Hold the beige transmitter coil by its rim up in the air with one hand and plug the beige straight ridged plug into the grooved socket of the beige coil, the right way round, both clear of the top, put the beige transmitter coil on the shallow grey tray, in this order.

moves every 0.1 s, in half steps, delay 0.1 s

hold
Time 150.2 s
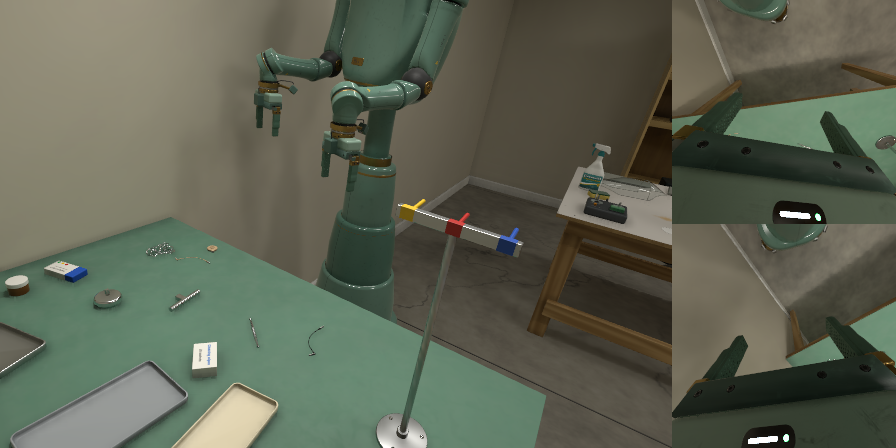C525 R450580600500600500557500418110e497524654 L510591515500600500556500417110e562525564

Re493500507
Re481500516
Re475500521
hold
hold
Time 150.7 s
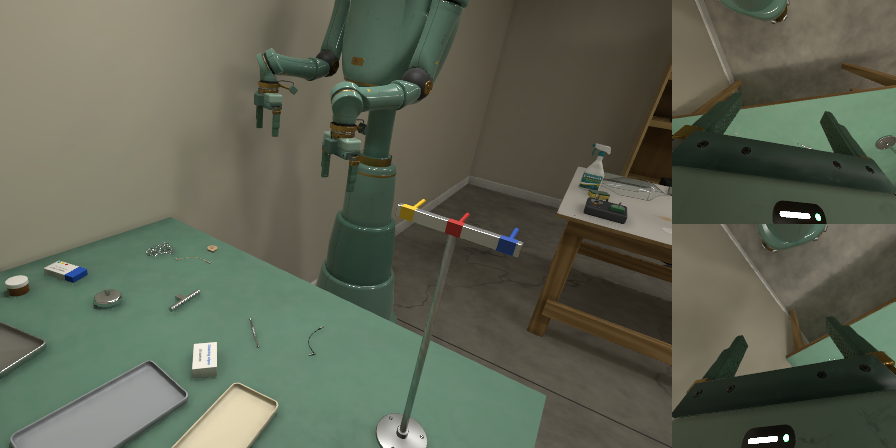C525 R450580600500600500557500418110e493524657 L510591515500600500556500417110e562525564

hold
hold
B501501500
B503502499
B506504497
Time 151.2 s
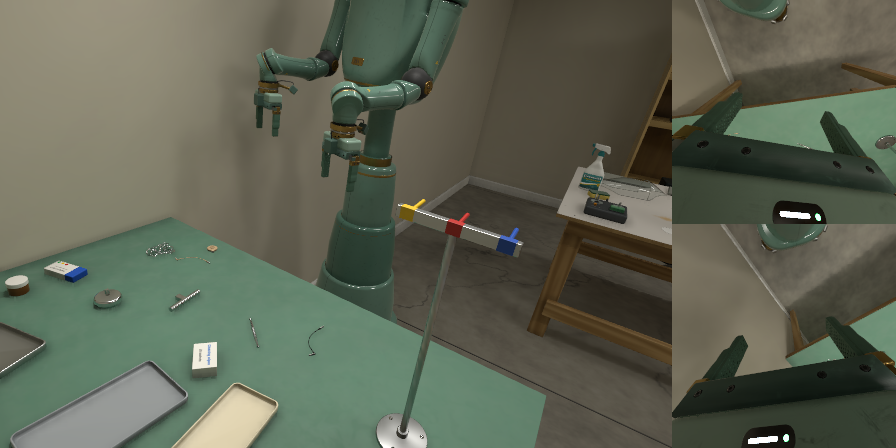C525 R450580600500600500557500418110e493524657 L510591515500600500556500417110e562525564

B510506495
B513507494
B515509493
B518511492
B521512491
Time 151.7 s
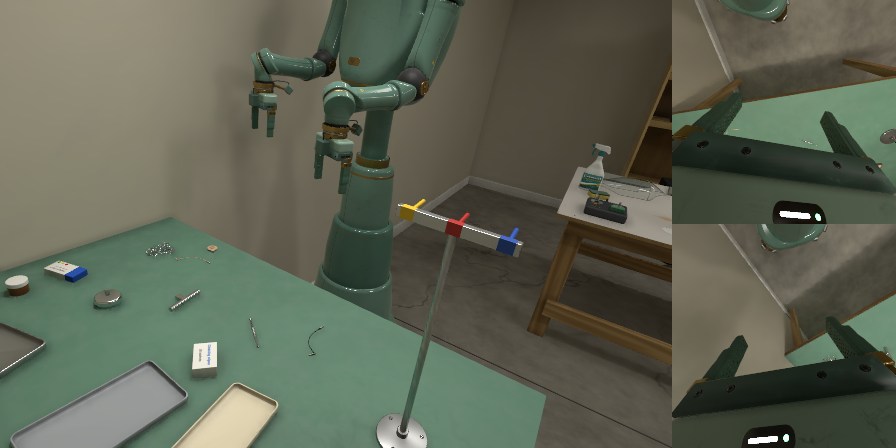C525 R445580594500600500555500416110e490524650 L504591508500600500554500416110e557525556

B523514490
B525515489
B527516488
B529517487
B530518486
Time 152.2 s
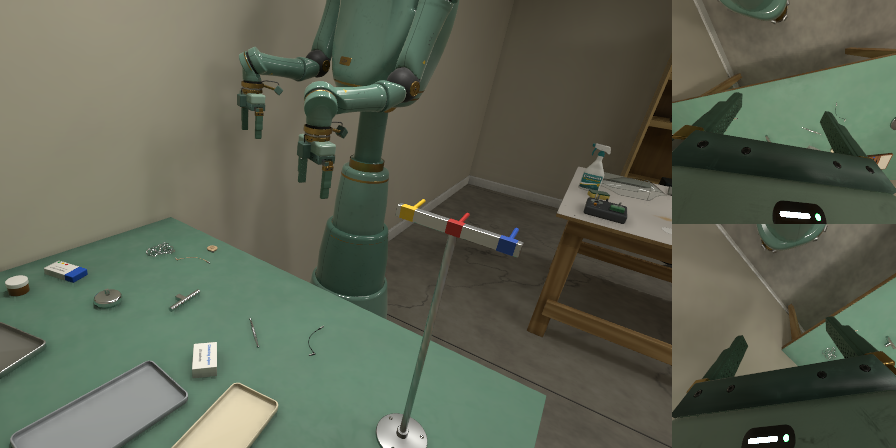C525 R438580585500600500551500414110e486524641 L493591497500600500551500414110e549525544

B531518486
B531518486
B532519486
B532519486
B532519485
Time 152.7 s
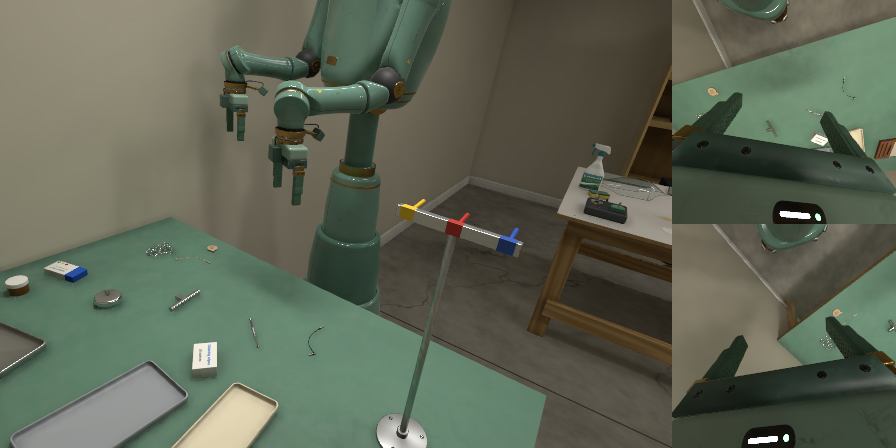C525 R427580573500600500547500412110e478524627 L478591482500600500546500411110e536525527

B532519485
B530518487
B529518487
B528517487
R502498501 L502498501 B527516488
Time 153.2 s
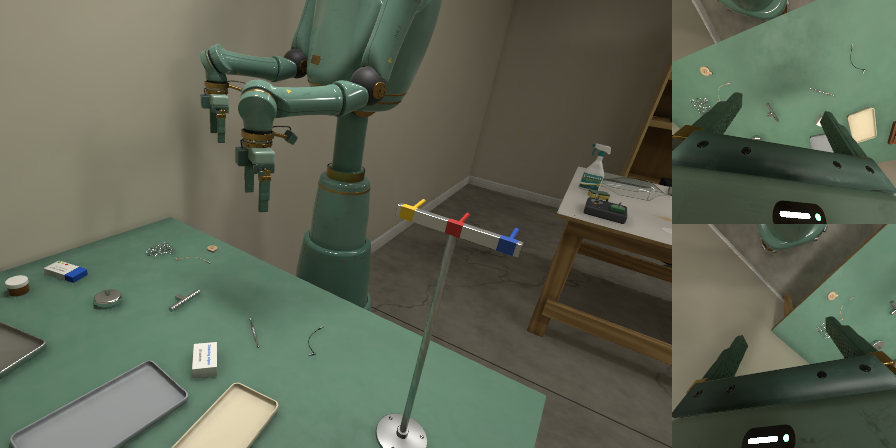C525 R417580562501600500542500409110e470524613 L462591468500600500542500409110e522525510

B525514489
B523513490
B520512491
B518511492
B514509494
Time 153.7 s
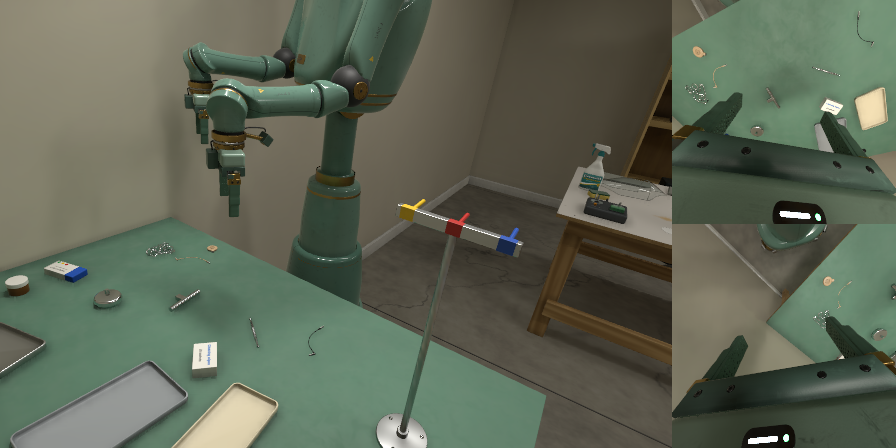C525 R407580554501600500538500408110e462524601 L449591458500600500538500407110e509525496

B511507495
B509505496
B506504497
hold
hold
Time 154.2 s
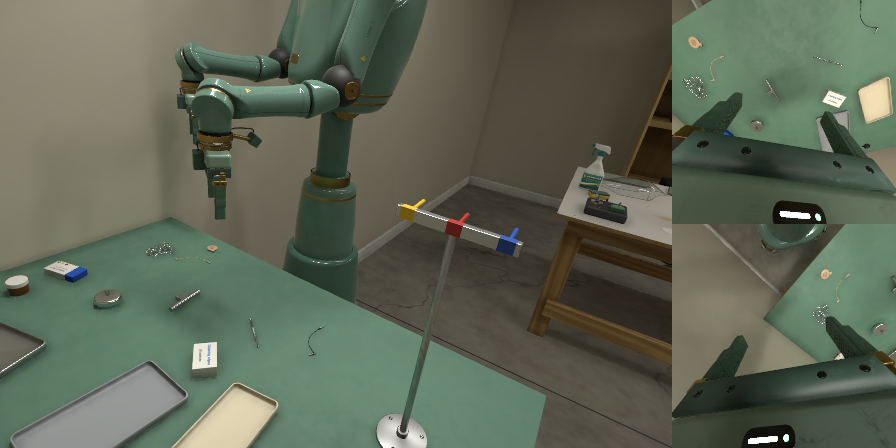C525 R404580551501600500537500407110e460524597 L444591455500600500537500407110e506525492

hold
hold
hold
hold
R500502500 L500502500
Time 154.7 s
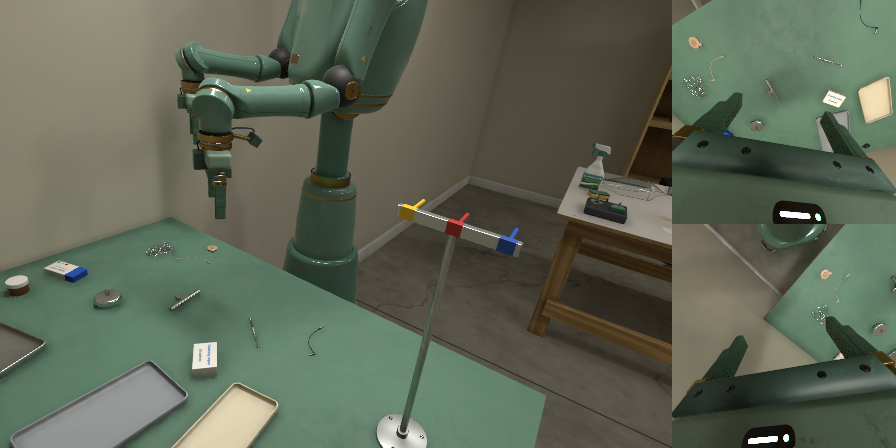C525 R404580551501600500537500407110e460524597 L445591455500600500537500407110e506525492

R502508501e500508500 L502508501e498508503
R502518501e500522500 L502518501e495520506
R500532500e500534500 L500530500e496534509
R500542500e500542500 L500542500e494540508
R500550500e499542502 L500552500e495542504
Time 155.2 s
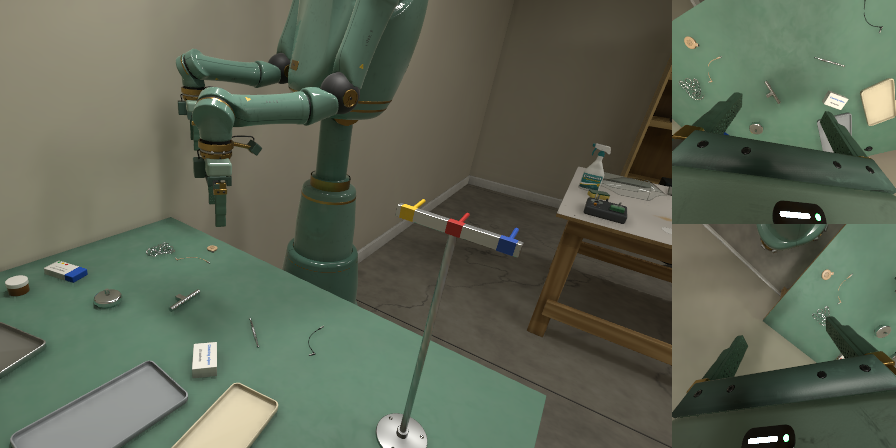C525 R405587551501600500537500407110e460530598 L445598455500600500537500407110e505531493

R500550500e499542502 L500550500e496542502
R500546500e499542502 L500544500e498542503
R502542501e500542500 L502542501e496542505
R502538501e500542500 L500538500e496540505
R500538500e500542500 L500538500e496540505
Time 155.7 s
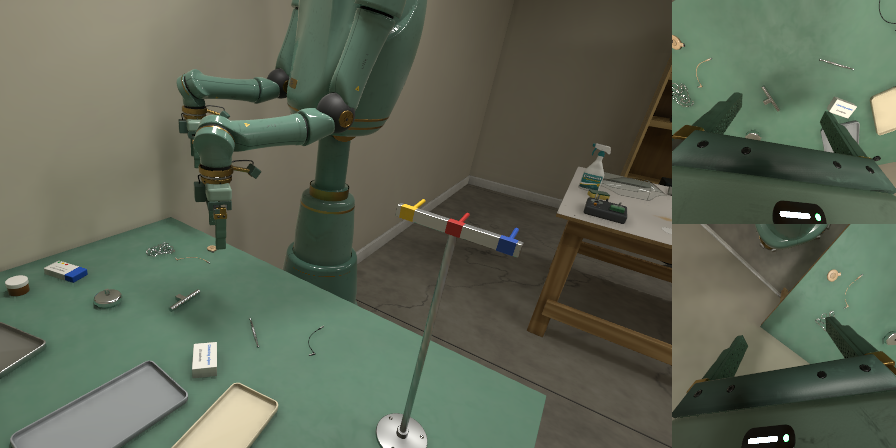C525 R405600551501600500537500407110e459541598 L445610455500600500537500407110e504542494

R500540500e500542500 L500540500e496542505
R500542500e500542500 L500542500e496542505
R500542500e500542500 L500542500e496542505
R500540500e500542500 L502540501e496542505
R500540500e500542500 L502540501e496542505
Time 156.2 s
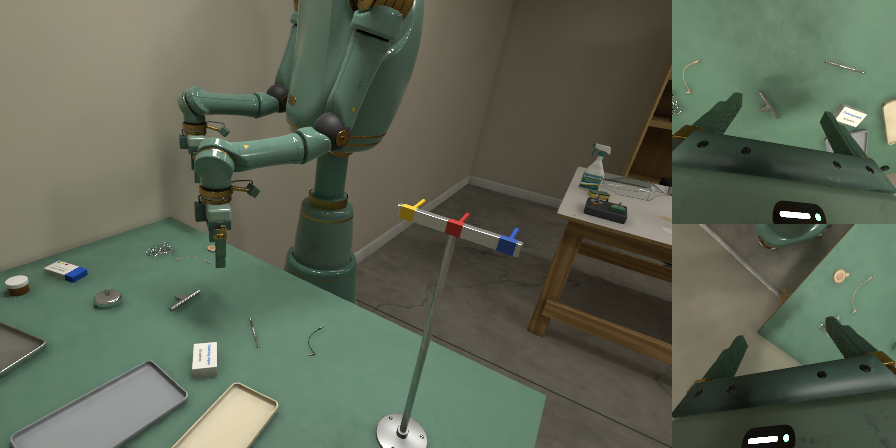C525 R405611551501600500537500407110e459553598 L445622455500600500537500407110e503554495

R502540501e500542500 L502542501e496542505
R502542501e500542500 L500542500e496542505
R500540500e500542500 L500540500e495540506
R500538500e501542498 L500536500e494540508
R500528500e502542497 L500528500e493540510
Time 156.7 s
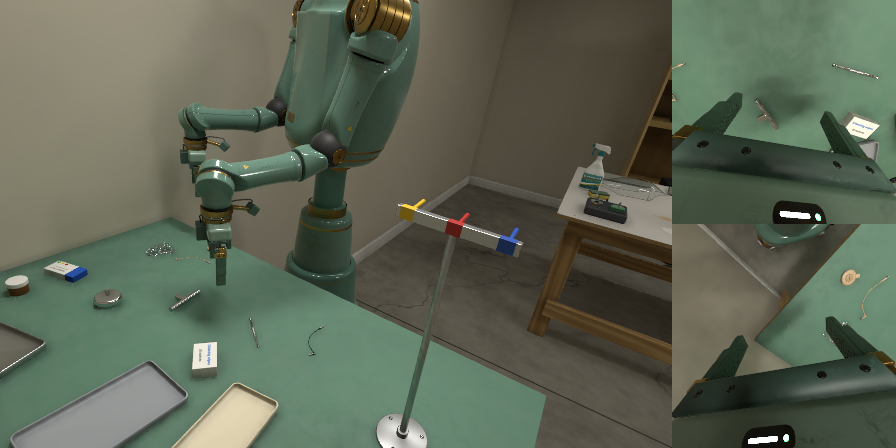C525 R404622551500600500537500407110e459564598 L445633455500600500537500407110e502565497

R502518501e502532497 L500518500e492530511
Le494512508
hold
hold
hold
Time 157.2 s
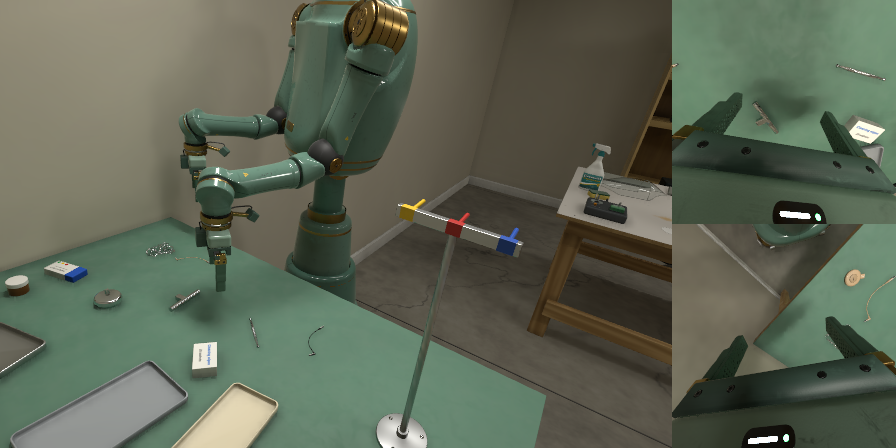C525 R405624551501600500537500407110e460569598 L445635455500600500537500407110e501569499

L491502523500514500460e512502494
R500500500 L481504550500532500460e517504497
L471508578498550499460e510504510
L459510601500566500460e508502503
L454512615500574500460e499500502
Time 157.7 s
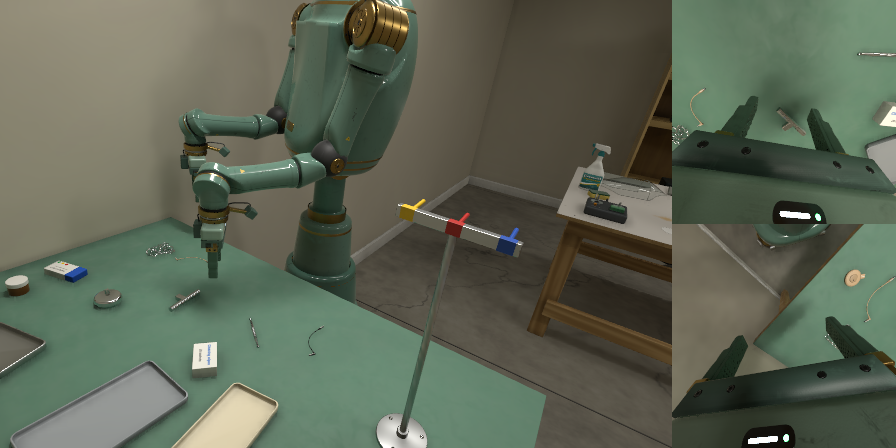C525 R405625551500600500537500407110e460568598 L438636471500600499502499400040e504569499

L453514619502576501482e485496507
L455510610502572501500e476494510
L460508597502562501500e472492495
L468506575502548501500e473492493
L481506550500532500500e478492499
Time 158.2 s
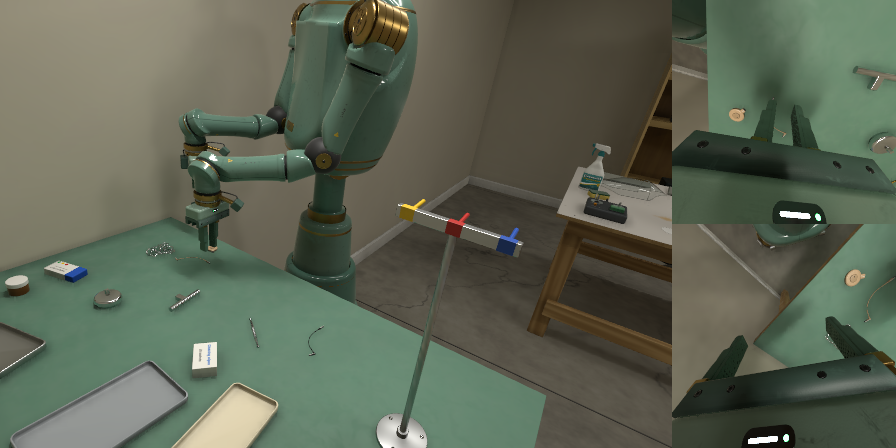C525 R405625551501600500537500407110e460568598 L428639497500600499448500414022e499568500

L490502527502518501500e489496502
L496500509
hold
L500500500500500500500
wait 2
L499524502
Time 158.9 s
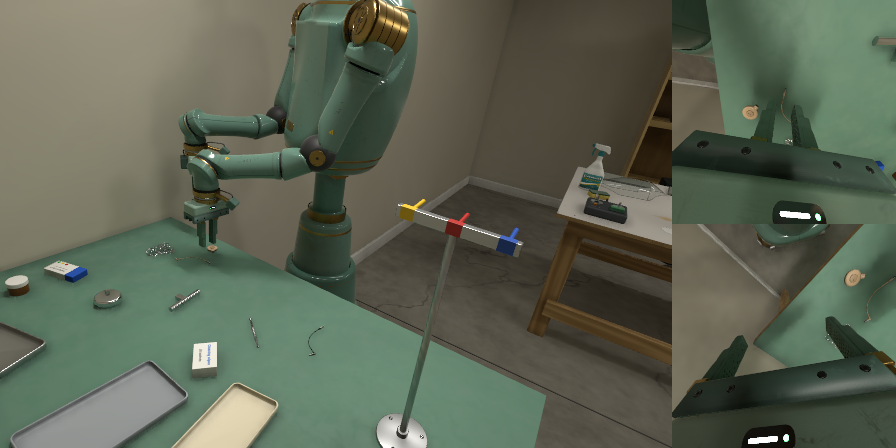C525 R405625551501600500537500407110e460568598 L426640502500600500439500421022e496567500

L496548502
L496554502
L496546502
L499528502
hold
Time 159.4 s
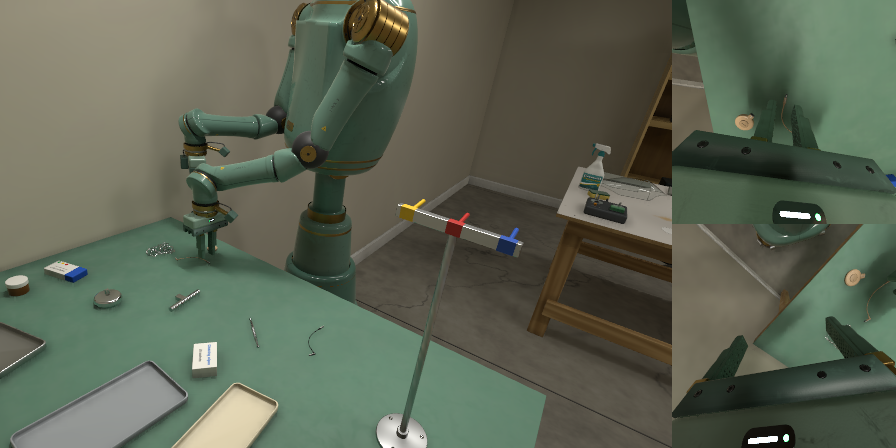C525 R405625551501600500537500407110e460568598 L425651502500600500439500421022e490564498

hold
hold
hold
hold
L500504500
L499508502
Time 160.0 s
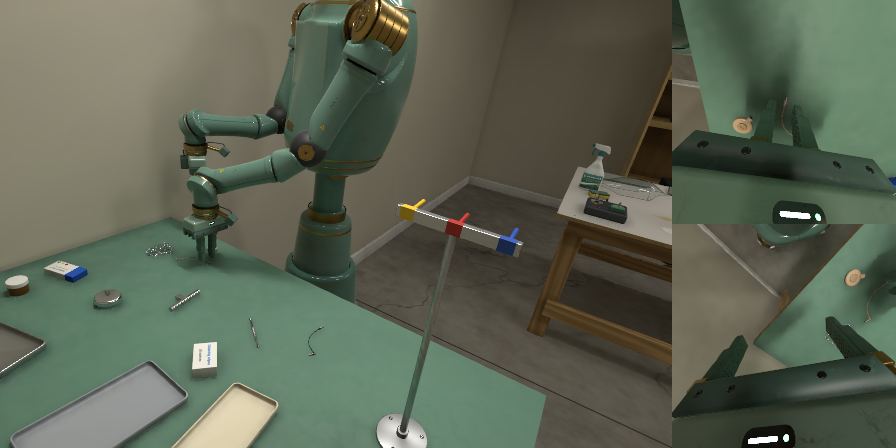C525 R405625551501600500537500407110e460568598 L425652502500600500439500421022e490564498

L498508503
L498508503
L497508500
L497506500
L499506502
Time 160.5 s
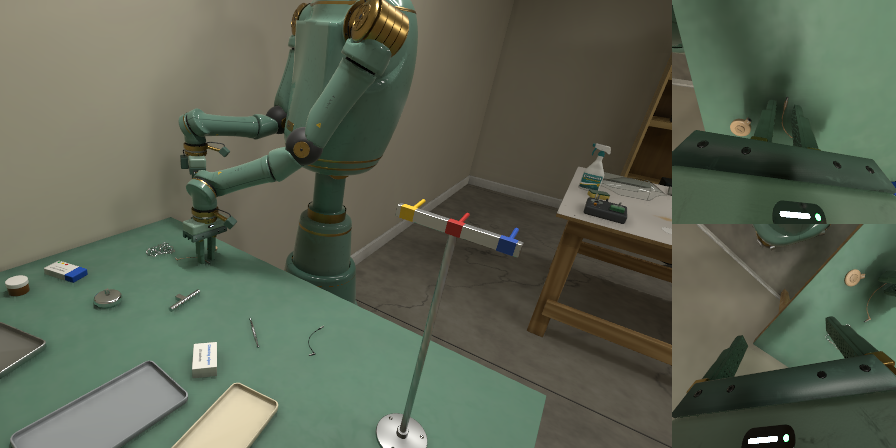C525 R405625551501600500537500407110e460568598 L425654502500600500439500421022e487563498

L499506502
L500500500
hold
hold
hold
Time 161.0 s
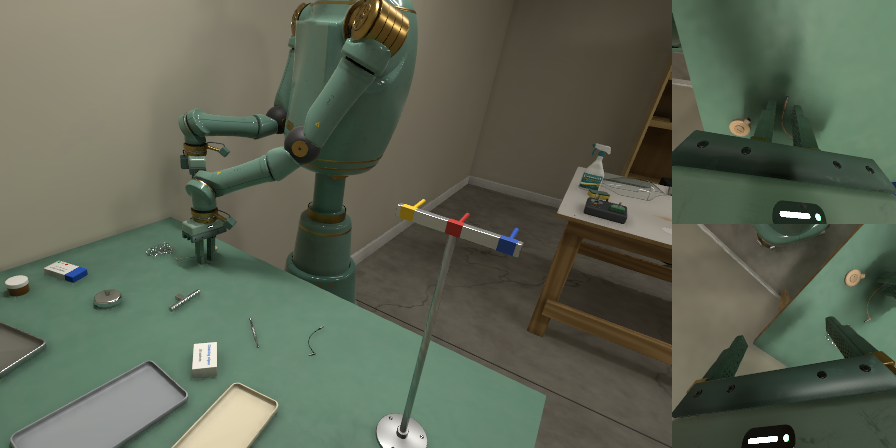C525 R405625551501600500537500407110e460568598 L424654503500600500439500421022e487562498

hold
hold
R500500500500500500460 L503500500500500500478
R500500500500500500460
R500498500500500500460
R500498500500500500471
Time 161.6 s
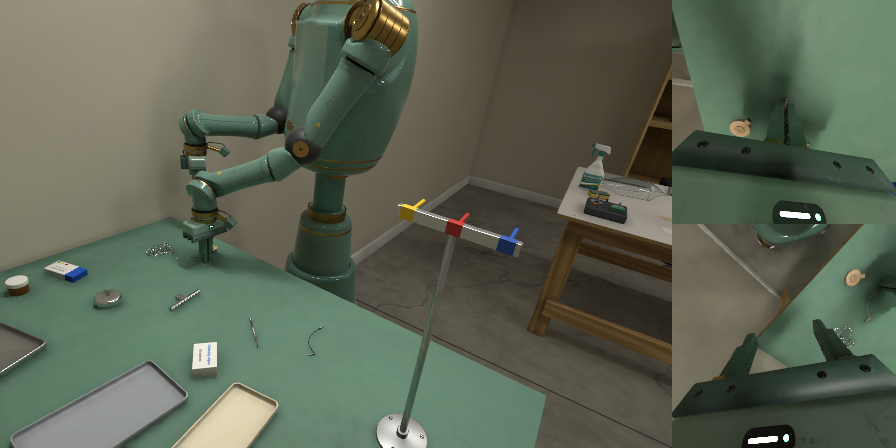C525 R405625551501600500537500407068e460568598 L425654503500600500439500421003e487563498

hold
hold
L500496500
R502502497499496502500 L500478500
R505502494499492504500 L500452500
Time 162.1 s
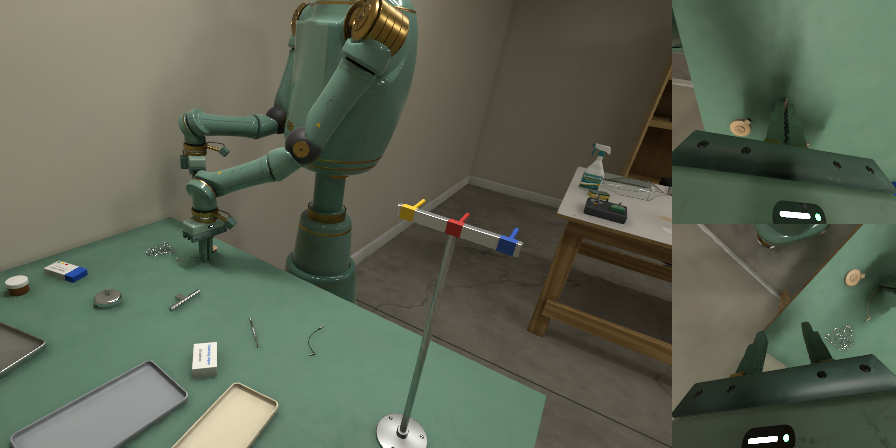C525 R404625551500600500537500407048e460568597 L425654503500600500439500421003e487563498

R511504488496486509500 L504420498501510498500
R514508481493478513500 L510400493501526498500
R519512474491470516500 L522418484498556499500
R521514468489466519500 L532450476498586499500
R520514465486464519500 L536472474500602497500
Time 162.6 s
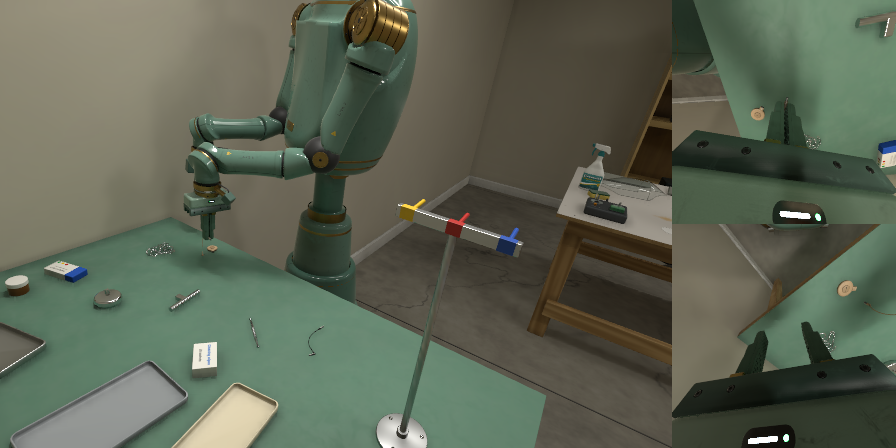C525 R408627545489599492557500418048e462570604 L429633499500600500413499450003e501568496

R520514465484464518500 L539480474501608498500
R521514468484464516500 L539484474501606498500
R521514468482464514500 L539484474501606498500
R519514470481466513500 L539484474501606498500
R521514468481466513500 L539484474501606498500
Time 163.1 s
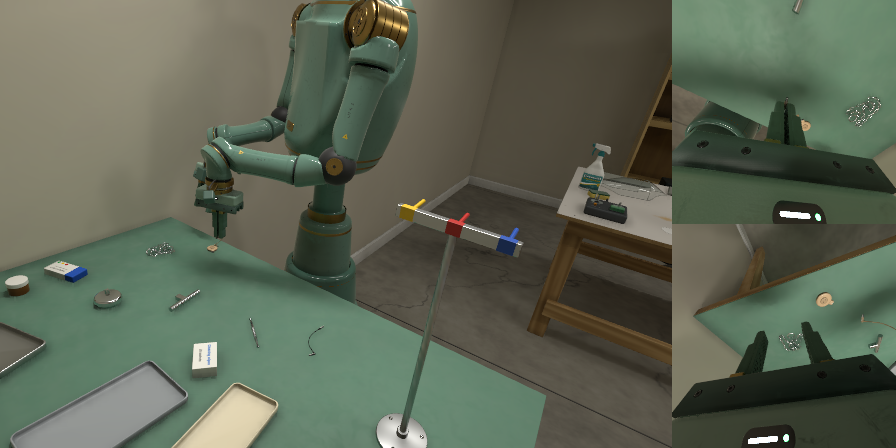C525 R413631537480595474579500439048e462570611 L438628493500600500407500536003e508569483

R521514468479464512500 L539484474500606500500
R521514468479464509500 L539484474500606500500
R519514470479464509500 L537484472501606498500
R519514467477464508500 L537484472501606498500e523472440
R519514467476464505500 L539484474501606498500e525472444
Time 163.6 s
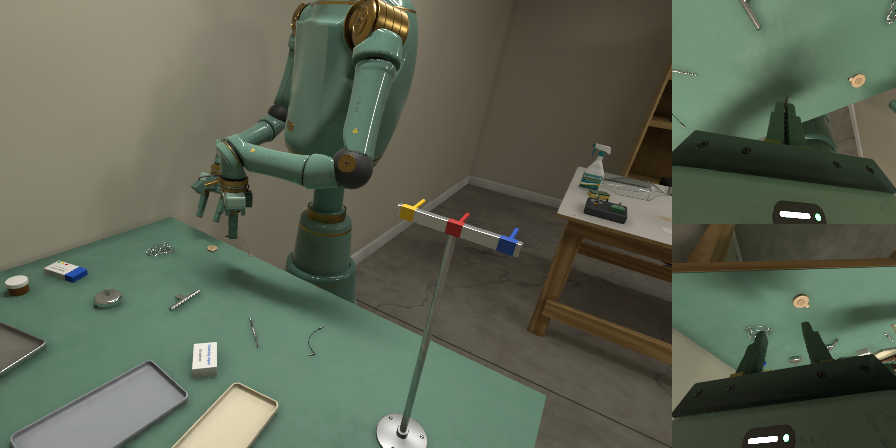C525 R419635528483586451595501468048e459569617 L448624486500600500479500598003e515563463

R521512468478464504500 L539484474500604497500e524468446
R517512473479468502500 L535484476498596499500e521468451
R513510475482472502500 L531486478500586500500e519470457
R511508481486478499500 L523490482501564498500e515476469
R508504486488484499500 L517492487501546498500
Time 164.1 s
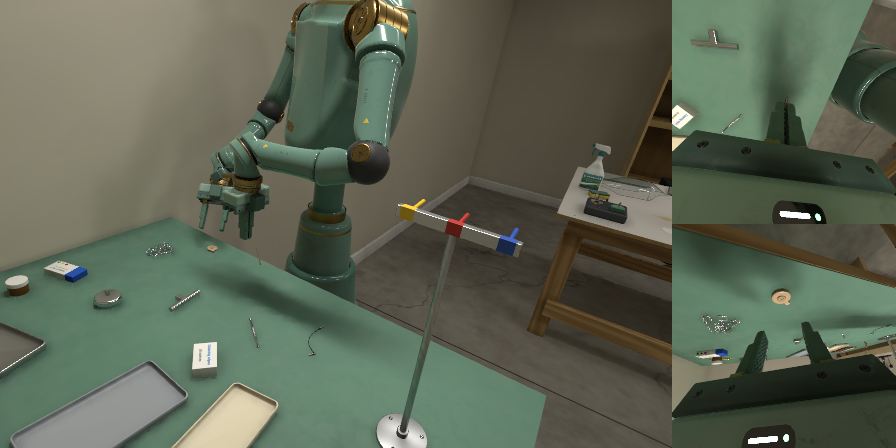C525 R424639520499574433600500499048e448565617 L458620479500600500566500576003e523554448

R502502494493492500500 L509496494500526500500
hold
R500498500500498500500
hold
hold
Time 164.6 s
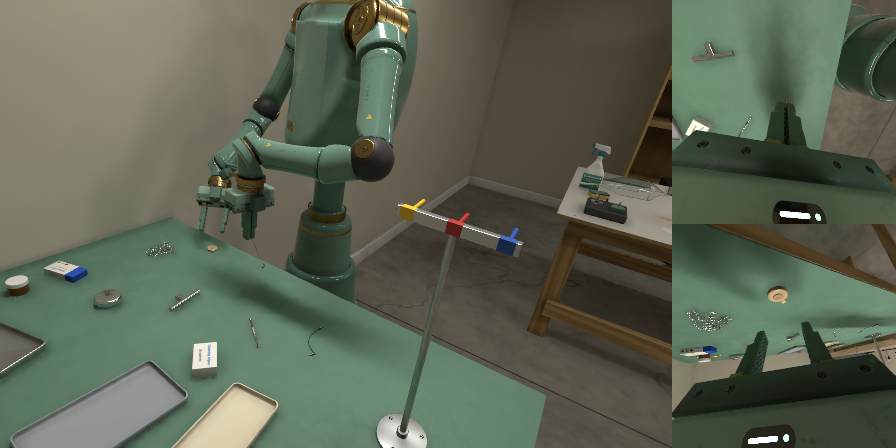C525 R424639519502572430600500503048e446564616 L459620478500600500574500567003e523552447

hold
hold
hold
hold
hold
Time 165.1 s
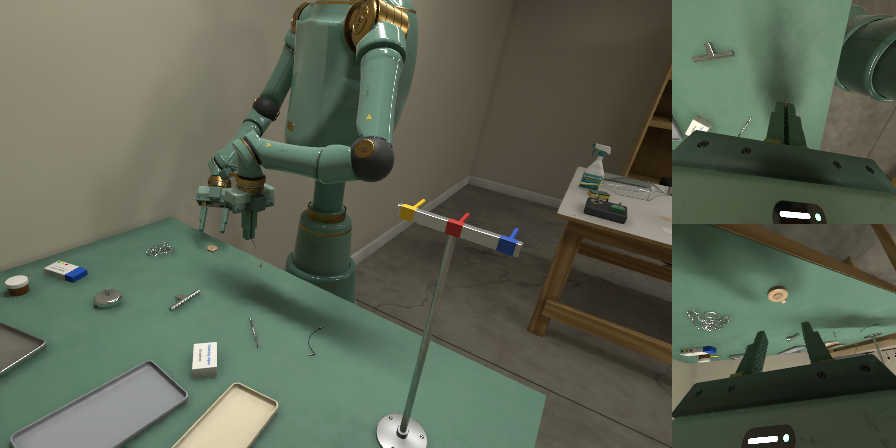C525 R424639519502572431600500503048e446564616 L459620478500600500574500568003e523552447

hold
hold
R501524498500502500500
R502546497500504500500
R501552496
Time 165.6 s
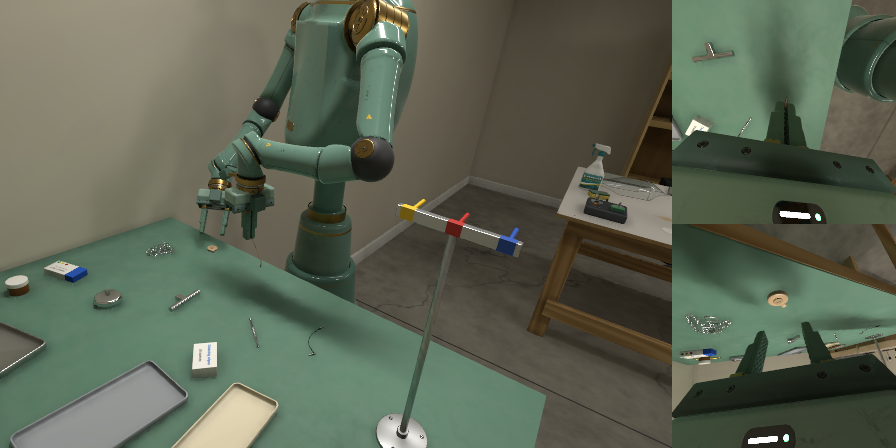C525 R424643519502572431600500502048e446564615 L459620478500600500574500568003e523552447

R500544497
R500526500
R499510502
hold
hold
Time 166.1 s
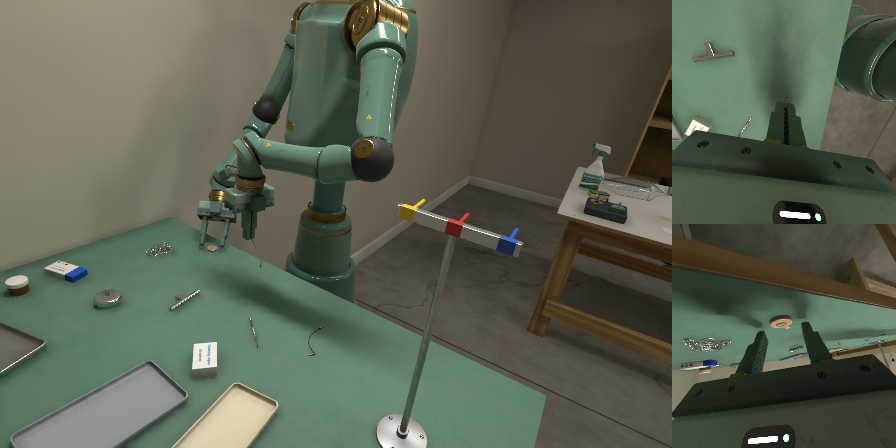C525 R424650518501572430600500501048e447565607 L459620478500600500574500568003e523552447

hold
hold
R501504498
R500508497
R500510497
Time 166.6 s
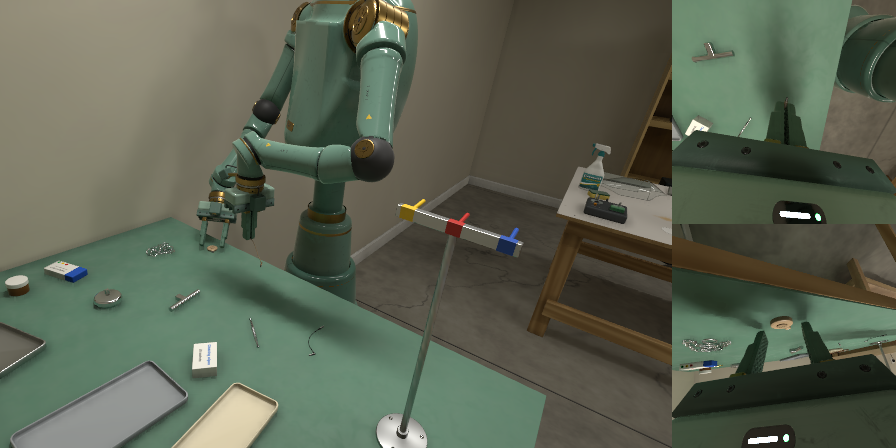C525 R424651518501572430600500501048e447565607 L459620478500600500574500568003e523552447

R500508500
hold
hold
hold
R500502500
R500504500
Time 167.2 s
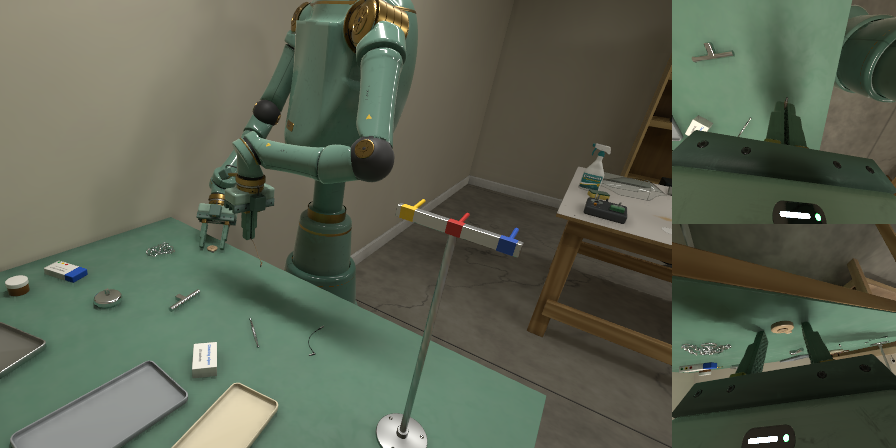C525 R424653518501572430600500501048e448565604 L459620478500600500574500568003e523552447

hold
hold
hold
R500502500500500500460
R500502500500500500460
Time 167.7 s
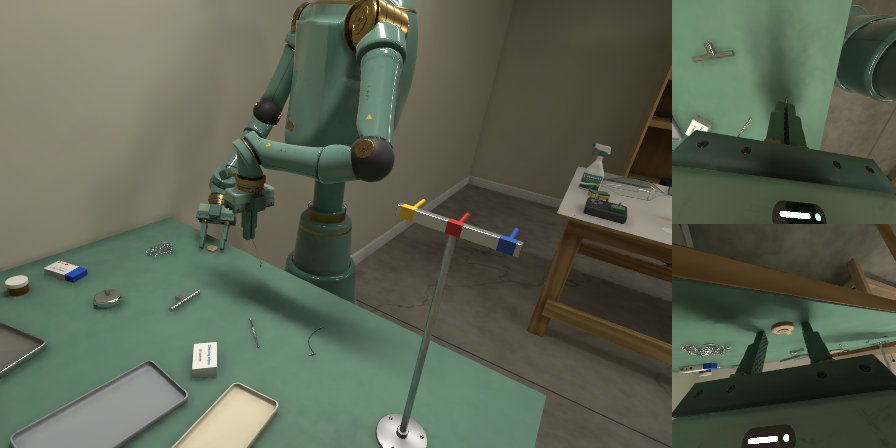C525 R424653518501572430600500501048e448565604 L459620478500600500574500568003e523552447

R501500498502500501460
hold
R502488497
R505466494
R513438482500494500500 L495498504
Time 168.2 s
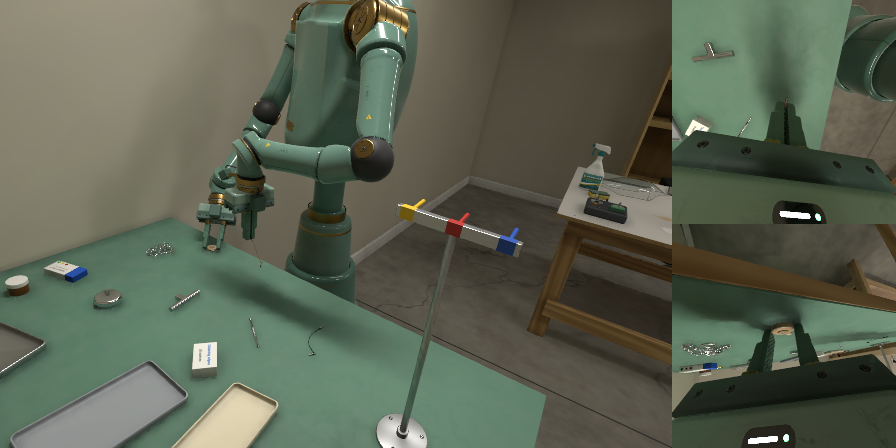C525 R424651517501572431600500501029e447565607 L459620478500600500574500568003e523553447

R526414464498486499500 L489498509
R536400450498474499500 L481500513500502500500
R540398438500462500500 L471500516
R541412436500456500500 L464500523
R539430442501456498500 L462502529
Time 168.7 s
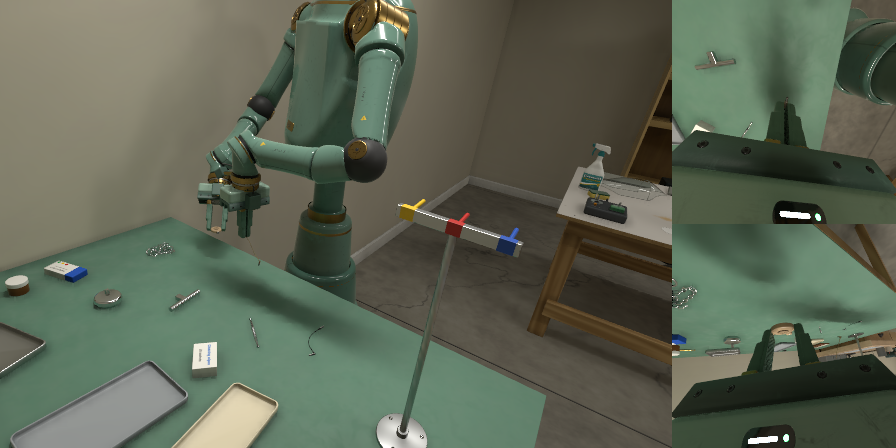C525 R432627505515572432597501523029e439561607 L454620481500600500574500567003e517555450

R532454456501466498500 L463500530500502500500
R522478474498482499500 L472500529
R512492487 L483500520
R505498496 L493500510
hold
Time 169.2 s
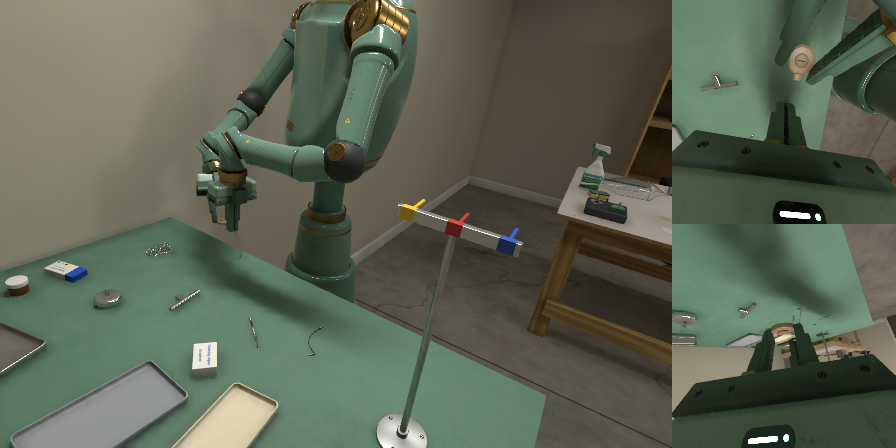C525 R438620497529572437591500541029e436558600 L446620488500600500575500566003e510557455

hold
hold
hold
hold
hold
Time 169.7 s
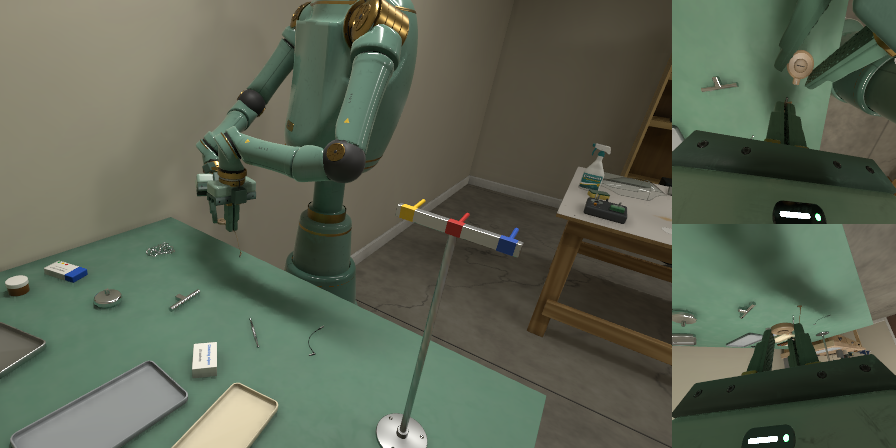C525 R438620497529572436591500541029e436558600 L446620488500600500575500566003e510557455

hold
hold
hold
hold
L498500506502496501500
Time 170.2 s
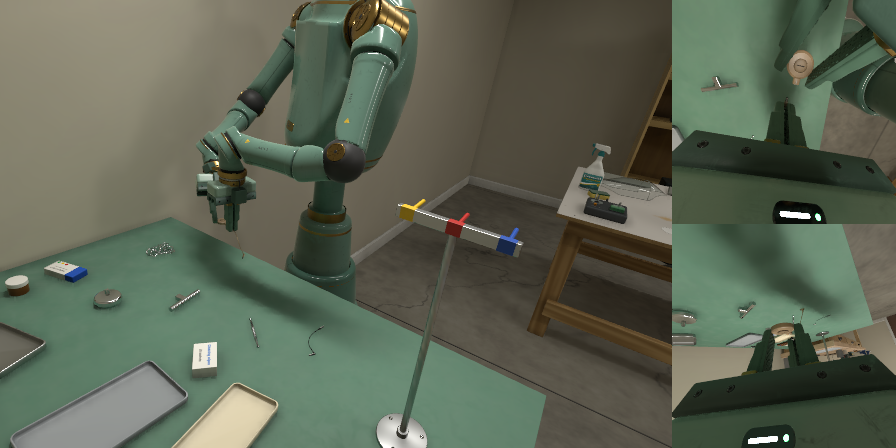C525 R438620497529572436591500541029e436558599 L446620488500600500575500566003e510557455

L497500510503494502500
L496500512502496501500
L497498510
L498498506
hold
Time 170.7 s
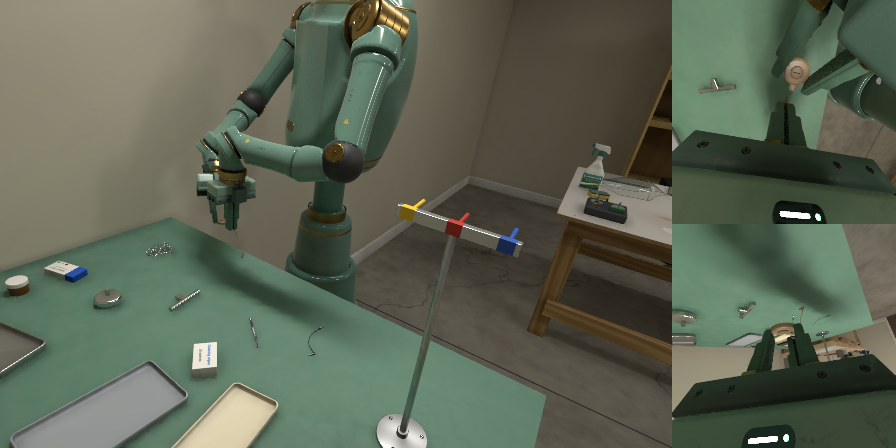C525 R438620497529572436591500541029e436558599 L445620490499600501573500569003e510558456

hold
hold
hold
hold
hold
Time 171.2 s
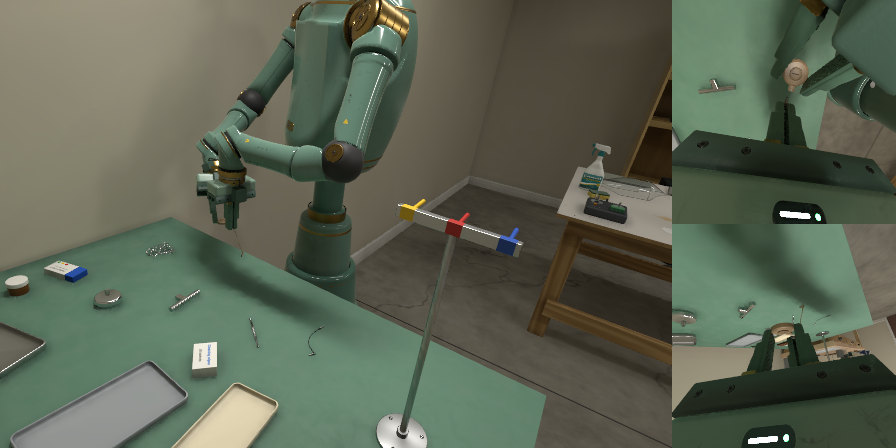C525 R438620497529572436591500541029e436558599 L445620490499600501573500569003e510558456

hold
L502500501
L500502503
L499504504502498501500
L501506506
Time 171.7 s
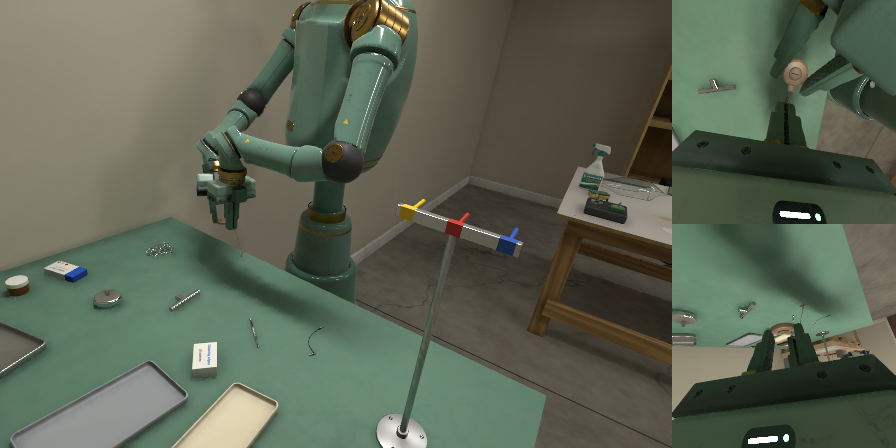C525 R438620497529572436591500541029e436558600 L445621491499600501573500569003e510558456

L501504506
L499500504
L496500505
L496500505
L496498505
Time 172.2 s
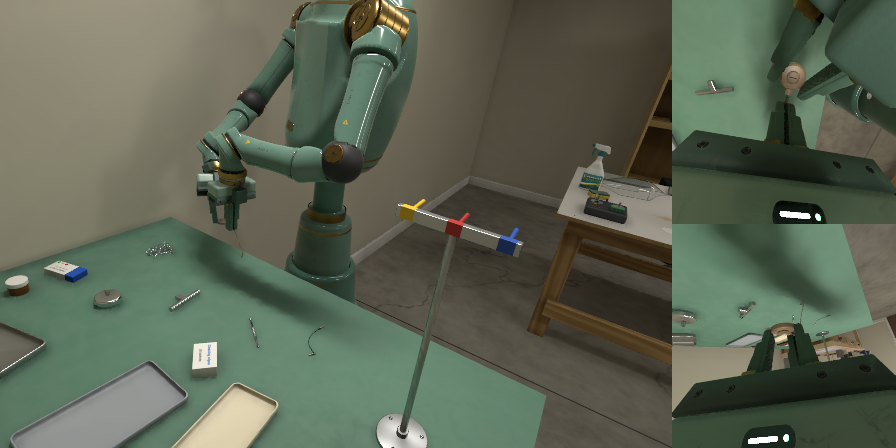C525 R438620497529572436591500541029e436558599 L445621492499600502572499569003e509559457

L494498505
L493500507
L494500508
L495498506
L495498506
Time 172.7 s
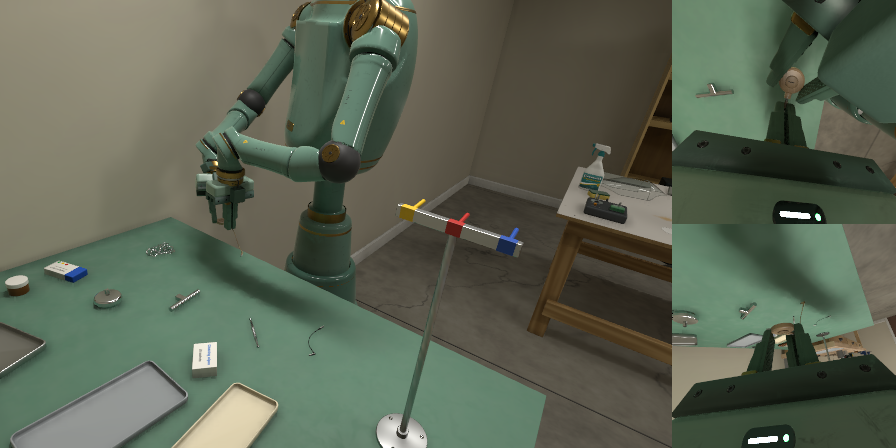C525 R438620497528572437591500541029e436558600 L444621493499600501572500569003e508559458

L494498508
L494498508e497506510
L494498508
L494498508
L494498508
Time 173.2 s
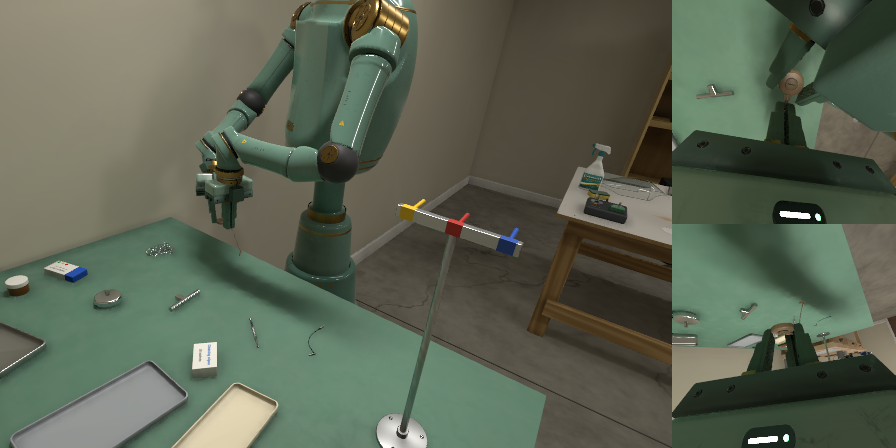C525 R437620498528572437591501541029e436558600 L443621494500600501572500569003e507560460

L494498508
L494498508
R500500500500500500500 L500500500500500500500
L502498501502500501500
hold
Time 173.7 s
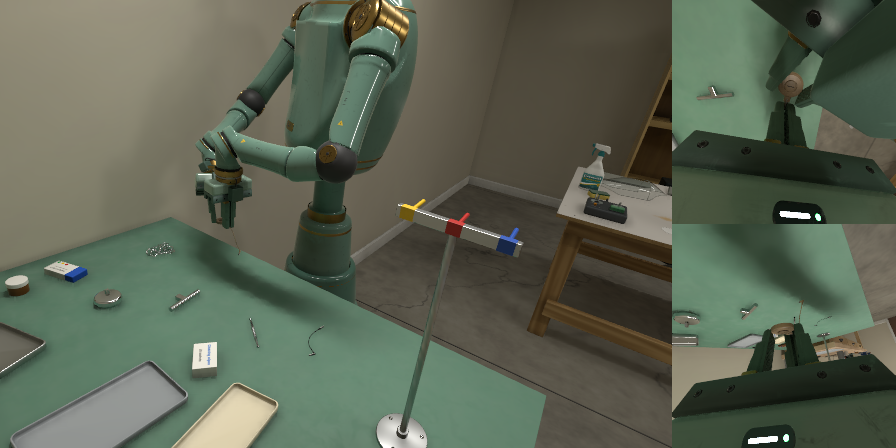C525 R437620498528572437591501541029e435558600 L442621494500600501572500569003e507560460

hold
hold
hold
L502498501
L503498500
hold
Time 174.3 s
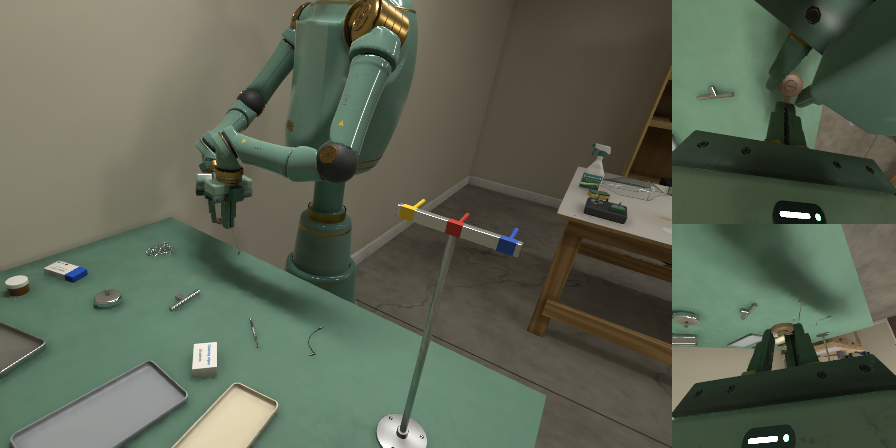C525 R437620498528572437591500541029e435558600 L443621494499600501572500569003e507560460

R500500500
hold
hold
hold
L500500500500500500517
hold
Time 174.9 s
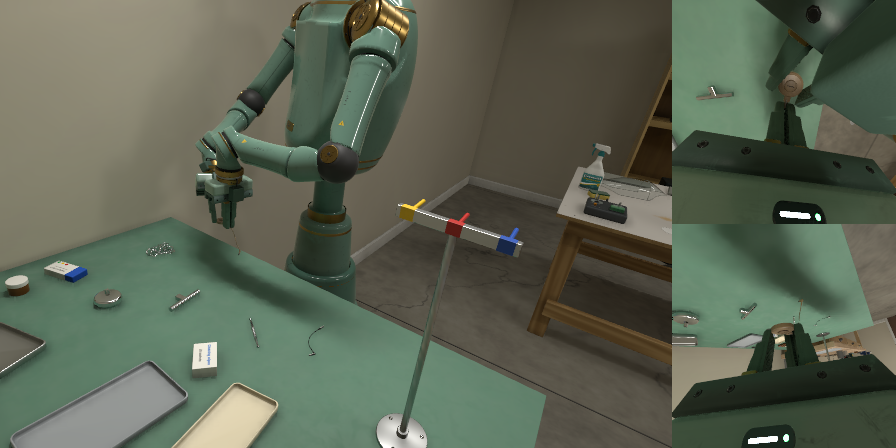C525 R437620498528572437591500541029e436558600 L443621494499600502572500569003e507560460

hold
hold
R496498505500504500500 L509492491
R487498515500512500500 L524482478
R468500531500528500500 L535474466499500502500
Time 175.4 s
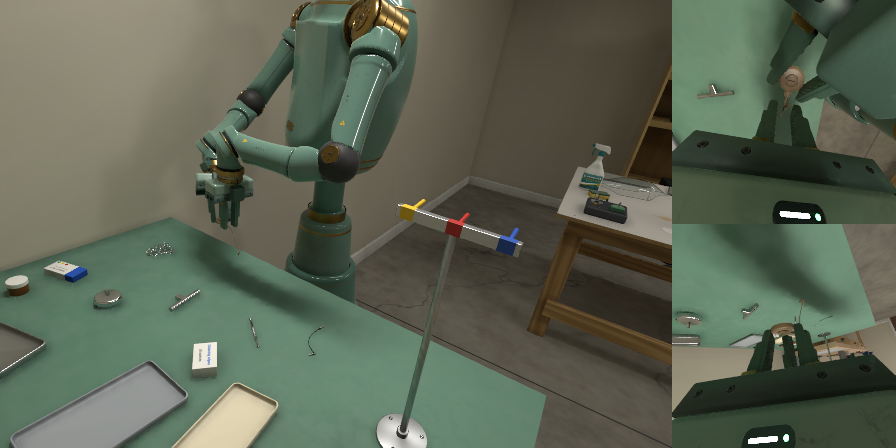C525 R436620498526573436592501539029e436558600 L444620493499600502572500569020e508559459

R449500550498548499500 L539472459
R442498557498554499500 L537476462
R449498550500546500500 L528480471
R466500530500530500500 L517488483
R486502512500514500500 L509496491
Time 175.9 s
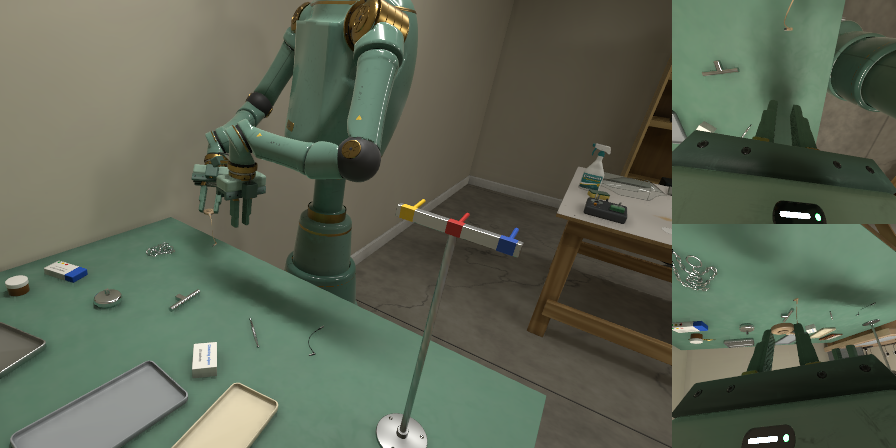C525 R423620511500572431600500499029e441562617 L453614483498600501572501569020e518554448

hold
hold
hold
hold
hold
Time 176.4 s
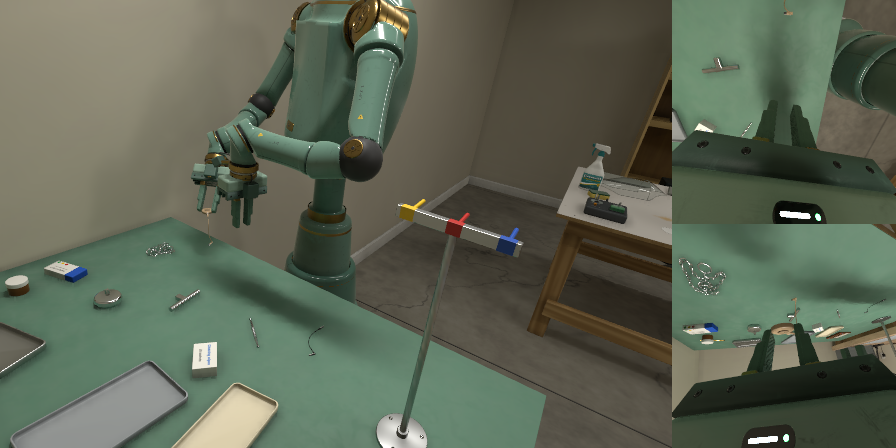C525 R423620511498573431600500497029e441562617 L453614483498600501572500569020e518553448

hold
hold
hold
hold
hold
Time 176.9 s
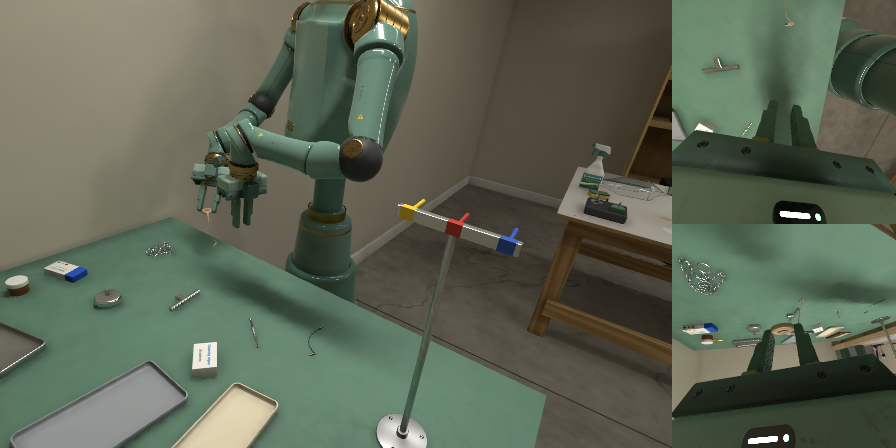C525 R423620511498573431600500498029e441562617 L453614483498600501572500569020e518553448

hold
hold
hold
hold
hold
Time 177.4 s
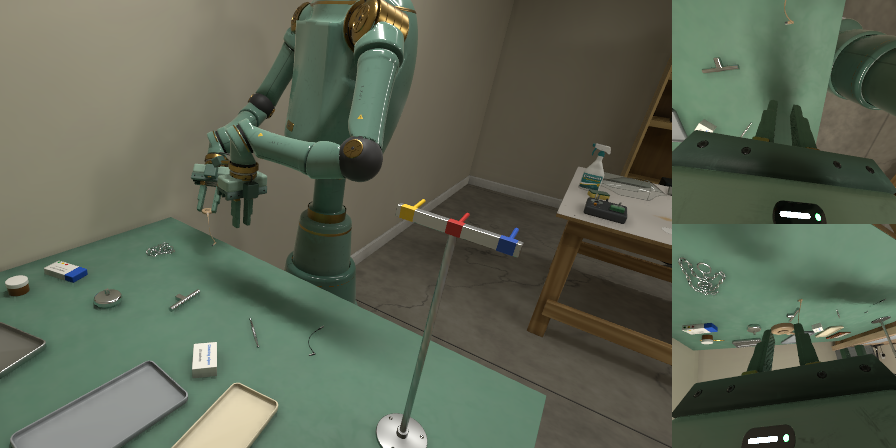C525 R423620511498573431600500498029e441562617 L453614483498600501572500569020e518553448

B501501504
B502503511
R501498498 B503504518
B504506525
B506508533
B507510540
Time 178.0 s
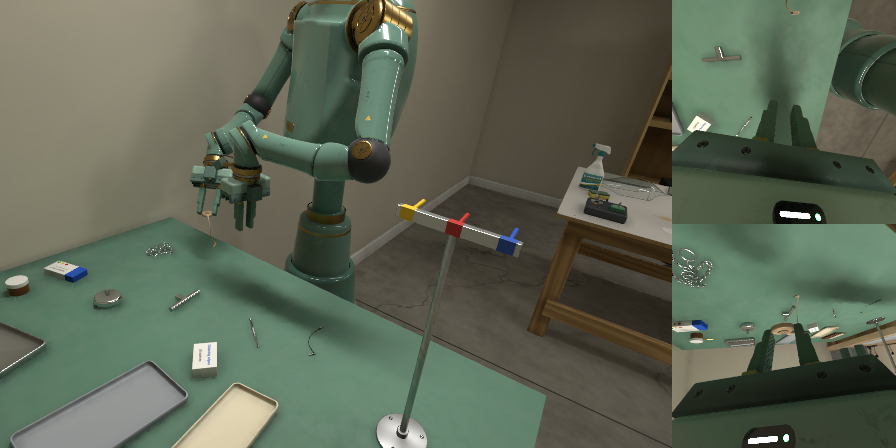C525 R425620505502572431600500503029e438562611 L457614478498600501568500573020e523553447

B507511546
B508513552
B510515559
B510515563
B511516567
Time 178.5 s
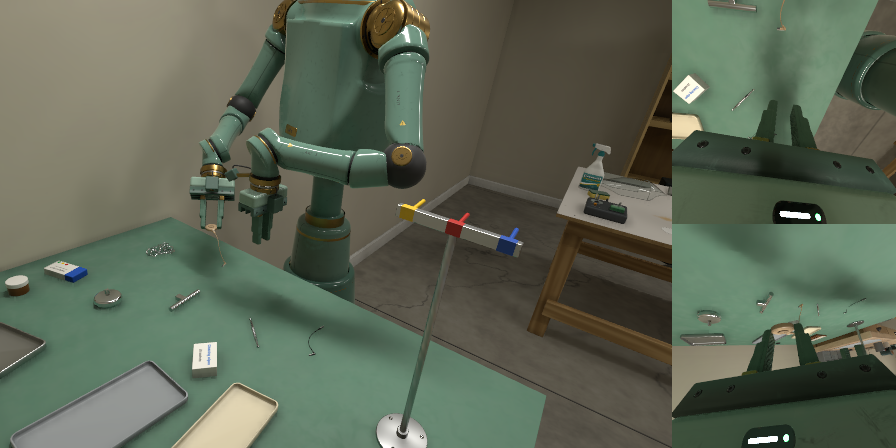C525 R436620481516573433597500523029e426562585 L472614461498600501552500585020e546553444

B512518572
B512519576
B513520580
B513521582
B513521583
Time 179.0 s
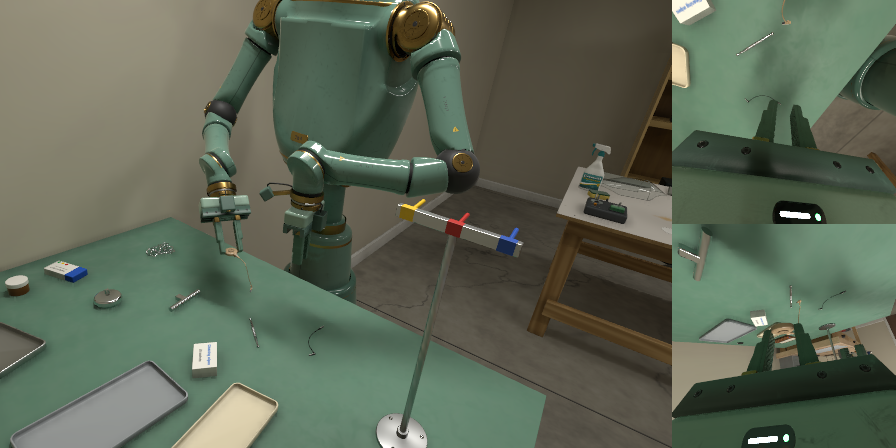C525 R459620452534573440587500549029e420562548 L499614443498600500526500596020e575553447

B513521584
B513521584
B514521585
B514521584
B513521582
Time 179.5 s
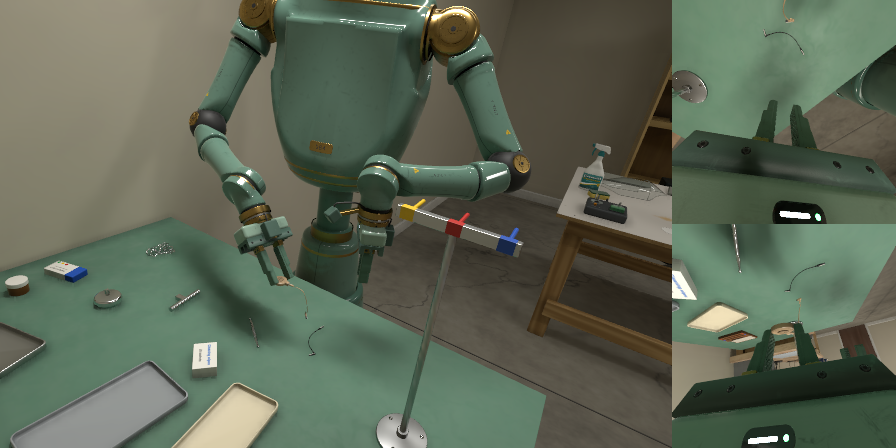C525 R492620429551573454567500574029e426562508 L533614433498600500495500600020e605553461

B512520580
B512519576
B512518573
B511517570
B510516564
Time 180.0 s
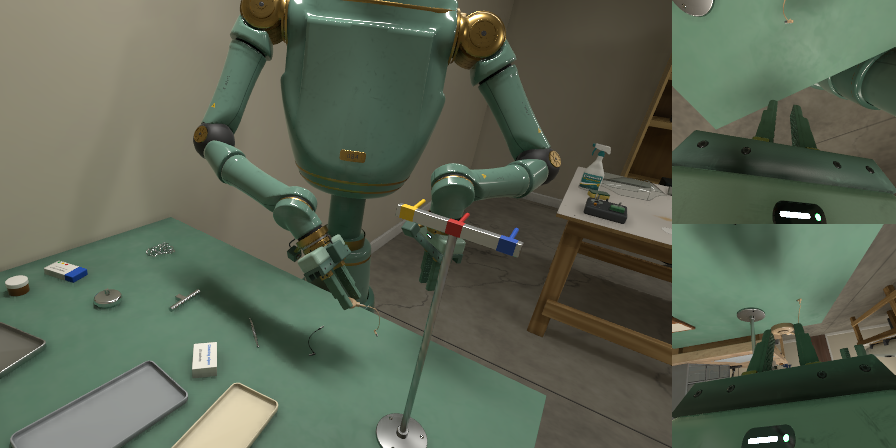C525 R525620418561573469545500589029e438562480 L564614433498600499469500595020e623553477

B510515559
B509513554
B508512549
B507511542
B506509535
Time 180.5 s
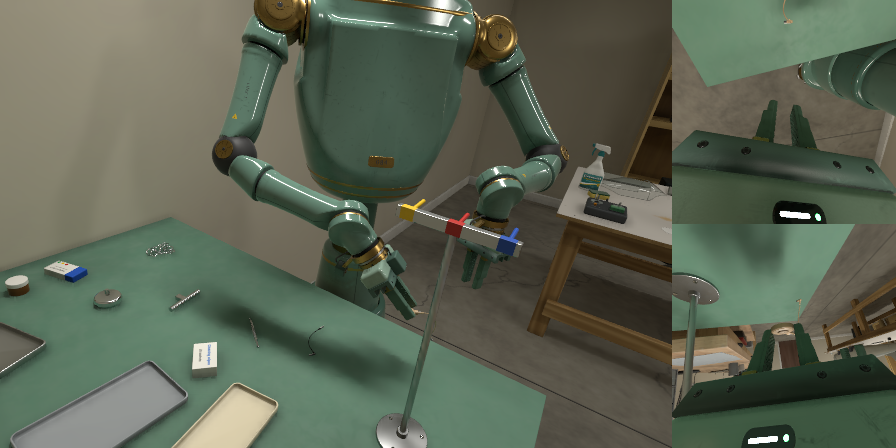C525 R556620416567573484523500597029e457562455 L589614440498600499447500585020e638553497

B505507528
B504505521
B502503513
B501501506
hold
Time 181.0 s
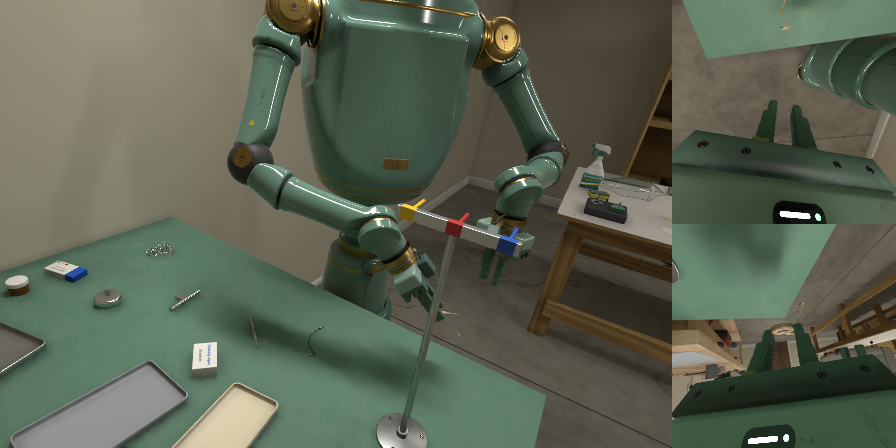C525 R566620417568573489516500599029e464562450 L598614444499600499441500581020e641553503

hold
hold
hold
hold
hold
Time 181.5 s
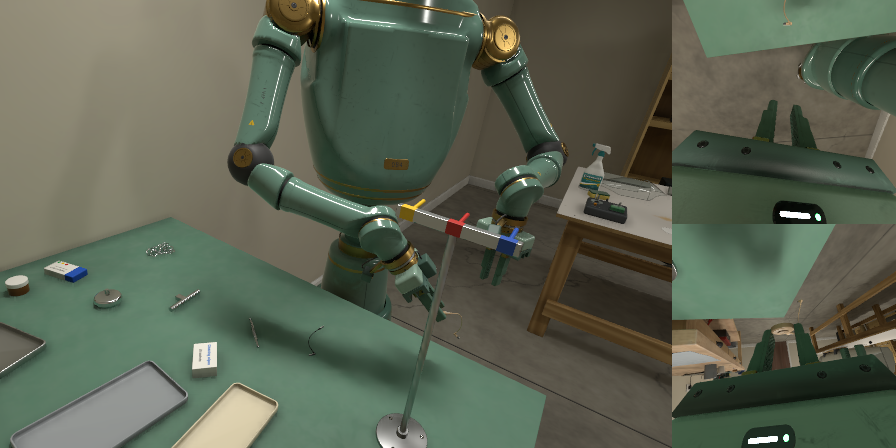C525 R566620417568573490515500599029e464562449 L598614444499600499441500580020e641553503

hold
hold
hold
R477500494500512500500
R451500487500524500500
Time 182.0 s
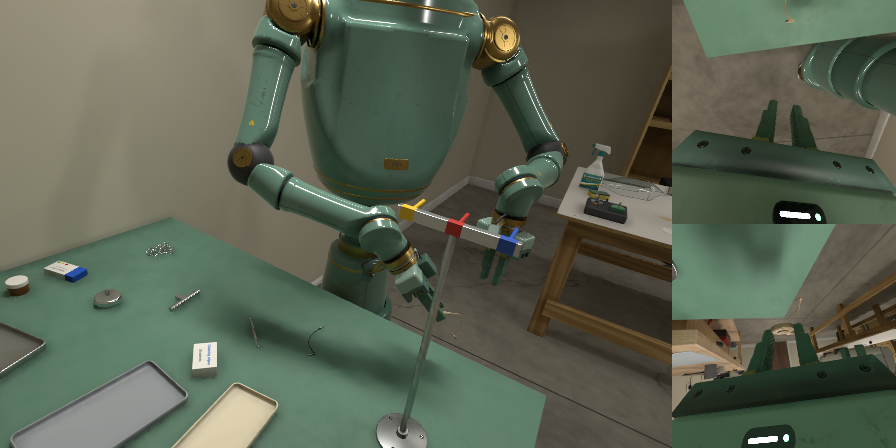C525 R566620417568573490515500599029e464562449 L598614444499600499441500580020e641553503

R420502477498538499500
R398504471498550499500
R384506466498558499500
R378506464500562500500
R378506464500562500500
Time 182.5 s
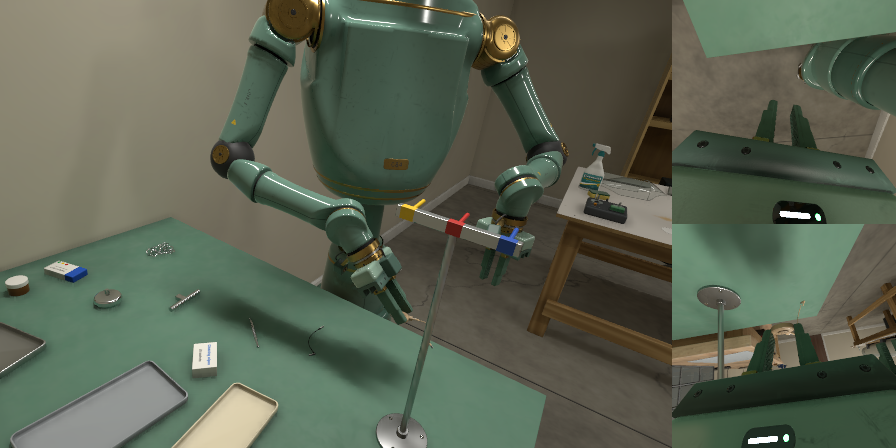C525 R544620411560572466550499587029e450565465 L598614444499600499441500580020e641553503

R376506463499562502500
R376506463499562502500
R375504464497562500500
R375506464499562502500
R375506464499564502500
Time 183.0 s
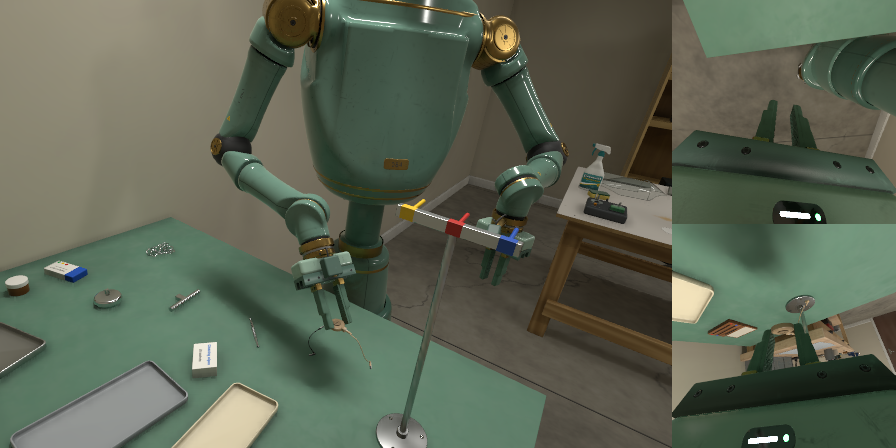C525 R511622401533572439588499547029e446566487 L598614444499600499441500580020e641553503

R378506464499564502500
R377506466499562502500
R375506464500562500500
R377506466500562500500e549512491
R377506466502562501500e549512473
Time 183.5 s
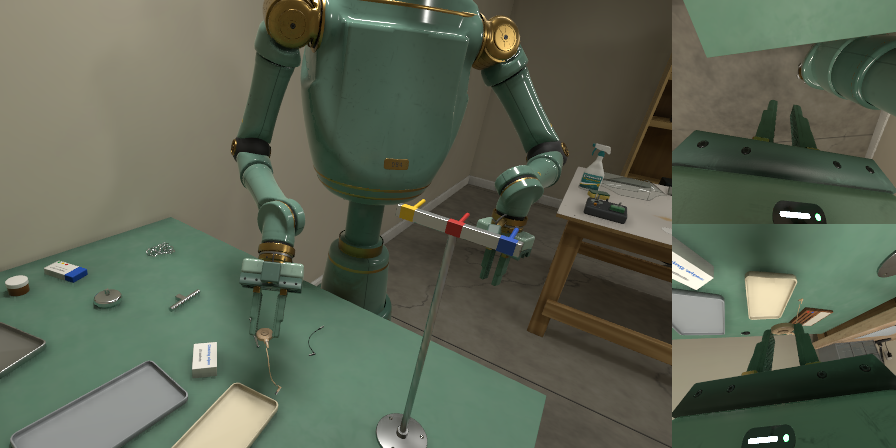C525 R475623391491572431599499486029e459569495 L598614444499600499441500580020e641553503

R377504466500562503500e548512458
R378504464499562502500e544510443
R378506464500562500500e538506426
R381508466500562500500e529500412
R386518470500560500500e517492404
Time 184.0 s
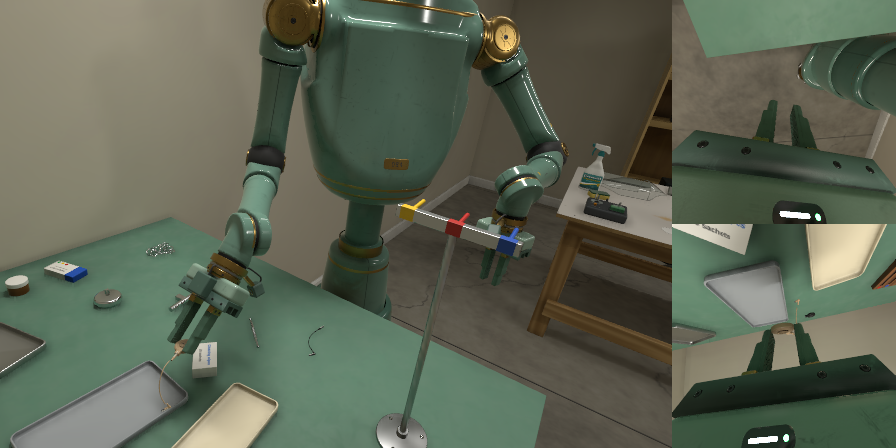C525 R445625382458572445580500439029e467571483 L598614444499600499441500580020e641553503

R420550484500546500500e506488416
R461582499500528500500e499486433
R493586510500512500500e498488454
R508574513501504498500e497490466
R512554511
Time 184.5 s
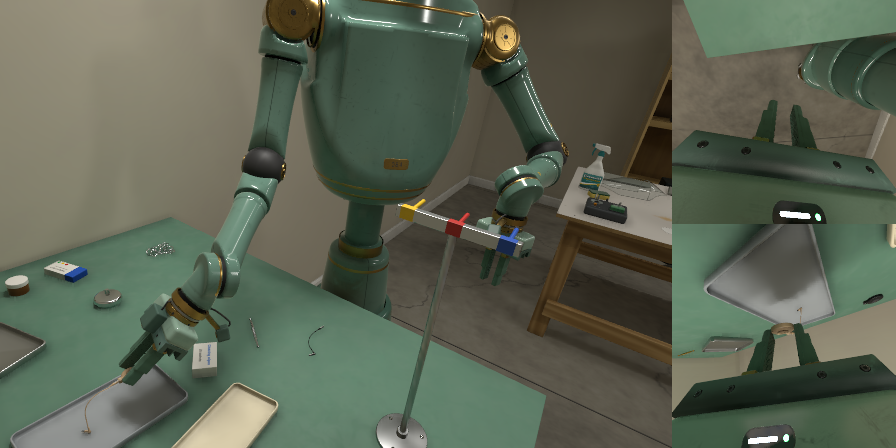C525 R427640379441571462553500415029e468568464 L598614444499600499441500580020e641553503

R510536507
R505518504
hold
hold
hold
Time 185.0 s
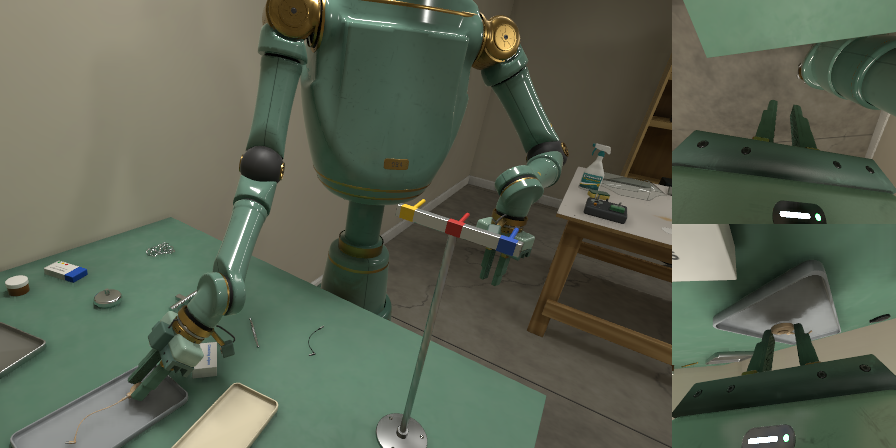C525 R428648381441572463553500415029e468567460 L598614444499600499441500580020e641553503

hold
hold
hold
hold
hold
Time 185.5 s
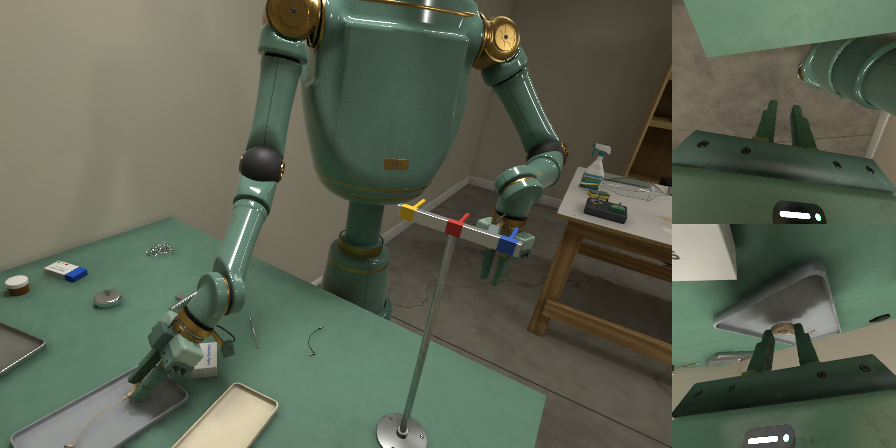C525 R428648381441572463553500415029e468567460 L598614444499600499441500580020e641553503

hold
hold
R500502500
R500506500
R500508500
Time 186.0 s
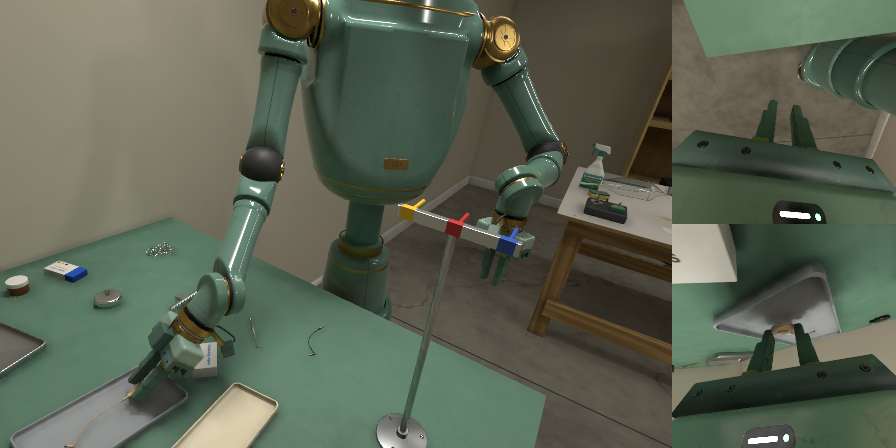C525 R428649381441572463553500415029e468567460 L598614444499600499441500580020e641553503

R500510500
R500508500
R500508500
R502508501
R502506501
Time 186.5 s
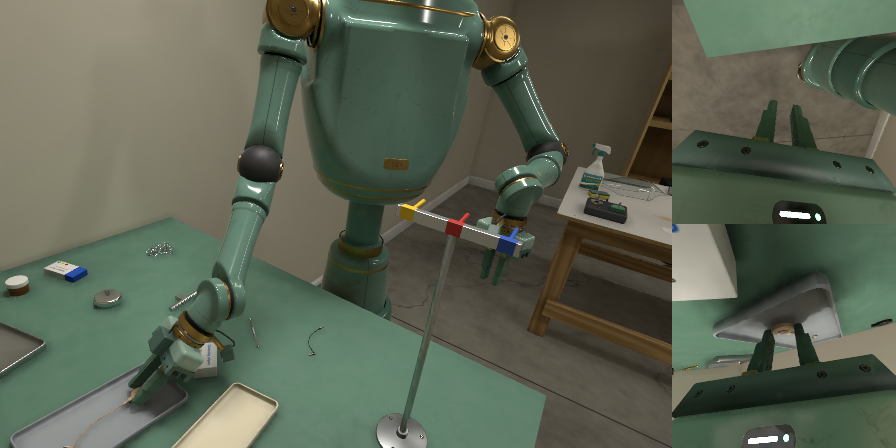C525 R428651381441572463553500415029e467566457 L598614444499600499441500580020e641553503

R500506500
R498506499
R500500500
hold
hold
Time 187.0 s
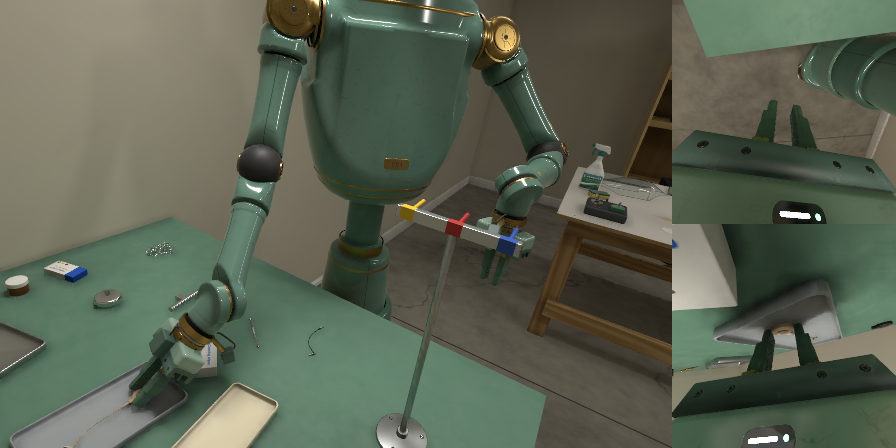C525 R429652381441572463553500415029e467565456 L598614444499600499441500580020e641553503

hold
hold
hold
R500500500500500500515
hold
hold
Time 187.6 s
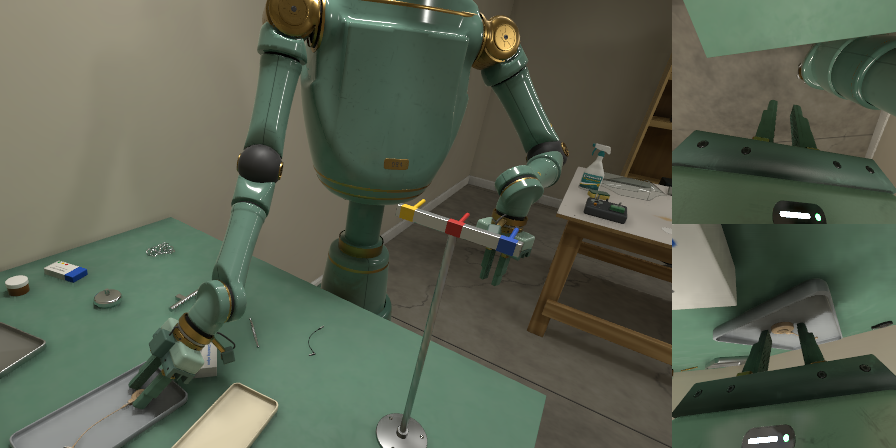C525 R429652381441572463553500415044e467565456 L598614444499600499441500580020e641553503

hold
R500498500
R500484500
R502464501
R506438505
R510416510
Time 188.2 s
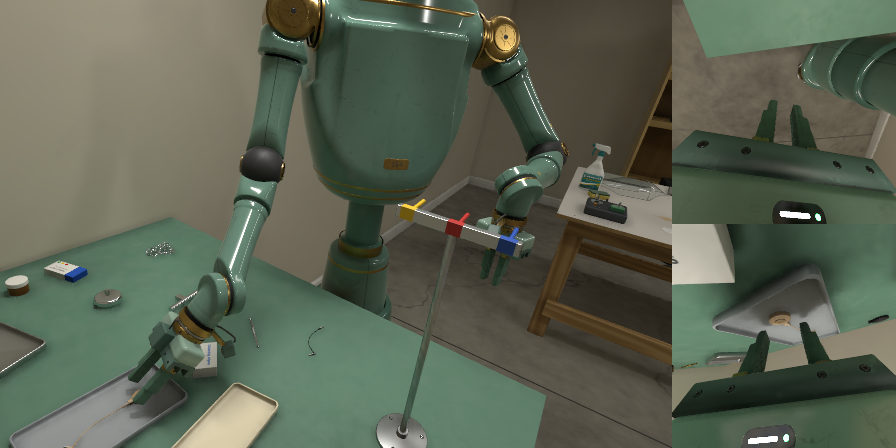C525 R429644381442572463553500415044e469568463 L598614444499600499441500580020e641553503

R515412513
R518420513
R516438512
R513454509
R506474505
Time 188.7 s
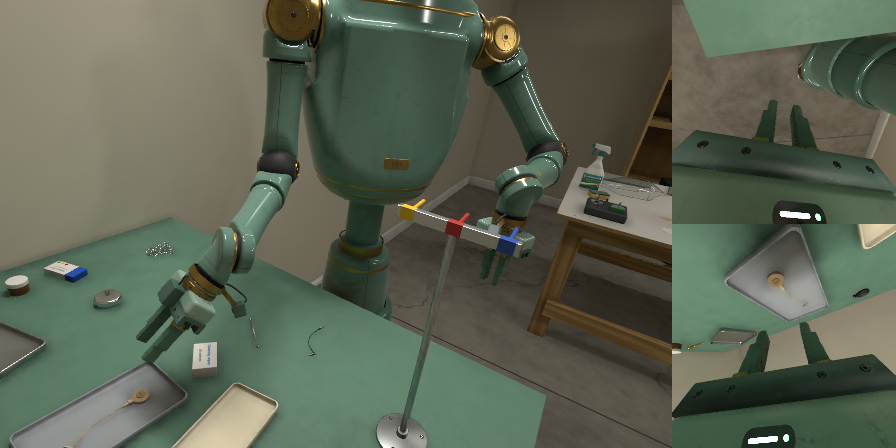C525 R434626384442572463554500416044e476571474 L598614444499600499441500580020e641553503

R503490502
hold
hold
hold
hold
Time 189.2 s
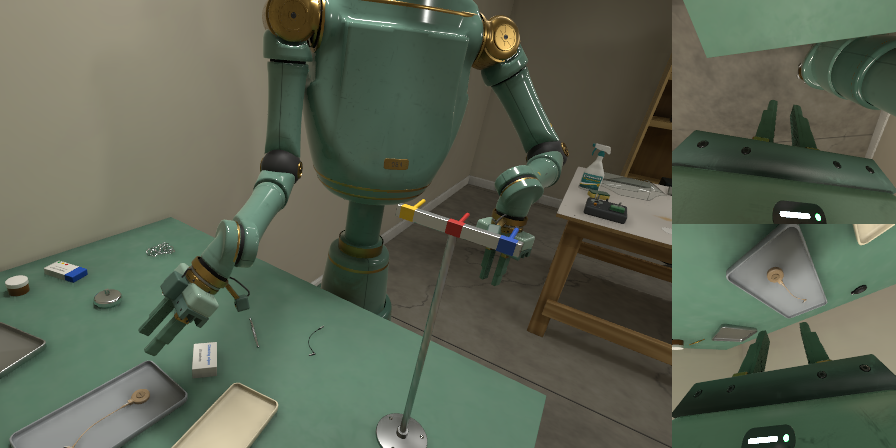C525 R434624384441572463553500415044e477571475 L598614444499600499441500580020e641553503

hold
hold
hold
hold
hold
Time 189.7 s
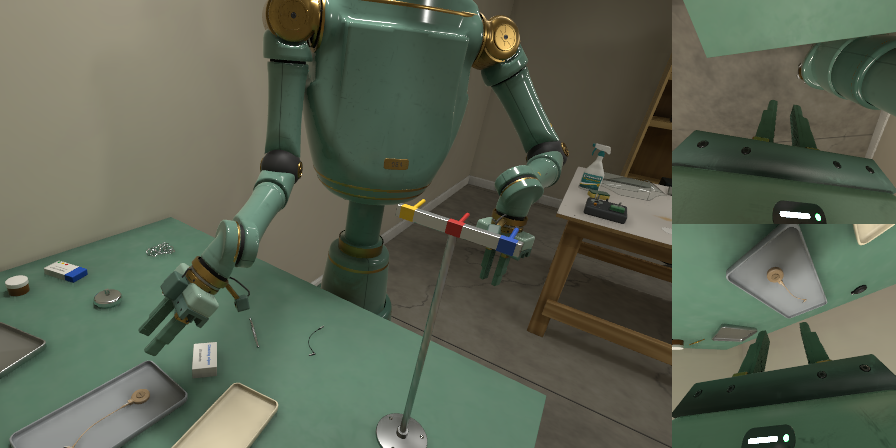C525 R434624384441572463553500415044e477571474 L598614444499600499441500580020e641553503

done
